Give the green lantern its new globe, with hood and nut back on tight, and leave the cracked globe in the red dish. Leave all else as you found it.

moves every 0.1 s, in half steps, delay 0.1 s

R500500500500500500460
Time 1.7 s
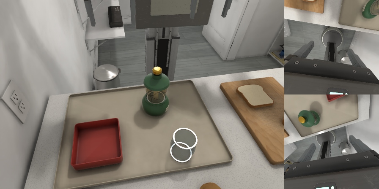C546 R476561384500600500400500492110e423488418 L560571417500600500400500492110e622487417

R513506493500494500460e514492499
R532514483500482500460e535486489
R555524470500472500500e554488472
R571530461500464500500
R578534456500460500460
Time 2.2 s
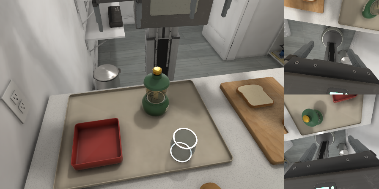C546 R485565379500600500403500476089e433486414 L560571417500600500400500492110e622487417

R578536456500458500469
R577536458498458499500
R577534458498458499500
R574532460498458499500
R566530463500460500500
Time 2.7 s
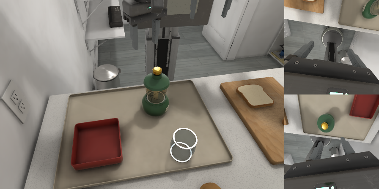C546 R504573368500600500417500444058e452490402 L559571417500600500400500492110e622487417

R549532472500470500500
R532534483
R515530492
hold
hold
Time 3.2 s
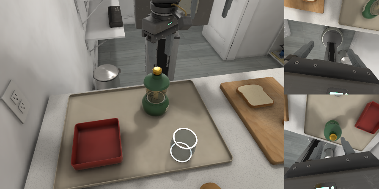C546 R512580364499600500426500433058e460494396 L560571417500600500400500492110e622487417

hold
hold
hold
hold
R497502501501502498488
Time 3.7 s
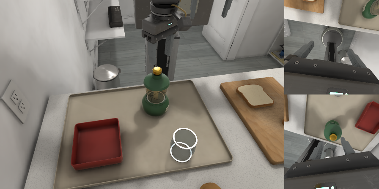C546 R512580364500600500425500433058e459494397 L560571417500600500400500492110e622487417

R493516501501512498500
R488534501500520500500
R491550500500516500500
R496554500500508500500
R500546500
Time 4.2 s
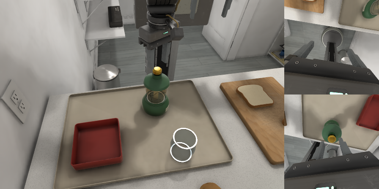C546 R510587364500600500419500441046e457498394 L560571417500600500400500492110e622487417

R500532500
R499518502
hold
hold
R500500500500500500460
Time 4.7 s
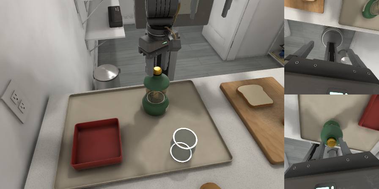C546 R510593364500600500419500441046e457502391 L560571417500600500400500492110e622487417

R502500501500500500460
R502500501500500500460
R500500500500500500460
R500500500500500500471
hold
hold
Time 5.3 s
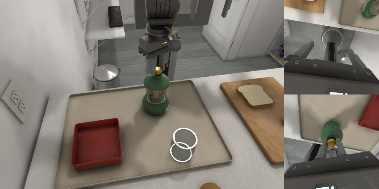C546 R510593364500600500419500441029e457502391 L560571417500600500400500492110e622487417

hold
R500506500
R500514500500496500500
R500516500500484500500e505502498
R500516500500468500500
R500514500502454501500
R500512500502444501500
R502510501500440500500
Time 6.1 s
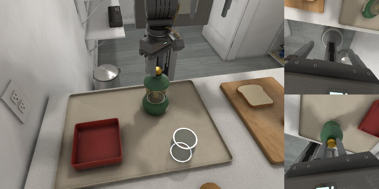C546 R510594364500600500433500426030e457501391 L560571417500600500400500492110e622487417

R502510501500440500500
R500510500500440500500e507492504
R500510500502440501500e509492505
R500510500500440500500e509492505
R500510500500446500500
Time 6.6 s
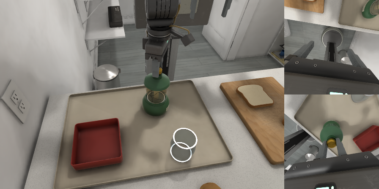C546 R510594364500600500475500403029e459499393 L560571417500600500400500492110e622487417

R500510500502464501500
hold
R500510500500494500500
hold
hold
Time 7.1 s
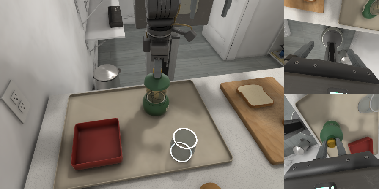C546 R510594364500600500496500400029e459498393 L560571417500600500400500492110e622487417

hold
R500508500502456501500
R500508500500412500500
R500506500500384500500e502498501
R499506502500380500500
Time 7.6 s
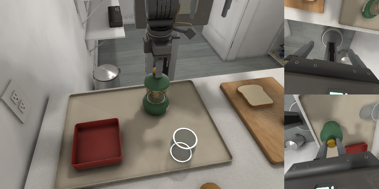C546 R510594364500600500522500403029e460498394 L560571417500600500400500492110e622487417

R499504502500380500500
R499504502500380500500e500500500
R499502502500382500500
R499502502500380500500
R499502502500380500500e499504497
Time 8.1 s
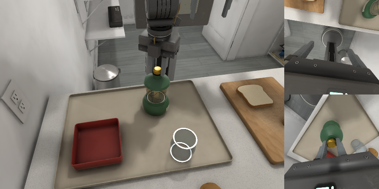C546 R510594364500600500597500475029e461496395 L560571417500600500400500492110e622487417

R499502502500382500500
R499502502500384500500e496506495
R497502501500382500500
R497502501500382500500
R497502501500382500500e497506496
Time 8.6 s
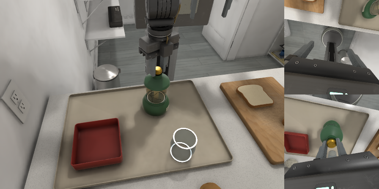C546 R510594364500600500580500560029e460497394 L560571417500600500400500492110e622487417

R497502501500384500500
R497502501500384500500
R497502501500382500500e499502497
R497502501500382500500
R497502501500384500500e497506496
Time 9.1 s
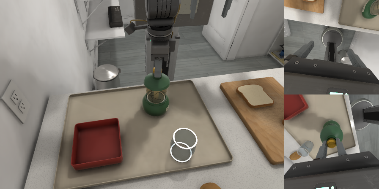C546 R510594364500600500483500599029e460497394 L560571417500600500400500492110e622487417

R497502501500384500500
R497502501500382500500
R498502499500388500500
R498502499500426500500
R498502499500468500500
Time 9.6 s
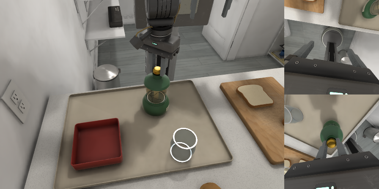C546 R510594364500600500410500544029e462495396 L560571417500600500400500492110e622487417

hold
hold
R498500499
R498496499500500500510
R498496499500500500509
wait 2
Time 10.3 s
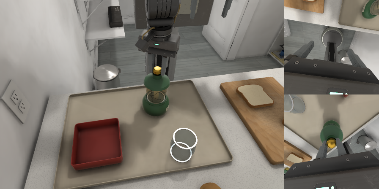C546 R510593364500600500407500537039e462495396 L560571417500600500400500492110e622487417

R499498502500508500500
R500498500500546500500
R500500500500588500500
R500500500500614500500
R500500500500620500500
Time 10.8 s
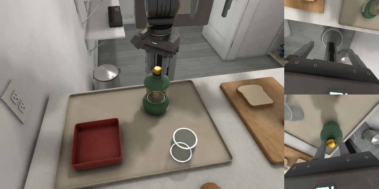C546 R510593364500600500421500561038e460496395 L560571417500600500400500492110e622487417

R500500500500620500500
R502498501500618500500
R502498501500620500500
R500498500500620500500e494514490
R500500500502622501500
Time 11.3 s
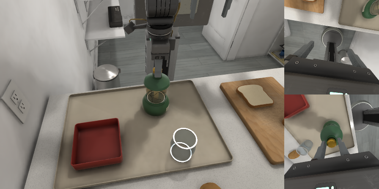C546 R510593364500600500520500598038e457501391 L560571417500600500400500492110e622487417

R500500500500620500500
R502500501500620500500
R500500500499620502500e495514493
R500500500500620500500
R500500500500622500500
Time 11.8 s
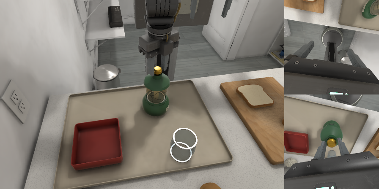C546 R510593364500600500594500535038e455505389 L560571417500600500400500492110e622487417

R500500500500620500500e499506497
R500500500502620501500e505494503
R501500503502620501500
R501498503500620500500e502498501
R500500500499620502500e501496503
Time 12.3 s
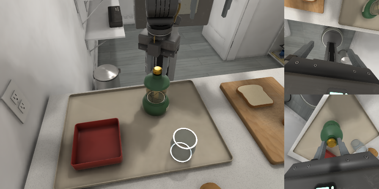C546 R510593364500600500579500439038e455507388 L560571417500600500400500492110e622487417

R498500499499622502500
R500500500500620500500e497506496
R500500500500620500500e499496502
R500500500500620500500
R500500500500620500500e500502500
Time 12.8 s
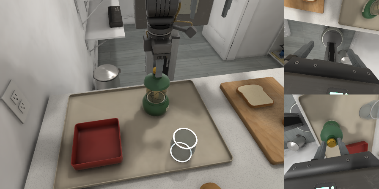C546 R510593364500600500490500401038e455506388 L560571417500600500400500492110e622487417

R500500500500620500500e501496503
R500500500500612500500
R499498502500576500500
hold
R500500500
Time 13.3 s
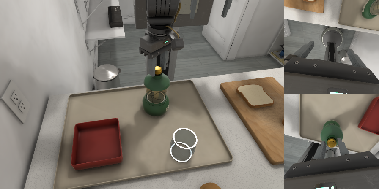C546 R510593364500600500419500441038e455507388 L560571417500600500400500492110e622487417

R500500500500500500482
R502500501
hold
hold
R500500500
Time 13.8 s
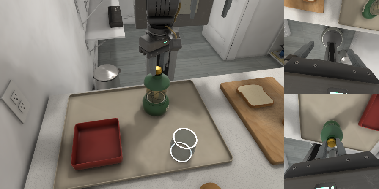C546 R510593364500600500419500442029e455507388 L560571417500600500400500492110e622487417

hold
R500500500500492500500
R500502500500454500500e504490505
R500502500500412500500
R500502500500386500500
R500504500500382500500e508484511
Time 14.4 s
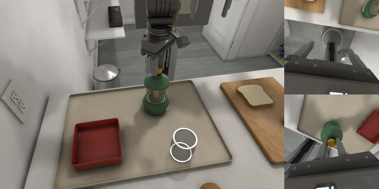C546 R510593364500600500455500411029e456505389 L560571417500600500400500492110e622487417

R500504500500380500500
R500504500500378500500
R500504500500380500500e509482509
R500504500500380500500
R500504500500380500500
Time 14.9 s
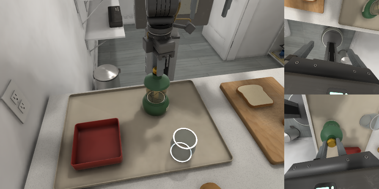C546 R510593364500600500551499414029e458500392 L560571417500600500400500492110e622487417

R500504500500378500500e512484511
R500502500500380500500
R500502500500380500500
R500502500500380500500
R500502500500378500500e505496503
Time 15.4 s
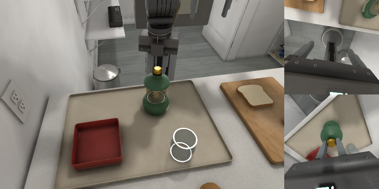C546 R510593364500600500600500499029e460496395 L560571417500600500400500492110e622487417

R500502500500380500500
R500502500500380500500e501500498
R500502500500380500500
R500502500500378500500
R500502500500380500500e496506498
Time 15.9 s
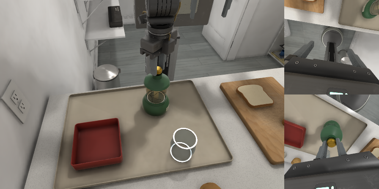C546 R510592364500600500554500584029e461495395 L560571417500600500400500492110e622487417

R500502500500380500500
R500502500500380500500e494508494
R500502500500380500500
R500502500500380500500
R500502500500380500500e497504496
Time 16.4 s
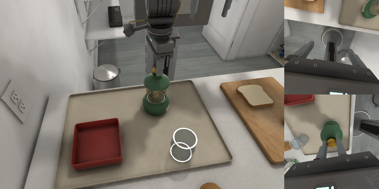C546 R510592364500600500457500590029e461495395 L560571417500600500400500492110e622487417

R500502500500380500500
R500502500501386498500
R500502500500424500500
R500502500500466500500
hold
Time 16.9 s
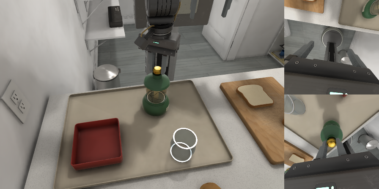C546 R510592364500600500408500538029e461495396 L560571417500600500400500492110e622487417

hold
hold
R500502500500502500510
R500502500500502500509
hold
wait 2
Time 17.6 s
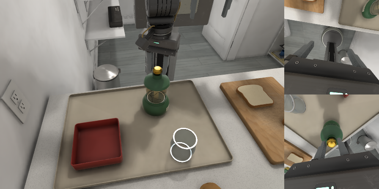C546 R510593364500600500407500537038e461495396 L560571417500600500400500492110e622487417

hold
R499500502500524500500
R500500500500568500500
R500500500500604500500
R500500500500618500500
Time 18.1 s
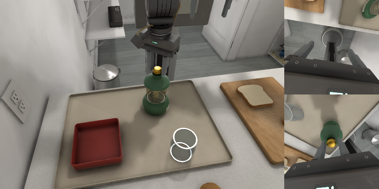C546 R510593364500600500428500569038e460497394 L560571417500600500400500492110e622487417

R500500500500620500500
R500498500500618500500
R500498500500620500500e493516492
R500498500500620500500
R500500500500622500500
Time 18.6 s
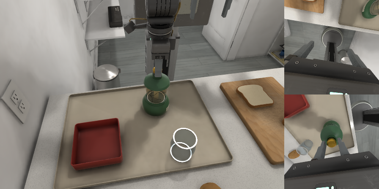C546 R510593364500600500519500598038e457501392 L560571417500600500400500492110e622487417

R500500500500622500500
R500500500500620500500e494514490
R500500500500620500500
R500500500500620500500
R501500503500620500500
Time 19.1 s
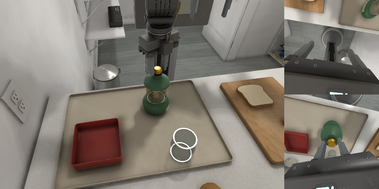C546 R510592364501600500594500534038e455505389 L560571417500600500400500492110e622487417

R500500500502618501500e503500499
R500500500502620501500e505494503
R500500500500620500500
R501500503499622502500e498504499
R500500500499620502500e504496502
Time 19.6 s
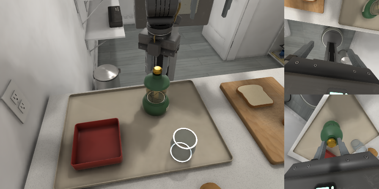C546 R510592364501600500579500439038e455507388 L560571417500600500400500492110e622487417

R500500500500622500500
R500498500500622500500e500500500
R500500500500620500500e501496503
R500500500500618500500
R502500501500620500500e500500500
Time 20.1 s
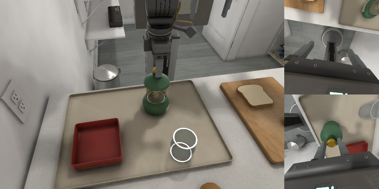C546 R510592364500600500490500400038e455506388 L560571417500600500400500492110e622487417

R500500500500622500500e504496502
R500500500500620500500
R499498502500596500500
R499500502500554500500
hold
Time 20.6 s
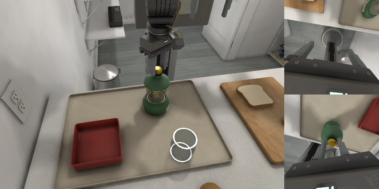C546 R510592364500600500419500441038e455507388 L560571417500600500400500492110e622487417

R500500500
R500500500500500500482
hold
R500500500
hold
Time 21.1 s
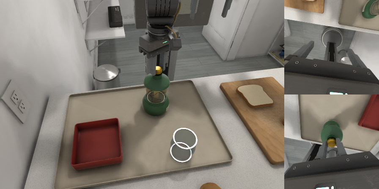C546 R510593364500600500419500442029e455507388 L560571417500600500400500492110e622487417

hold
hold
R500500500500474500500e504490505
R500500500500432500500
R500502500500396500500
R500502500500382500500e506484510
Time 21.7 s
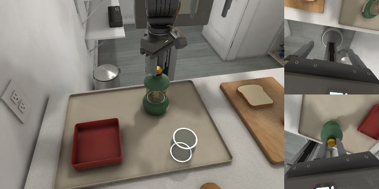C546 R510593364500600500438500421029e455506388 L560571417500600500400500492110e622487417

R500502500502380501500
R500502500502380501500
R500502500500380500500e508482511
R500502500501380498500
R500502500500378500500
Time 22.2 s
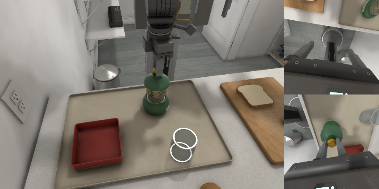C546 R510592364500600500533500406029e457502391 L560571417500600500400500492110e622487417

R500502500500380500500e512482511
R500502500500380500500
R500502500500380500500
R500502500500380500500e514482512
R500502500500378500500
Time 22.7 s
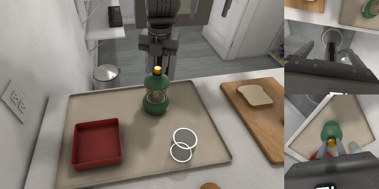C546 R510592364500600500599500488029e460497394 L560571417500600500400500492110e622487417

R500502500500378500500e505496503
R500502500500380500500
R500502500500380500500e496506495
R500502500500380500500
R500502500500380500500
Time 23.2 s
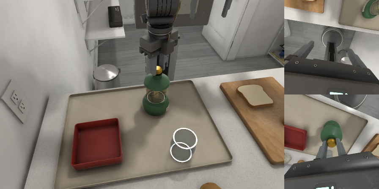C546 R510592364500600500562500579029e460496395 L560571417500600500400500492110e622487417

R500502500500380500500e498502499
R500502500500380500500
R500502500500378500500e496504498
R500502500500380500500e499502497
R500502500500380500500
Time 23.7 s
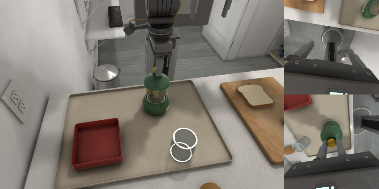C546 R510592364500600500466500594029e461496395 L560571417500600500400500492110e622487417

R500502500500380500500e498502499
R500502500500378500500
R500502500500404500500
R500502500500448500500
hold
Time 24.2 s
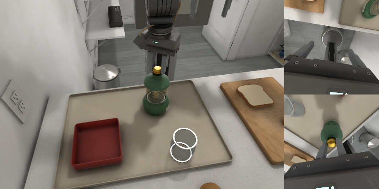C546 R510592364500600500409500540029e461495396 L560571417500600500400500492110e622487417

hold
hold
R500502500500500500510
R500502500500500500509
hold
hold
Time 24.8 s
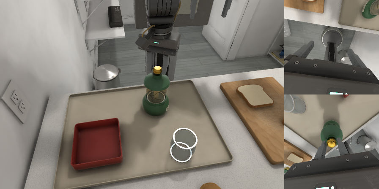C546 R510593364500600500407500537038e461495396 L560571417500600500400500492110e622487417

R500498500500526500500
R500498500500568500500
R500498500500604500500
R500500500500618500500
R500500500500620500500
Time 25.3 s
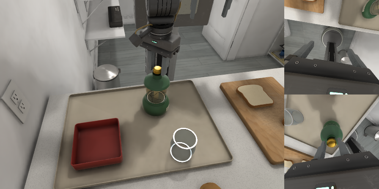C546 R510592364500600500435500576038e459498394 L560571417500600500400500492110e622487417

R500500500500620500500
R500498500500620500500
R500498500500620500500
R500500500500620500500e491514491
R500500500500620500500
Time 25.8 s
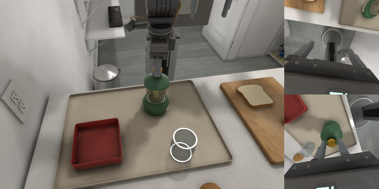C546 R510592364500600500530500595038e457502391 L560571417500600500400500492110e622487417

R500500500500620500500
R501500503500620500500
R500498500500620500500
R500500500500620500500e498510495
R500500500500620500500e505494503
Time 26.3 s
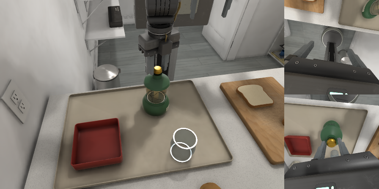C546 R510592364501600500597499525038e455507388 L560571417500600500400500492110e622487417

R499500502501620503500
R501498503502620501500e501502498
R502500501500620500500e502498501
R500500500500620500500
R498500499500620500500e501502498
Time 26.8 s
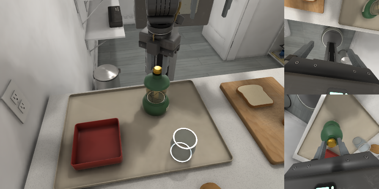C546 R510592364500600500573500431038e455506389 L560571417500600500400500492110e622487417

R500500500500620500500e503494504
R500500500500620500500
R501498503500620500500
R500500500502620501500e500500500
R498500499502620501500e505492503
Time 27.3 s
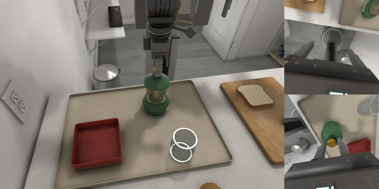C546 R510592364501600500490500400038e455507388 L560571417500600500400500492110e622487417

R500500500500620500500
R502498501500596500500
R500500500500552500500
hold
R500500500500502500500
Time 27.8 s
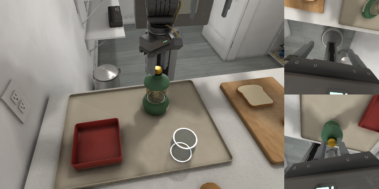C546 R510592364500600500419500441038e454507388 L560571417500600500400500492110e622487417

R500500500500500500482
hold
hold
R500500500
R500500500500476500500
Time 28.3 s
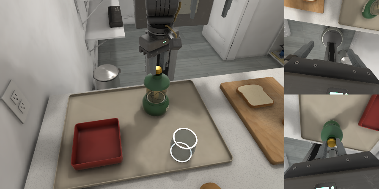C546 R510592364500600500419500441029e455508388 L560571417500600500400500492110e622487417

R500502500500432500500e505486507
R500502500500396500500
R500502500500382500500
R500502500500380500500e506484510
R500502500500380500500
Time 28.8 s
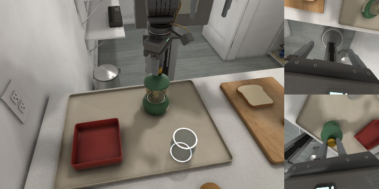C546 R510592364500600500474500404029e456504390 L560571417500600500400500492110e622487417

R500502500500380500500e507480513
R500502500500380500500
R500502500500380500500
R500502500500380500500e509482512
R500502500501380498500
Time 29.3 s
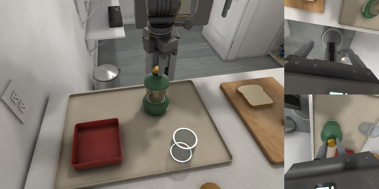C546 R510592364500600500568500427029e458500392 L560571417500600500400500492110e622487417

R500502500500380500500
R500502500500378500500e511482513
R500502500500380500500
R500502500500380500500e504492505
R500502500501380498500
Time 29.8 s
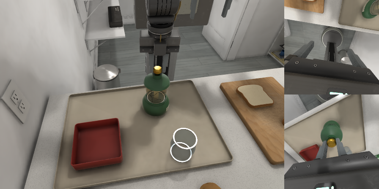C546 R510592364500600500598500519029e460496395 L560571417500600500400500492110e622487417

R500502500501380498500
R500502500500380500500e498502499
R500502500500380500500
R500502500501378498500e498502499
R500502500501380498500e498502499
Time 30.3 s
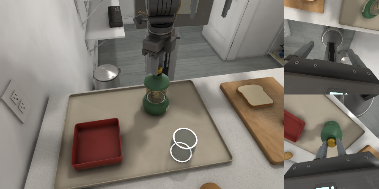C546 R510592364500600500536500593029e461495395 L560571417500600500400500492110e622487417

R500502500500380500500
R500502500500380500500e499504497
R500502500500380500500
R500502500500380500500
R500502500500378500500
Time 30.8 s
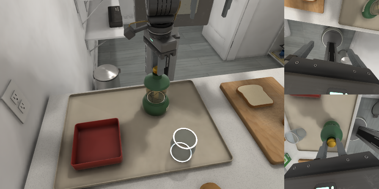C546 R510592364500600500440500580029e461495396 L560571417500600500400500492110e622487417

R500502500500402500500
R500502500500446500500
hold
hold
hold
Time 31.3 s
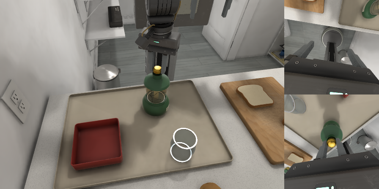C546 R510592364500600500407500537029e462493397 L560571417500600500400500492110e622487417

R500502500500500500510
R500502500500500500509
hold
hold
R500500500500526500500
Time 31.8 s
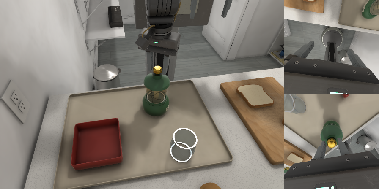C546 R510592364500600500407500537038e462493397 L560571417500600500400500492110e622487417

R499498502500568500500
R500498500500604500500
R500500500500618500500
R500500500500620500500
R500500500500620500500
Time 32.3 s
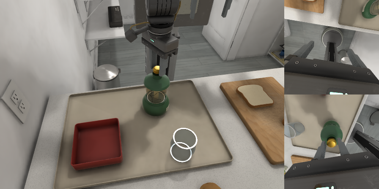C546 R510592364500600500460500592038e459497394 L560571417500600500400500492110e622487417

R500498500500620500500e491514491
R500500500500620500500
R500500500500620500500
R500500500500620500500
R500500500500620500500
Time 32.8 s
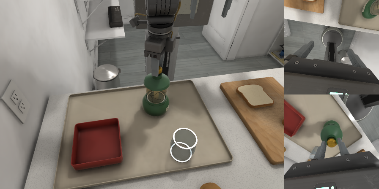C546 R510592364501600500548500588038e457500392 L560571417500600500400500492110e622487417

R500500500500620500500e496514491
R500500500500620500500
R501498503500620500500
R499500502502620501500
R500500500502620501500e499512493
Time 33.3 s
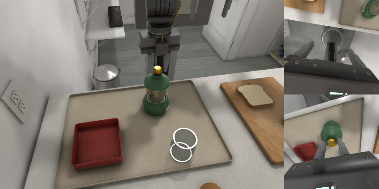C546 R510592364501600500600499495038e455506389 L560571417500600500400500492110e622487417

R500500500502620501500e504496502
R502498501499620502500
R501498503499620502500e501502498
R500500500500620500500e502496501
R498500499500620500500
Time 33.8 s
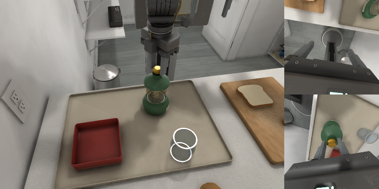C546 R510592364500600500548500412038e455506389 L560571417500600500400500492110e622487417

R500500500500620500500e500502500
R500502500500620500500e504498502
R500500500500620500500
R499498502500620500500e499504497
R499500502500620500500e500500500
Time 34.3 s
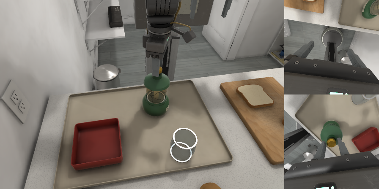C546 R510592364500600500452500412038e455506388 L560571417500600500400500492110e622487417

R500500500500596500500e504492505
R500500500500552500500
R502500501500518500500
hold
R500500500500500500482
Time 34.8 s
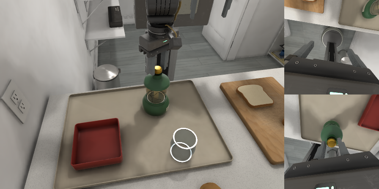C546 R510592364500600500419500442038e455505389 L560571417500600500400500492110e622487417

hold
hold
hold
hold
hold
R500500500500476500500
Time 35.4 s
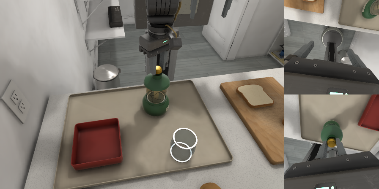C546 R510592364500600500419500441029e455505389 L560571417500600500400500492110e622487417

R500500500500432500500
R500502500500396500500e507484508
R500502500500382500500
R500502500500380500500
R500502500500380500500e509482512
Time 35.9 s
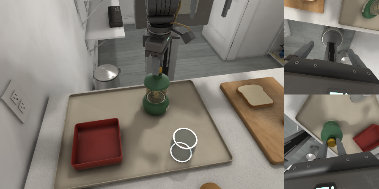C546 R510592364500600500484500401029e456502391 L560571417500600500400500492110e622487417

R500502500500380500500
R500504500500380500500
R500504500500380500500e512482511
R500504500500380500500
R500504500500380500500
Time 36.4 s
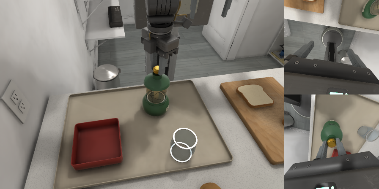C546 R510592364500600500575500434029e459497394 L560571417500600500400500492110e622487417

R500504500500378500500e512484511
R500504500500378500500e506494506
R500504500500380500500
R500504500500380500500
R500504500500380500500e497504496
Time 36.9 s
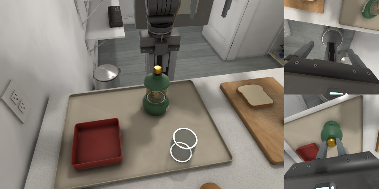C546 R510592364500600500596500529029e461495396 L560571417500600500400500492110e622487417

R500504500500380500500
R500504500500380500500e497504496
R500504500500378500500e499502497
R500504500500378500500
R500504500500380500500e497506496
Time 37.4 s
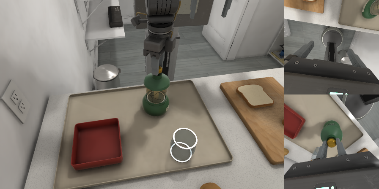C546 R510592364500600500526500597029e461495395 L560571417500600500400500492110e622487417

R500504500500380500500
R500504500500380500500e499504497
R500504500500380500500e500504496
R500504500500380500500
R500504500502380501500
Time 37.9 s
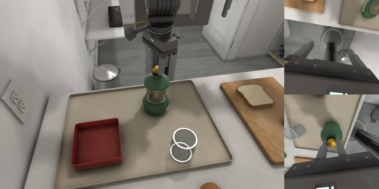C546 R510592364500600499440501580029e460495395 L560571417500600500400500492110e622487417

R500504500502404501500
R500504500500446500500
hold
hold
hold
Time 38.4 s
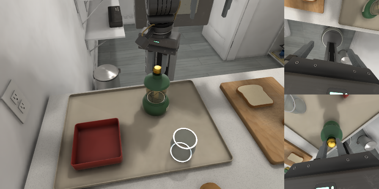C546 R510592364500600500407500537029e462494396 L560571417500600500400500492110e622487417

R500502500
R500498500
R500494500
R500490500
R500488500
R502488501
R502490501
R500494500
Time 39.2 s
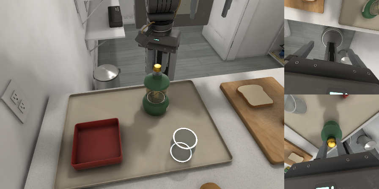C546 R510590364500600500407500537029e461493397 L560571417500600500400500492110e622487417

hold
R500498500
hold
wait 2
R509484500500502500500
R521472500500506500500
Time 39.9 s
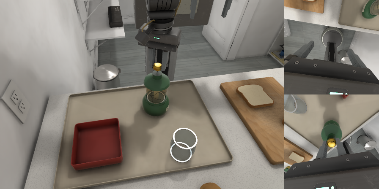C546 R511588364500600500407500538029e462492398 L560571417500600500400500492110e622487417

R544478499500516500500
R562498499502526501500
R567518497500530500500
R560532498500530500500
R556550498500532500500
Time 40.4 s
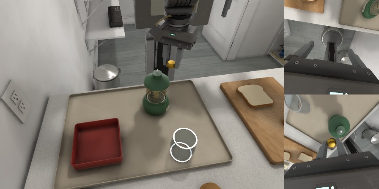C546 R522587364500600500415500553029e470493397 L560571417500600500400500492110e622487417

R556562498500536500500
R557572499498538499500
R560576498498538499500
R557574499500538500500
R550568500500538500500
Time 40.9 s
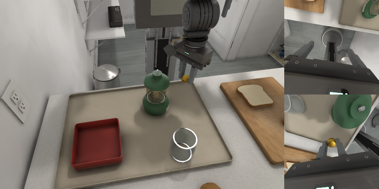C546 R538605363500600500438499578029e486509388 L560571417500600500400500492110e622487417

R539562498498534499500
R532562499498528499500
R527574501500518500500
R525586500e533560486
R518586501e527558487
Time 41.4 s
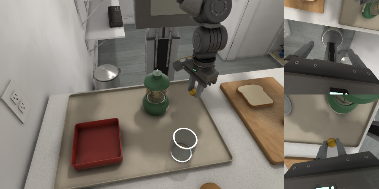C546 R546623363500600501455499589029e495523384 L559571417500600500400500492110e622487417

R512574499498500499500e517558486
R504554500e503550486
R501534503e497536489
R499516502
hold
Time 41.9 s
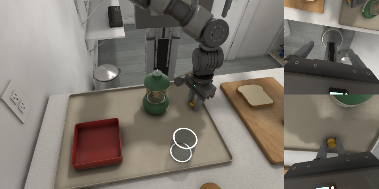C546 R547636363500600500455500589029e497533381 L559571417500600500400500492110e622487417

hold
R500498500
hold
hold
R500500500500500500513
R500500500
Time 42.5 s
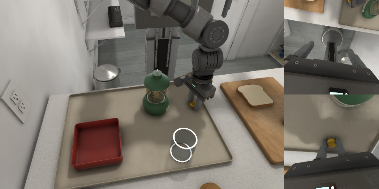C546 R547636363500600500455500589029e497533381 L560571417500600500400500492110e622487417

hold
hold
hold
hold
R497478501
R496452500
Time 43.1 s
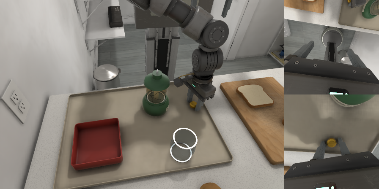C546 R547635363500600500455500589042e497533381 L560571417500600500400500492110e622487417

R488422501
R481406501500500500512
R470406502500504500500
R462416502500510500500
R452426501502522501500
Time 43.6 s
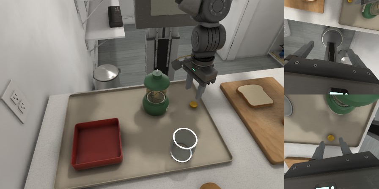C546 R542614364500600499457501590054e488518384 L560571417500600500400500492110e622487417

R443428501502532501500
R432426500500536500500
R423426504500536500500
R417424503500536500500
R417426503502534501500
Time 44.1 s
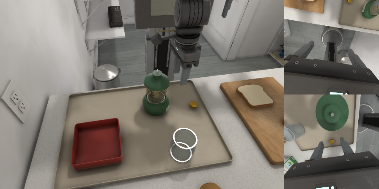C546 R525596364500600500485500599054e470506387 L560571417500600500400500492110e622487417

R424432502502532501500
R435444503502528501500
R453472502500520500500
R470498502500510500500
hold
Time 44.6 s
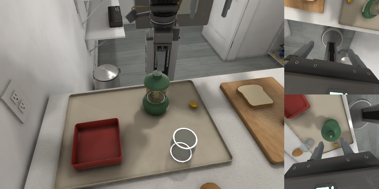C546 R511585364501600500505500600054e456501392 L559571417500600500400500492110e622487417

R496506500
hold
hold
hold
hold
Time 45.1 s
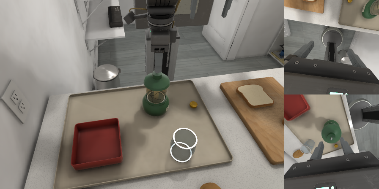C546 R510586364500600500505500600054e455501392 L560571417500600500400500492110e622487417

hold
R501516498500502500496
R501530498
R500542500
R500542500
R500536500
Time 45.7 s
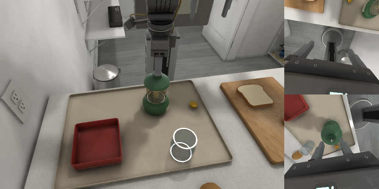C546 R510591364500600500506500600050e456504390 L560571417500600500400500492110e622487417

R500526500
R500512500
hold
hold
R500500500500500500472
hold
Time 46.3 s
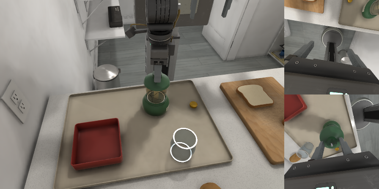C546 R510597364500600500506500600050e456508387 L560571417500600500400500492110e622487417

hold
hold
hold
hold
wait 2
R500478500e505480512
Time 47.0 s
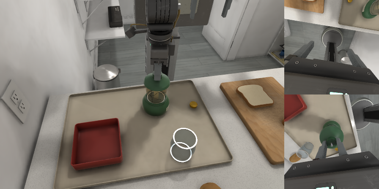C546 R510597364500600500506500600031e456508387 L560571417500600500400500492110e622487417

R500452500
R500420500
R499404497
R492412473
R485436444
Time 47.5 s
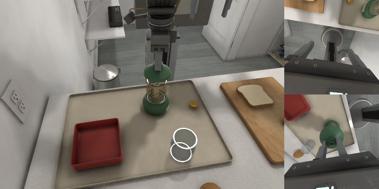C546 R510581363501600500506500600031e456497394 L560571417500600500400500492110e622487417

R481488422
R478534413
R476570417
R477586424
R480594435
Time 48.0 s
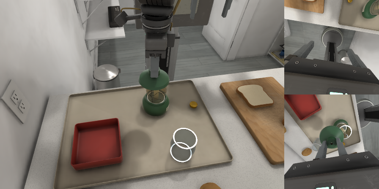C546 R505584345500600501506499600031e462504389 L560571417500600500400500492110e622487417

R484598441
R486602449
R490608456
R493610467e507584465
R493610476
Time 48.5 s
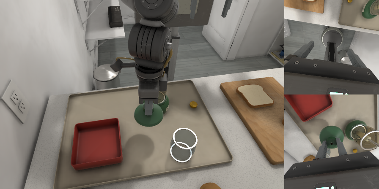C546 R502608332500600500506500600031e466522380 L560571417500600500400500492110e622487417

R496598486
R497582494
R501556498
R499536502
R502516501
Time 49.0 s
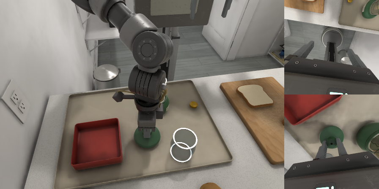C546 R501629329500600500506500600031e467535376 L560571417500600500400500492110e622487417

hold
hold
hold
R500502500500500500515
hold
hold
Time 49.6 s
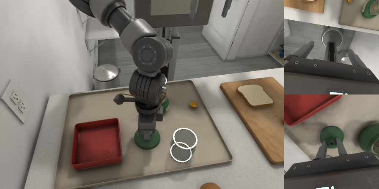C546 R501630329500600500506500600031e467536376 L560571417500600500400500492110e622487417

hold
hold
hold
hold
R501478503
R501454503
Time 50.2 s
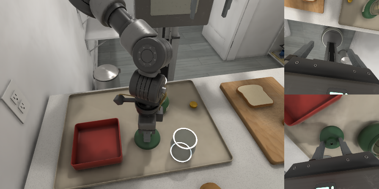C546 R501630329500600500506500600046e467535376 L560571417500600500400500492110e622487417

R502426508
R503412515500500500540
R507400524500500500540
R509398534502500501540
R510400540502500501540
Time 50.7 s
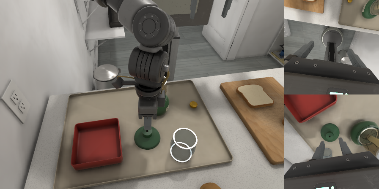C546 R502610332500600499506501600056e464521380 L560571417500600500400500492110e622487417

R510402544502500501539
R513406548
R515410556
R519428571e484434542
R523452585e479444539
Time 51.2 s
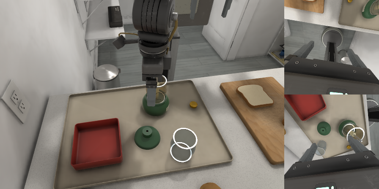C546 R505587344500600500506500600102e461505389 L560571417500600500400500492110e622487417

R523476592e476462528
R524494586e476484515
R517514561e482500504
R509526534
R504522514
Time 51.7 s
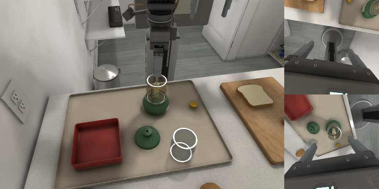C546 R510584363500600500506500600102e456500392 L560571417500600500400500492110e622487417

hold
hold
hold
hold
hold
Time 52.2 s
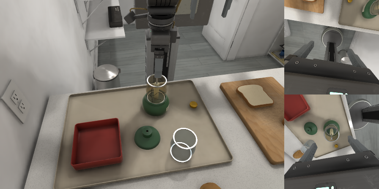C546 R510586364500600500506500600102e456501392 L560571417500600500400500492110e622487417

hold
R500520500498500499496
R500542500
R500570500
R499586497500500500496
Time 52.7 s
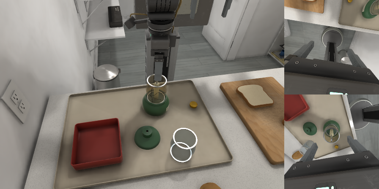C546 R510593364500600500506500600098e456505389 L560571417500600500400500492110e622487417

R500586500
R500574500
R500552500
R499536502
R501516503
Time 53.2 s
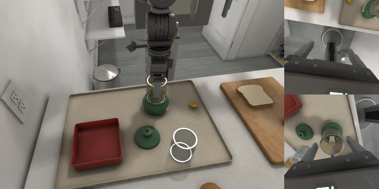C546 R510610364500600500506500600094e457516383 L560571417500600500400500492110e622487417

hold
R500500500
R500500500500500500496
hold
R500500500500500500496
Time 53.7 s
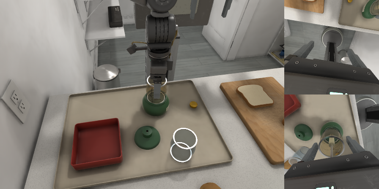C546 R510611364500600500506500600090e457516383 L560571417500600500400500492110e622487417

R500500500500500500496
R500500500500500500496
R500498500500500500496
R500498500500500500496
R500500500500500500496
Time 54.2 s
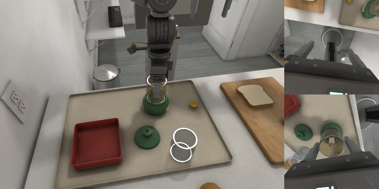C546 R510610364500600500506500600080e457516383 L560571417500600500400500492110e622487417

R500500500500500500496
R500500500500500500496
R500500500500500500496
R500500500500500500496
hold
R500500500500500500496
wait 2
R500478500
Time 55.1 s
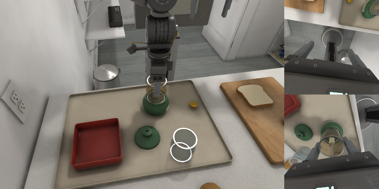C546 R510610364500600500506500600073e457516383 L560571417500600500400500492110e622487417

R500452500
R500420500e497444528
R501402503
R499388502
R500388500
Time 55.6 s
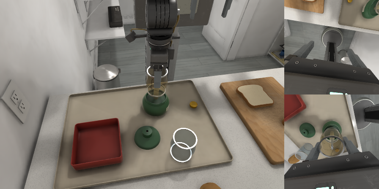C546 R510597364500600500506500600073e456507388 L560571417500600500400500492110e622487417

R497386496e506434548
R491392491e513428557
R467414473e506442548
R444442452e495466531
R423482436
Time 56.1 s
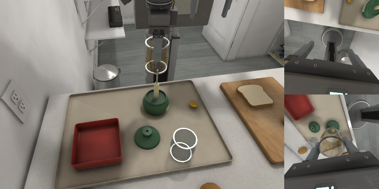C546 R506570361500600500506500600073e456490400 L560571417500600500400500492110e622487417

R418514429
R419542431
R425558437
R431566443
R435570444
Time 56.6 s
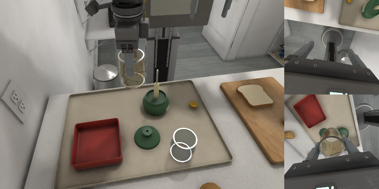C546 R488577344500600500506500600073e451498395 L559571417500600500400500492110e622487417

R435572444e479558464
R433574443500500500500e481562463
R434572442e483568464
R433570443e488570464
R438568446e495568468
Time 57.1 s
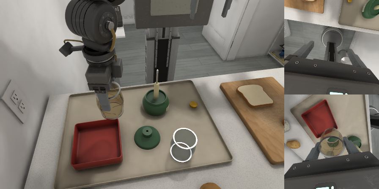C546 R473592332500600500506500600073e447509388 L559571417500600500400500492110e622487417

R446564453e498568470
R464556469
R481544485
R494524494
hold
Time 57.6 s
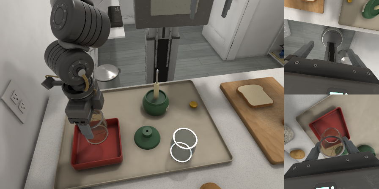C546 R461608322500600500506500600073e446525382 L559571417500600500400500492110e622487417

hold
hold
hold
R496516500
R493536501
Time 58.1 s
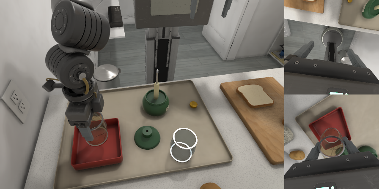C546 R462609322500600500506500600073e446525381 L560571417500600500400500492110e622487417

R493554501e487544491
R498558499e490548490
R500550500
R500534500
R499516502
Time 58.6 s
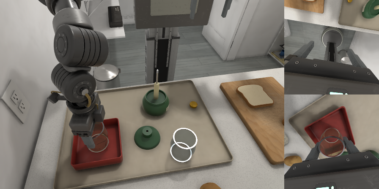C546 R461621322500600500506500600073e444534380 L559571417500600500400500492110e622487417

hold
hold
hold
hold
R500502500500500500522
hold
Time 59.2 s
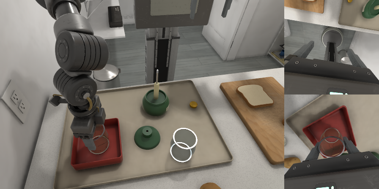C546 R460622322500600500506500600073e444534380 L560571417500600500400500492110e622487417

hold
hold
hold
hold
R502478501
R504454500500500500507
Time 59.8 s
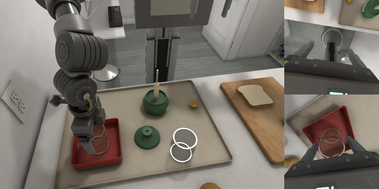C546 R460622322500600500506500600095e444534380 L560571417500600500400500492110e622487417

R517432498
R538430498499500497500
R569448494500500491500
R596472490500500484500
R611490487501500482500
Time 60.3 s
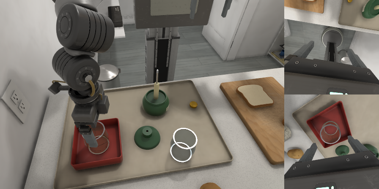C546 R470608321504600500506500600102e450527380 L560571417500600500400500492110e622487417

R611496487498500483500
R613498488498500483500
R612496490498500483500
R615494489500500484500
R615496489500500484500
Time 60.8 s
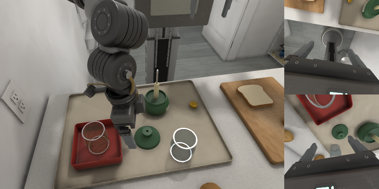C546 R497607318518598499506500600102e463530377 L559571417500600500400500492110e622487417

R615496489500500484500
R610496489498500483500
R600496490498500483500
R584500491500500484500
R558510493498500490500
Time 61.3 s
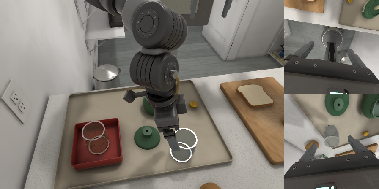C546 R524606316531595498506500600102e479535377 L560571417500600500400500492110e622487417

R532522495
R513518498
R503508499
hold
hold
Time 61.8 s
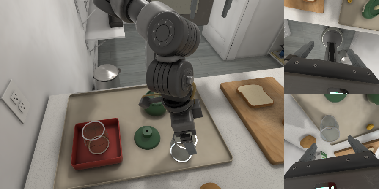C546 R530609315534594498506500600102e482537377 L560571417500600500400500492110e622487417

hold
hold
R496522498500500500496
R496542495
R496560495500500500496
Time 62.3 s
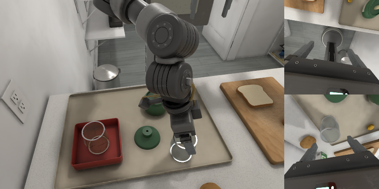C546 R530613315534594498506500600098e481540376 L560571417500600500400500492110e622487417

R497560496
R500552500
R500536500
R500516500500500500500
hold
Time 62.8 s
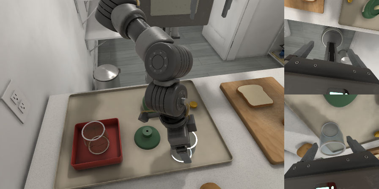C546 R529624314534594498506500600094e481547375 L560571417500600500400500492110e622487417

R502500501500500500497
R502500501500500500496
hold
R500500500500500500496
hold
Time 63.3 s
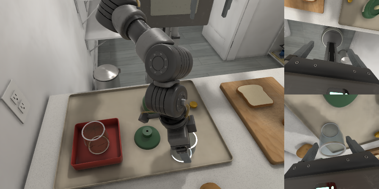C546 R530624314534594498506500600086e482547375 L560571417500600500400500492110e622487417

R499498502500500500496
hold
R500498500500500500496
hold
R500500500500500500496
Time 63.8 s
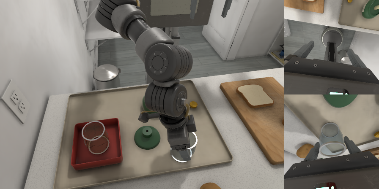C546 R529624314534594498506500600078e482547375 L560571417500600500400500492110e622487417

hold
R500500500500500500496
hold
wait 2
R498480504500500500496
R497458510
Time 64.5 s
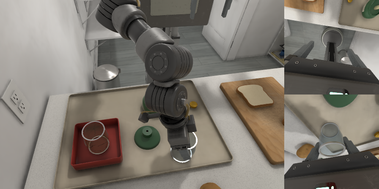C546 R529624315534594498506500600073e481546375 L560571417500600500400500492110e622487417

R491430525
R484418542
R480410555
R476412562e418446513
R478412563
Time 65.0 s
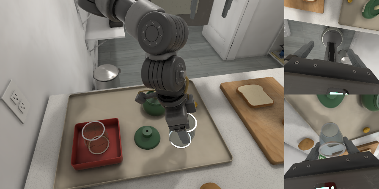C546 R527606323534594497506501600073e465532377 L560571417500600500400500492110e622487417

R478412563
R477412565
R478412566
R478412566e452434535
R477414567e454434539
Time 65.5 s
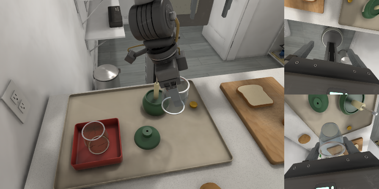C546 R521585338534594497506501600073e450519383 L560571417500600500400500492110e622487417

R474426574e447444540
R472442582e440450545
R469466588e437466541
R468488585e438484535
R478510563
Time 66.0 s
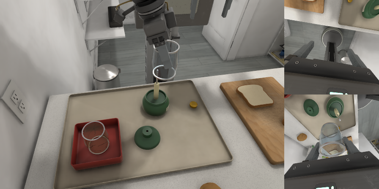C546 R515571355534594497506501600073e439509391 L560571417500600500400500492110e622487417

R487522536
R497522514
hold
hold
R500498500
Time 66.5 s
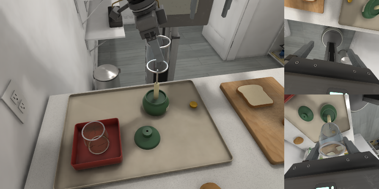C546 R512574364534594498506500600073e432511393 L560571417500600500400500492110e622487417

hold
hold
hold
hold
R502518501
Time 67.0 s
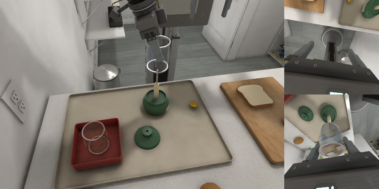C546 R512574364534594498506500600073e432511393 L560571417500600500400500492110e622487417

R502540501
R500570500
R500586500
R498598499
R500598500
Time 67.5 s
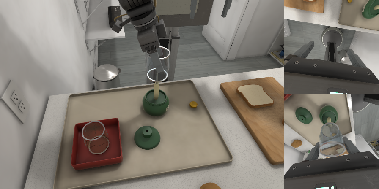C546 R512588364534594498506500600073e431520389 L560571417500600500400500492110e622487417

R499592502
R501578503
R499556502
R500540500e501520494
R500528500
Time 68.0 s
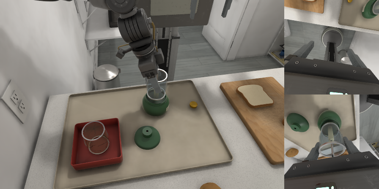C546 R512608364534594498506500600073e431531385 L560571417500600500400500492110e622487417

R500522500
R502512501
hold
hold
hold
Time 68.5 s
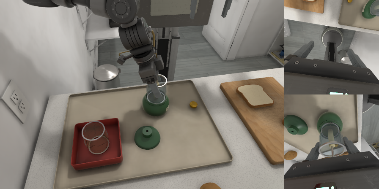C546 R512611364534594498506500600073e431533384 L560571417500600500400500492110e622487417

R499500502500500500521
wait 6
R500500500
hold
hold
R500478500
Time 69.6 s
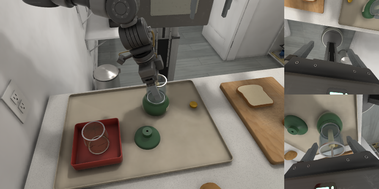C546 R512611364534594498506500600094e431533384 L560571417500600500400500492110e622487417

R500452500
R501422498
R500404500500498500496
R498394495
R496398482501498503500
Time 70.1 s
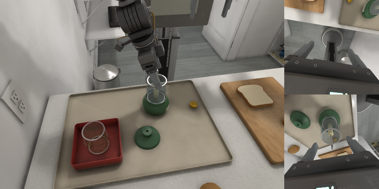C546 R512593363534594498505500600093e431522388 L560571417500600500400500492110e622487417

R487438452500496509500e535448507
R479486425500492516496e554466493
R476536419500490521500
R479566425499490522496
R479586434499490522500
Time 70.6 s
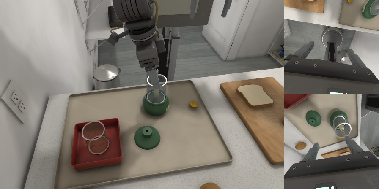C546 R507591348522597500499500600082e443517386 L560571417500600500400500492110e622487417

R479592439499490522496
R477594438498490521500
R479592437498490521496
R481586442498490521500
R486574454498490517496
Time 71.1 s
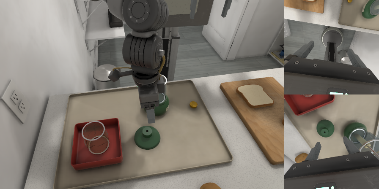C546 R502613333505600501491499600074e461527379 L560571417500600500400500492110e622487417

R491560470497494510500
R494546486497498505496
R496528495
R498512499500500500496
hold
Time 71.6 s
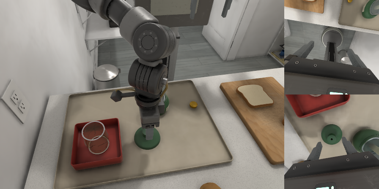C546 R501622329500600500488500599062e466533377 L559571417500600500400500492110e622487417

R502500501500500500496
hold
R500500500500500500496
hold
hold
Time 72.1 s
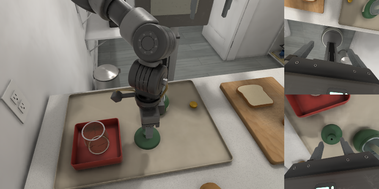C546 R501622329500600501488499599054e466533377 L560571417500600500400500492110e622487417

hold
R500518500498500499496
R499534502
R499540502
R498530499
R500518500
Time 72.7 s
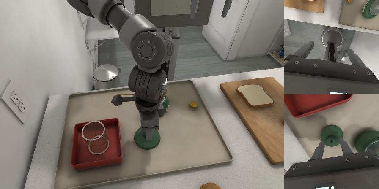C546 R501628329501600500488500599050e466537376 L560571417500600500400500492110e622487417

hold
hold
R500500500499500502472
hold
R500500500
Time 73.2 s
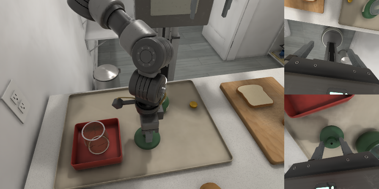C546 R501630329500600500488500599049e466538376 L560571417500600500400500492110e622487417

hold
hold
hold
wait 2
R499478502
R500452504
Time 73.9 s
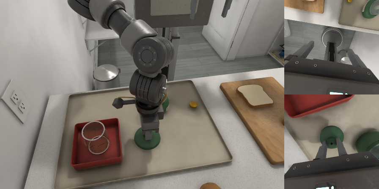C546 R501629329500600500488500599031e466537376 L560571417500600500400500492110e622487417

R504420514500498500500
R506404526500494500500
R510392532500492500500
R510392537502492501500
R510390537503492499500
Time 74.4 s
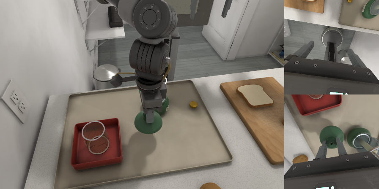C546 R503606335500600499483501599031e463521380 L560571417500600500400500492110e622487417

R510392537503492499500e498416538
R511392538500492500500e501412544
R512398545500492500500e503418545
R517414561500490500500e493428546
R521436579500490500500e486434547
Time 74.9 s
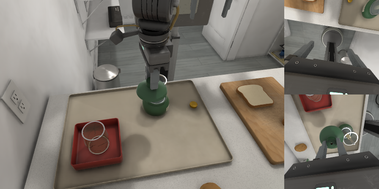C546 R505581345500600499476501597031e462502390 L560571417500600500400500492110e622487417

R523466592502492501500
R523488592502492501500
R518512569
R511524538
R506522514
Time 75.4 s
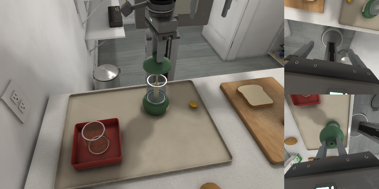C546 R510579364500600499471500596031e457496395 L560571417500600500400500492110e622487417

R503510504
hold
hold
hold
hold
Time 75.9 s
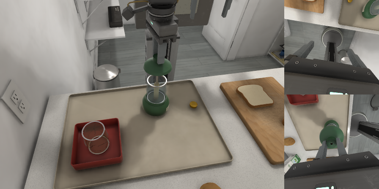C546 R510580364500600500471500596031e457497395 L560571417500600500400500492110e622487417

hold
R501520498
R500538500
R500548500
R500544500
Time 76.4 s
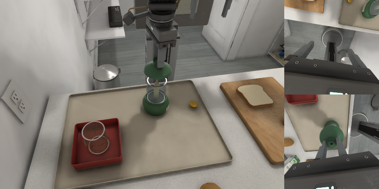C546 R510585364500600500471500596031e457499393 L560571417500600500400500492110e622487417

R500538500
R500530500
R500524500
R500524500
R500524500
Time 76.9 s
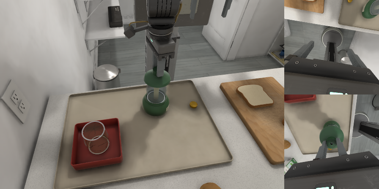C546 R510594364500600500471500596031e457505389 L560571417500600500400500492110e622487417

R500522500
R500514500
hold
hold
R500502500500500500515
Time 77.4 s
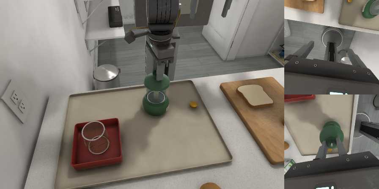C546 R510597364500600500471500596031e457507388 L560571417500600500400500492110e622487417

hold
hold
hold
hold
hold
R503476499
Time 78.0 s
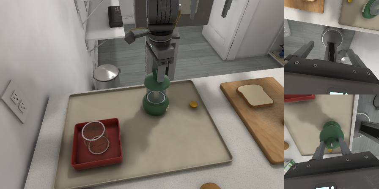C546 R510597364500600500471500596046e457507388 L560571417500600500400500492110e622487417

R512458499501498498504
R541456499501496498500
R572480500500494500500
R588520497499490502500
R586558496500488500500e584532479
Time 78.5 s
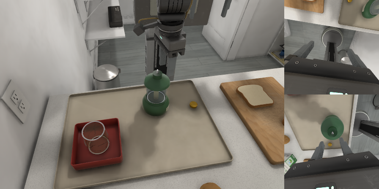C546 R522592364500600500467500594050e467504389 L559571417500600500400500492110e622487417

R574584497500488500500
R569590498500490500500
R564590500498490499500
R566590499499490497500
R564588500498490499500
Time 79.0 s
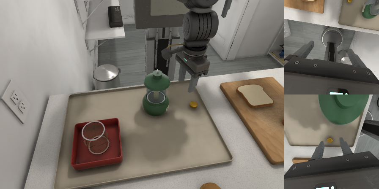C546 R539613363500600500459500591050e485518383 L559571417500600500400500492110e622487417

R557582499500490500500
R539566498
R519548499
R504526500
hold
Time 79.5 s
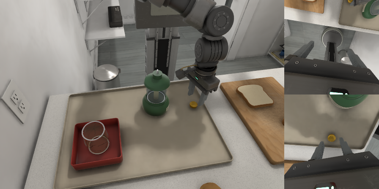C546 R548628363500600500455500589050e495529382 L560571417500600500400500492110e622487417

hold
hold
hold
R500500500
hold
hold
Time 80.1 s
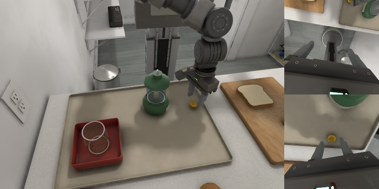C546 R548628363500600500455500589050e495529381 L560571417500600500400500492110e622487417

R500520500500500500496
R500540500
R500546500
R500536500
R501520503
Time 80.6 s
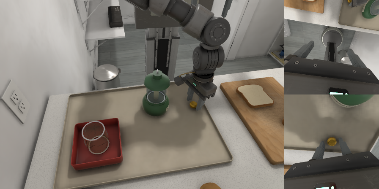C546 R548635363500600500455500589046e496535380 L560571417500600500400500492110e622487417

hold
R500500500
R500500500500500500474
hold
hold
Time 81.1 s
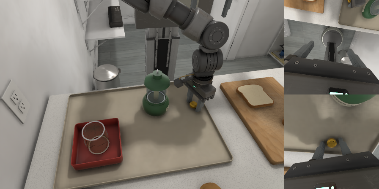C546 R548636363500600500455500589045e496536380 L560571417500600500400500492110e622487417

hold
hold
hold
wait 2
R500474500
R497446501
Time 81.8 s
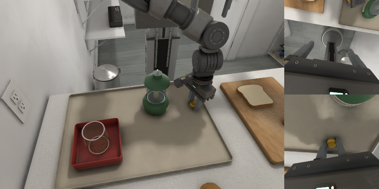C546 R548636363500600500455500589029e496535380 L560571417500600500400500492110e622487417

R490414502
R481396501
R470392500
R465402502500498500500
R461418502500486500500
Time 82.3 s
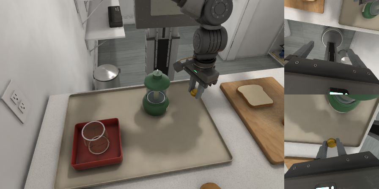C546 R544614363500600500455500589029e488518384 L560571417500600500400500492110e622487417

R461432502500472500500
R458438502502462501500
R452438501502458501500
R443436501500458500500
R433436503500458500500
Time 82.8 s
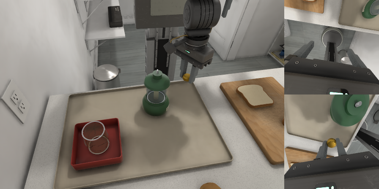C546 R533598364500600500433500574029e477505389 L560571417500600500400500492110e622487417

R427434501500458500500e438442535
R426436503502460501500e440444540
R430438503500460500500
R437446503500464500500
R453472502500474500500
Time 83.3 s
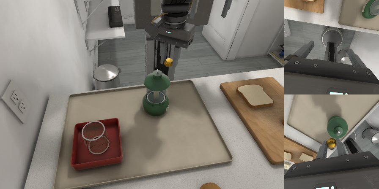C546 R516582364501600500411501547029e462493397 L560571417500600500400500492110e622487417

R470498502501484503500
R487508500
hold
hold
hold
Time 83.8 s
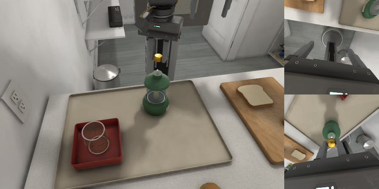C546 R510581364500600500407500537029e459492398 L560571417500600500400500492110e622487417

R499500502
hold
hold
hold
hold
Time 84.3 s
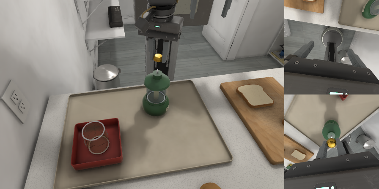C546 R510581364500600500407500538029e459492398 L560571417500600500400500492110e622487417

hold
R500516500
R500534500
R500544500
R500538500
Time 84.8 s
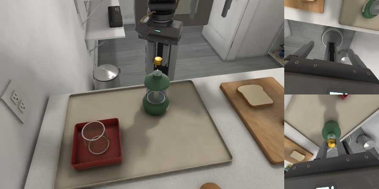C546 R510586364500600500407500538029e459495396 L560571417500600500400500492110e622487417

R500528500
R499520502
R499516502
R500512500
R500508500
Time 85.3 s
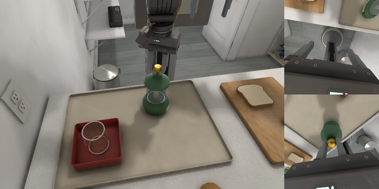C546 R510591364500600500407500538029e459497394 L560571417500600500400500492110e622487417

hold
hold
hold
R502500501500546500500
R502502501500590500500
R500502500500616500500
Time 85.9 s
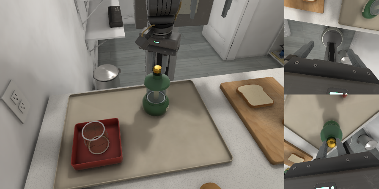C546 R510592364500600500411500546029e459499393 L560571417500600500400500492110e622487417

R500502500500620500500
R500502500500620500500e492516489
R503502499500620500500
R503502499500620500500
R501502498500620500500
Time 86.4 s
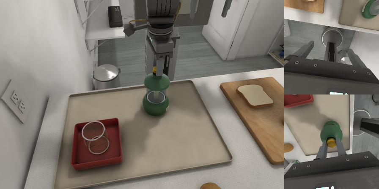C546 R510592364500600500500500600029e456504389 L560571417500600500400500492110e622487417

R501502498500620500500
R501502498500620500500e495516493
R503502499500620500500e501498503
R503502499500622500500
R503502499500620500500e499504497
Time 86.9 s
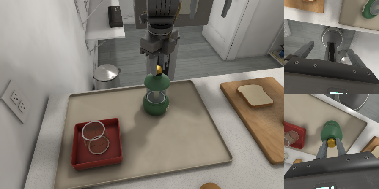C546 R510592364500600500585500553029e456506388 L559571417500600500400500492110e622487417

R501502498500620500500e499498502
R501502498500620500500e501496503
R500502500500622500500
R501502498500622500500e500498500
R501502498500620500500
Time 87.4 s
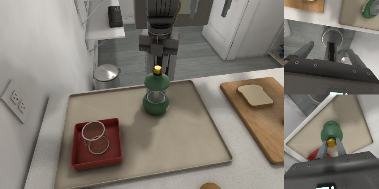C546 R510592364500600500590500456029e455507388 L560571417500600500400500492110e622487417

R501502498500620500500e501502498
R501502498500620500500e498502499
R501502498500620500500e501496503
R501502498500620500500
R500504500500620500500e500500500
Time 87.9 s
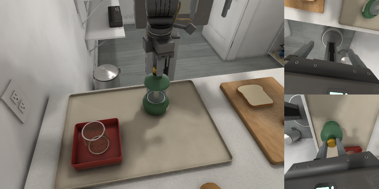C546 R510592364500600500510500401029e455507388 L560571417500600500400500492110e622487417

R501502498500620500500e501496503
R501502498500620500500
R501502498500614500500e498510495
R501502498500576500500
hold
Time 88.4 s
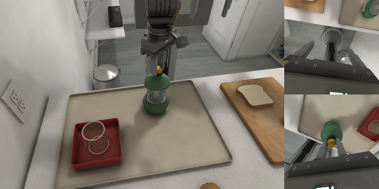C546 R510592364500600500423500436029e455507388 L560571417500600500400500492110e622487417

hold
hold
R501504498500500500510
hold
hold
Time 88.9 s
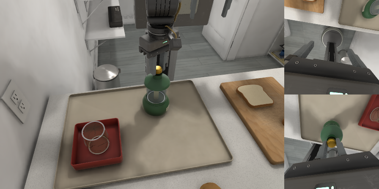C546 R510593364500600500419500442036e455508388 L560571417500600500400500492110e622487417

hold
R500498500500492500500
R499498502500454500500
R499498502500412500500
R499498502500386500500e506482510
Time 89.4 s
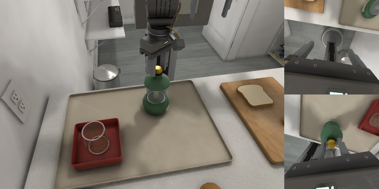C546 R510593364500600500431500428039e455508388 L560571417500600500400500492110e622487417

R500498500500382500500
R502498501500380500500
R501500503500380500500e508480511
R499500502500380500500
R497498501500380500500
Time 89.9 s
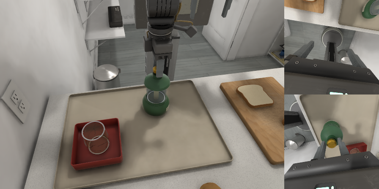C546 R510593364500600500534500406039e457502391 L560571417500600500400500492110e622487417

R500498500500380500500e507482513
R500498500501380498500
R500498500500380500500
R500498500500380500500e511478513
R502498501498380499500
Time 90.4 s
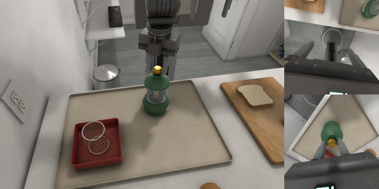C546 R510592364500600500598500479039e459498393 L560571417500600500400500492110e622487417

R499500502500380500500
R499500502500380500500
R500500500500380500500e503496504
R500500500501380498500
R500500500501380498500e496504498
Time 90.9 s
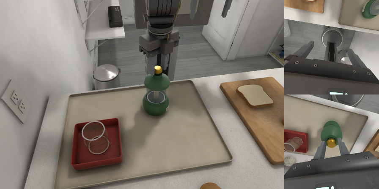C546 R510592364500600500570500572039e461495395 L560571417500600500400500492110e622487417

R500500500500380500500
R500500500500380500500e499504497
R500500500500380500500
R500500500500380500500e499498502
R500500500500380500500e496502498
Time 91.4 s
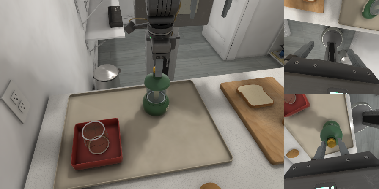C546 R510592364500600500476500597039e461495395 L560571417500600500400500492110e622487417

R500500500500380500500
R500500500500380500500
R500500500500388500500
R499498502500424500500
hold
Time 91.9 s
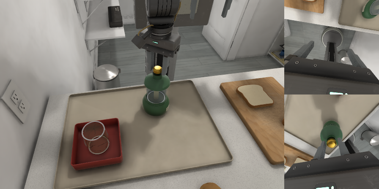C546 R510592364500600500410500544039e462494396 L560571417500600500400500492110e622487417

R500500500
R500500500500500500481
hold
R500500500
hold
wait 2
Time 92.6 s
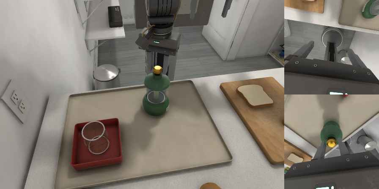C546 R510592364500600500407500538034e462494397 L560571417500600500400500492110e622487417

hold
hold
R500500500500508500500
R500502500500546500500
R500502500500588500500
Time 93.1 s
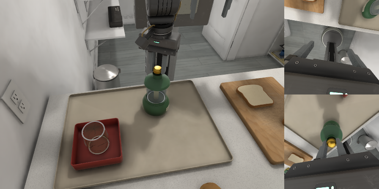C546 R510592364500600500412500547029e462494396 L560571417500600500400500492110e622487417

R500502500500614500500
R500504500500620500500
R499504502500620500500
R499504502500620500500e488518489
R499504502500622500500
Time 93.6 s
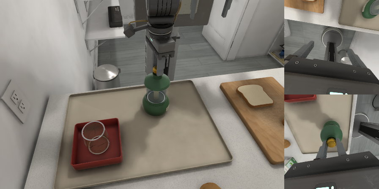C546 R510592364500600500489500599029e459499393 L560571417500600500400500492110e622487417

R499504502500622500500
R499504502500622500500
R500504500500620500500e491518488
R499504502500622500500
R499504502500622500500
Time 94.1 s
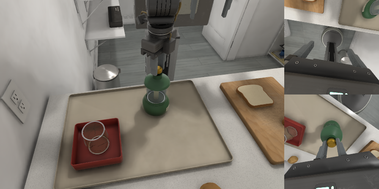C546 R510592364500600500579500562029e456503390 L560571417500600500400500492110e622487417

R499504502500622500500
R499504502500622500500e494518490
R499504502500620500500
R499504502502622501500e500500500
R499504502502622501500
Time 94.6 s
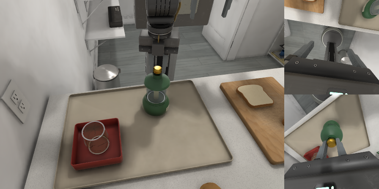C546 R510592364500600500594499465029e455507388 L560571417500600500400500492110e622487417

R501504503500620500500e499504497
R499504502500620500500e500502500
R500504500500622500500e504496502
R502504501500622500500
R502504501500622500500e501502498
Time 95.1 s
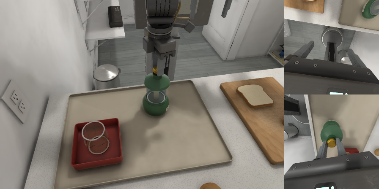C546 R510592364500600499521499402029e455507388 L560571417500600500400500492110e622487417

R500504500501622498500e502498501
R500504500501622498500
R500504500500622500500e497508496
R500504500502614501500e502498501
R500504500500576500500
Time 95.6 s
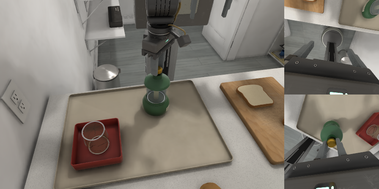C546 R510593364500600500428500430029e455507388 L560571417500600500400500492110e622487417

R500504500500534500500
hold
hold
R500500500
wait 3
R500500500500500500510
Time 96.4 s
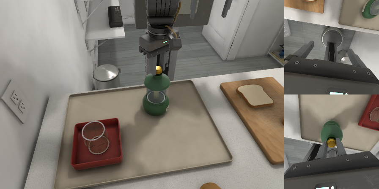C546 R510593364500600500419500442029e455506388 L560571417500600500400500492110e622487417

hold
hold
hold
R500500500500496500500
R500500500500462500500
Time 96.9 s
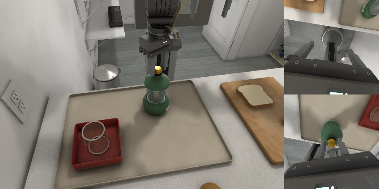C546 R510593364500600500419500441039e455506388 L560571417500600500400500492110e622487417

R500502500500420500500
R501502503500390500500e504484509
R501502503500382500500
R500498500500380500500
R500498500500378500500e508480511
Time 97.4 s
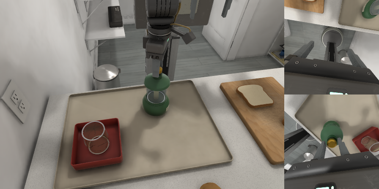C546 R510593364500600500490500401039e456503390 L560571417500600500400500492110e622487417

R500498500500380500500
R500500500500382500500
R500498500500380500500e511482513
R500498500500380500500
R499498502500380500500
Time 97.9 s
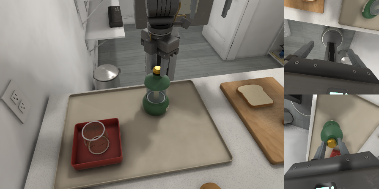C546 R510593364500600500579500439039e459499393 L560571417500600500400500492110e622487417

R500498500500380500500e511480513
R500500500500380500500
R500500500500380500500e504494505
R499500502501380498500
R500500500501378498500
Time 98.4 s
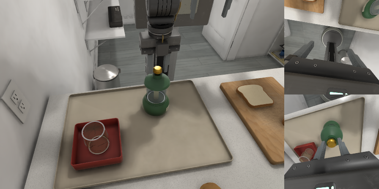C546 R510592364500600500594500534039e460496395 L560571417500600500400500492110e622487417

R498500499500380500500e500500500
R500500500500380500500
R500500500500380500500e496504498
R500500500500378500500
R500500500500380500500
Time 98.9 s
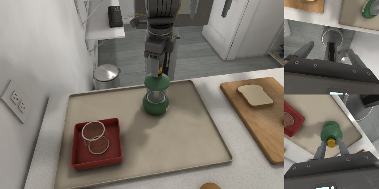C546 R510593364500600500520500598039e461496395 L560571417500600500400500492110e622487417

R500498500500380500500e496500498
R500498500500380500500
R500500500501380498500e492508494
R500502500500380500500
R500500500500382500500
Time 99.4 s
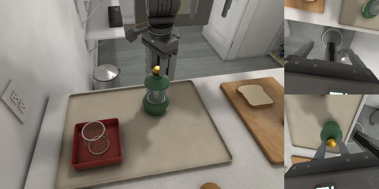C546 R510593364500600500428500569039e461496395 L560571417500600500400500492110e622487417

R499500502500416500500
R501498503500460500500
hold
R500500500500500500481
hold
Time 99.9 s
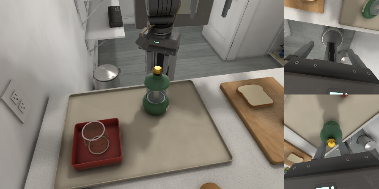C546 R510592364500600500407500538039e462494396 L560571417500600500400500492110e622487417

hold
hold
R500500500500502500500
R500500500500536500500
R500500500500580500500
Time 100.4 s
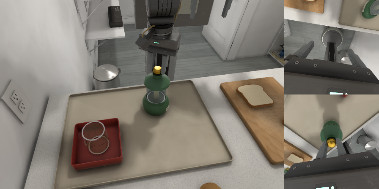C546 R510593364500600500410500544029e461495396 L560571417500600500400500492110e622487417

R500502500500610500500
R500502500500620500500
R500502500500620500500
R500502500500622500500
R499502502500620500500
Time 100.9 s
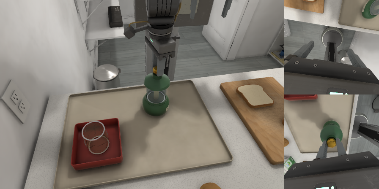C546 R510593364500600500485500599029e458500392 L560571417500600500400500492110e622487417

R499502502500622500500e490516490
R499502502500620500500
R499502502500620500500
R499502502500620500500
R500502500500620500500
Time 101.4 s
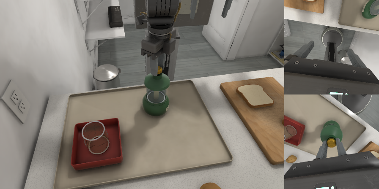C546 R510593364501600500577500564029e456504389 L560571417500600500400500492110e622487417

R500502500500620500500e496516491
R499502502502620501500
R499502502502620501500e503502499
R499502502502620501500e504498502
R499502502500620500500
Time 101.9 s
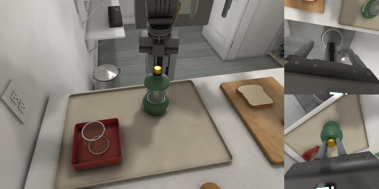C546 R510593364501600500595499469029e455506388 L560571417500600500400500492110e622487417

R499502502500620500500e499504497
R500502500500622500500e504496500
R500502500502620501500
R500502500502620501500e503502499
R500502500502620501500e504496502
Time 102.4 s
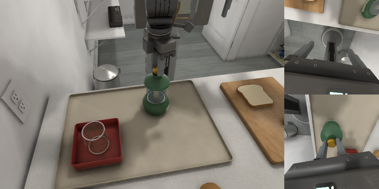C546 R510593364501600500524500403029e455507388 L560571417500600500400500492110e622487417

R500502500502620501500
R500502500500620500500e500508496
R500502500500620500500e502500501
R500502500500618500500e504496502
R500502500500584500500
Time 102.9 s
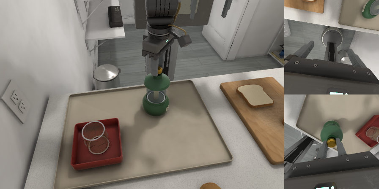C546 R510593364501600500431500428029e455506388 L560571417500600500400500492110e622487417

R500502500500542500500
hold
hold
R500502500500498500510
R500502500500498500509
hold
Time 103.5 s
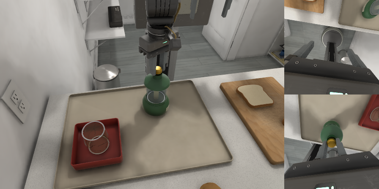C546 R510593364501600500419500442029e455507388 L560571417500600500400500492110e622487417

hold
R500500500500496500500
R502500501500464500500
R502500501500420500500
R500498500500390500500e508482511
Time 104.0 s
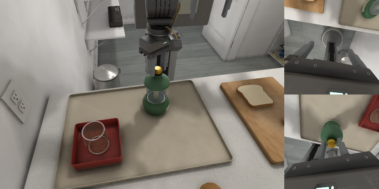C546 R510593364501600500428500430038e455506388 L560571417500600500400500492110e622487417

R500498500500382500500
R499498502500380500500
R499500502500380500500e508480511
R500498500500380500500
R500498500500380500500
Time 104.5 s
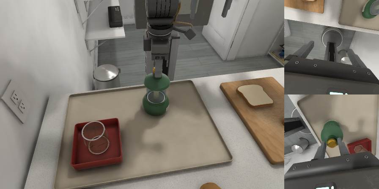C546 R510593364500600500520500402038e457502391 L560571417500600500400500492110e622487417

R500498500500380500500
R500498500498380499500e509480514
R500500500500380500500
R500498500500378500500
R500500500500380500500e511480513
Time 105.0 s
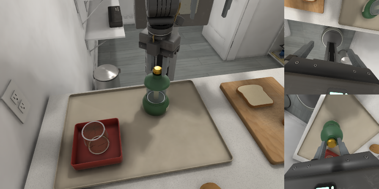C546 R510593364500600500590500455038e459498393 L560571417500600500400500492110e622487417

R500500500501380498500e503490506
R500500500501380498500
R500500500500380500500
R498500499498380499500e498502499
R499500502500380500500
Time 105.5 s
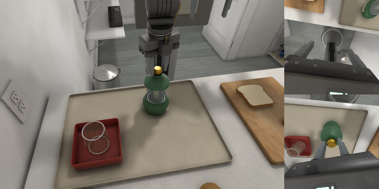C546 R510593364500600500579500561038e461495395 L559571417500600500400500492110e622487417

R499500502500380500500e496504498
R500498500500378500500e498502499
R500500500501380498500
R500500500500380500500e500500500
R500500500500380500500
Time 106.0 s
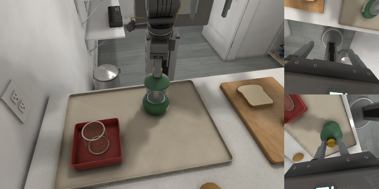C546 R510593364500600500490500600038e461496395 L560571417500600500400500492110e622487417

R502500501500380500500
R500500500500380500500e498502499
R500500500500382500500
R500500500500416500500
R500498500500460500500
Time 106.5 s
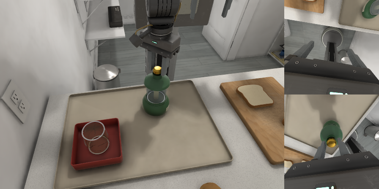C546 R510593364500600500411500546038e461495395 L560571417500600500400500492110e622487417

hold
R499500502500498500482
R500500500500500500500
hold
hold
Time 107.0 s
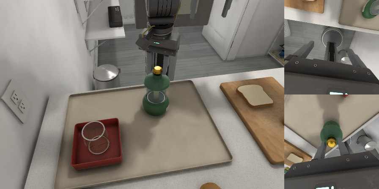C546 R510593364500600500407500537030e461495396 L560571417500600500400500492110e622487417

R500500500500504500500
R500500500500536500500
R500502500500580500500
R500502500500610500500
R500502500500620500500
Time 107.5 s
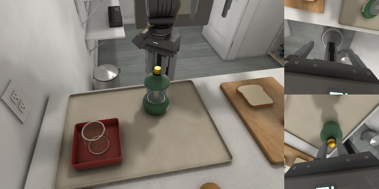C546 R510593364500600500419500558029e460496395 L560571417500600500400500492110e622487417

R500504500500622500500
R500504500500622500500
R499504502500620500500e491518488
R499504502500620500500
R499504502500620500500
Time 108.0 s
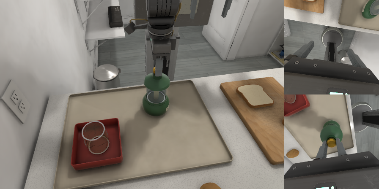C546 R510593364500600500516500599029e457502391 L560571417500600500400500492110e622487417

R499504502500620500500
R499504502500620500500e492518489
R499504502500620500500
R499504502500620500500
R499504502500622500500e496516491
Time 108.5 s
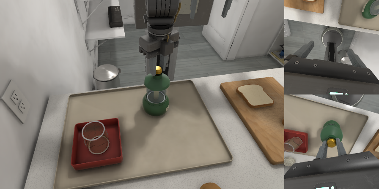C546 R510593364500600500592500539029e455506388 L560571417500600500400500492110e622487417

R499504502502622501500e502500501
R501504503502620501500
R501504503500620500500e497508496
R501504503500620500500e500500500
R500504500500620500500e502496501
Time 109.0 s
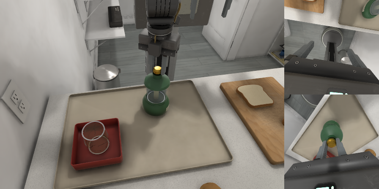C546 R510593364500600499581499442029e455507388 L560571417500600500400500492110e622487417

R501504503502618501500
R502504501500620500500e501502498
R502504501501620498500e501496503
R502504501501622498500
R502504501500622500500e499506497
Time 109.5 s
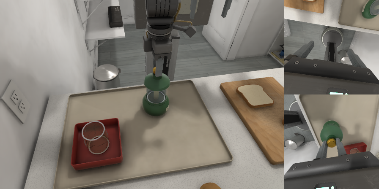C546 R510593364501600499494499400029e455507388 L559571417500600500400500492110e622487417

R502504501502620501500e503500499
R502504501500616500500
R502504501500584500500
hold
hold
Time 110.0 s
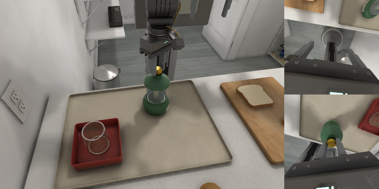C546 R510593364500600499422500438029e455508388 L560571417500600500400500492110e622487417

R500504500500500500500
hold
R500500500
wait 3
R500500500500500500510
R500500500500500500509
hold
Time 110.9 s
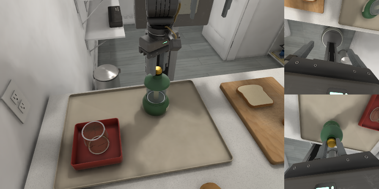C546 R510593364500600499419500442029e455508388 L560571417500600500400500492110e622487417

hold
R500500500500490500500
R502502501500450500500
R502502501500408500500
R500500500500384500500e506482510
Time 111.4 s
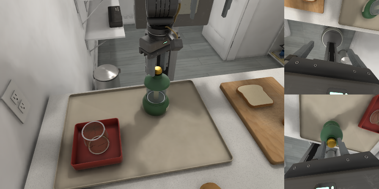C546 R510593364500600499432500426038e455507388 L560571417500600500400500492110e622487417

R500498500500382500500
R500498500500380500500
R500498500500380500500e508482511
R500500500500380500500
R500498500500382500500
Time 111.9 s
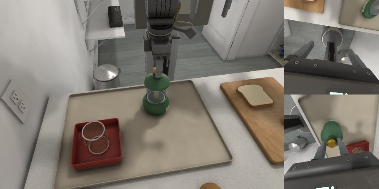C546 R510593364500600500526500403038e457503391 L560571417500600500400500492110e622487417

R499498502500380500500e509480512
R500498500500380500500
R500498500500380500500
R500500500500380500500e509482512
R500498500500380500500
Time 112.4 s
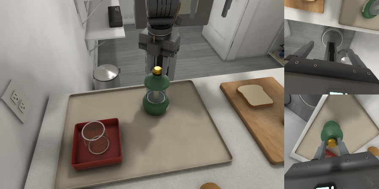C546 R510593364500600500596500471038e459498393 L560571417500600500400500492110e622487417

R500500500500378500500
R500500500501380498500
R500500500501380498500e498496504
R499500502500380500500
R499500502500380500500e496502498
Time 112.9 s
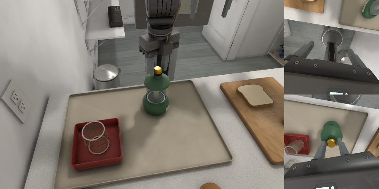C546 R510593364500600500575500566038e461496395 L560571417500600500400500492110e622487417

R500498500500380500500
R500500500501380498500e498500499
R500500500500380500500e498502499
R500500500500378500500
R500500500500380500500e498500499
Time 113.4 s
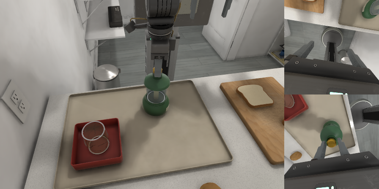C546 R510593364500600500484500599038e461496395 L560571417500600500400500492110e622487417

R500500500500380500500
R500500500501380498500
R500500500500390500500
R499498502500428500500
hold
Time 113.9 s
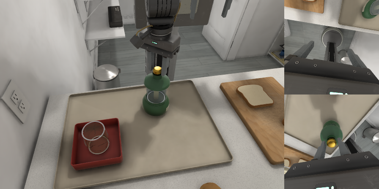C546 R510593364500600500410500543038e462494396 L560571417500600500400500492110e622487417

R500500500
R500502500500500500462
hold
R500500500
hold
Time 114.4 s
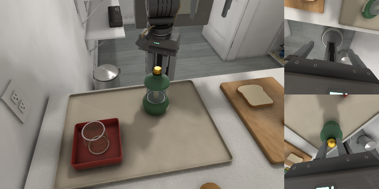C546 R510593364500600500407500537030e462494396 L560571417500600500400500492110e622487417

R500500500500510500500
R500500500500548500500
R500500500500586500500
R500502500500606500500
R500502500500610500500
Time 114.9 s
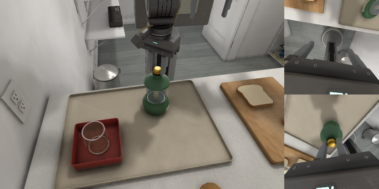C546 R510593364500600500427500569029e460496395 L560571417500600500400500492110e622487417

R500502500500612500500
R500504500500614500500
R500504500500614500500
R499504502500612500500e491516491
R499506502500612500500
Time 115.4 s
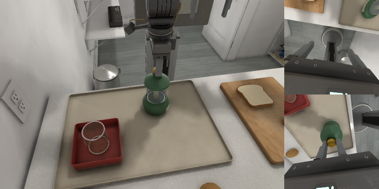C546 R510593364500600500504500600029e458500392 L560571417500600500400500492110e622487417

R499506502500612500500
R499508502500612500500
R499508502500612500500
R499508502500612500500e494518490
R499510502502612501500e496516491
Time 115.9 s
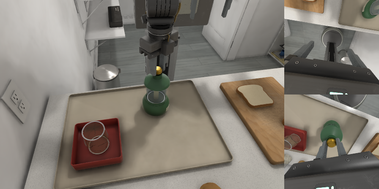C546 R510593364500600499583500555029e456504389 L560571417500600500400500492110e622487417

R499510502502612501500
R499510502503612499500
R501512503501612498500e498510495
R501512503500612500500e503502499
R501512503502612501500e502506496
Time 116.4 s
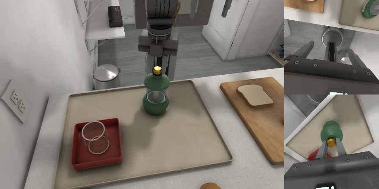C546 R510593364501600499590499456029e455507388 L559571417500600500400500492110e622487417

R500512500502606501500e500514491
R500512500503582499500e502506496
R502512501503554499500e505496503
R502512501502540501500e504496502
R500512500502536501500
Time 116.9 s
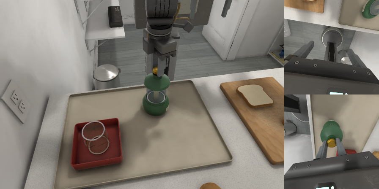C546 R510593364501600500540499408029e455506388 L559571417500600500400500492110e622487417

R500512500500536500500
R500512500500534500500
R500512500500534500500
R500512500502536501500
R500512500502536501500
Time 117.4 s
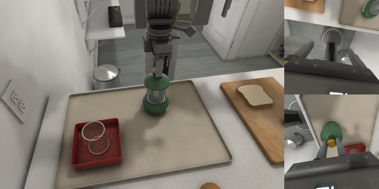C546 R510593364501600499511499401029e455508388 L560571417500600500400500492110e622487417

R500510500502536501500
R500510500501536498500e499504497
R500510500501536498500e504496502
R500510500500536500500e506490506
R500510500502536501500e505496503
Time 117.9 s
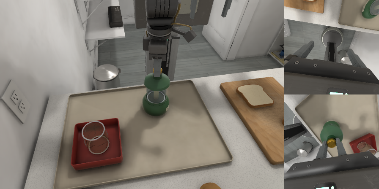C546 R510593364501600499480500402029e455507388 L560571417500600500400500492110e622487417

R500510500502536501500
R500510500502534501500
R500510500500528500500
R500510500500520500500
R500508500500514500500
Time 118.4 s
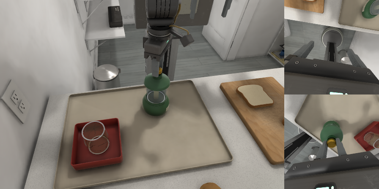C546 R510594364500600499455500411029e455507388 L560571417500600500400500492110e622487417

R500508500502512501500
R500508500502512501500
R500508500500514500500
R500508500500514500500
R500508500501514498500
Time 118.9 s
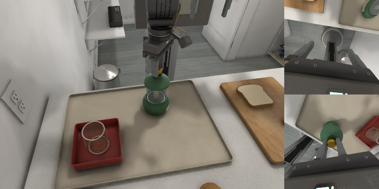C546 R510594364500600499446499416029e455508388 L560571417500600500400500492110e622487417

R500500500500496500500
hold
hold
hold
hold
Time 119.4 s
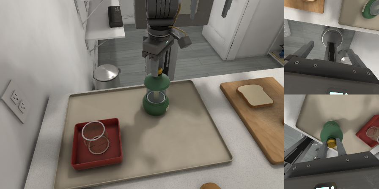C546 R510594364500600499446500416029e455508388 L560571417500600500400500492110e622487417

R500500500500498500531
hold
hold
hold
hold
R500500500
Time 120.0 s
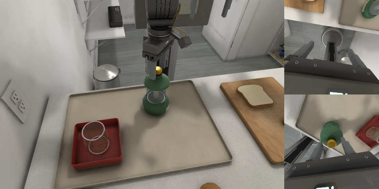C546 R510594364500600499447500415060e455508388 L560571417500600500400500492110e622487417

R500488500500500500520e502486508
R500464500e507464522
R496438512e499444536
R488420535e484440543
R478420558e466446547
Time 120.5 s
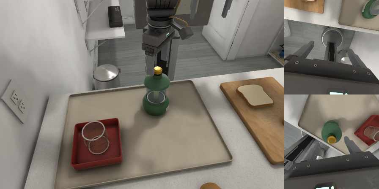C546 R510586365500600499447500415080e455502391 L560571417500600500400500492110e622487417

R469430574e454456548
R468448572e454466543
R475464555
R486480534
R494492515
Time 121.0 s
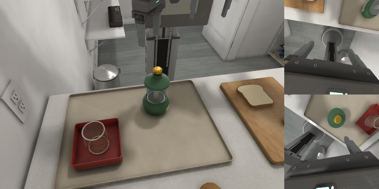C546 R503572381501600499447499415080e444491403 L559571417500600500400500492110e622487417

hold
hold
R500500500
hold
hold
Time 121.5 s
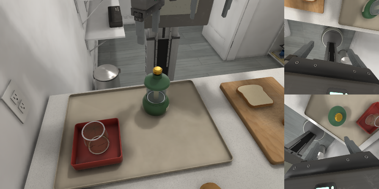C546 R503571381500600499447500415080e444491403 L560571417500600500400500492110e622487417

hold
hold
hold
hold
hold
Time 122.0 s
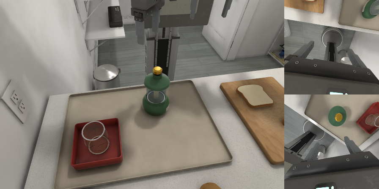C546 R503571381500600499447500415080e444491403 L560571417500600500400500492110e622487417

hold
hold
hold
hold
hold
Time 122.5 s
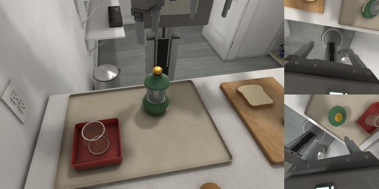C546 R503571381500600499447500415080e444491403 L560571417500600500400500492110e622487417

done
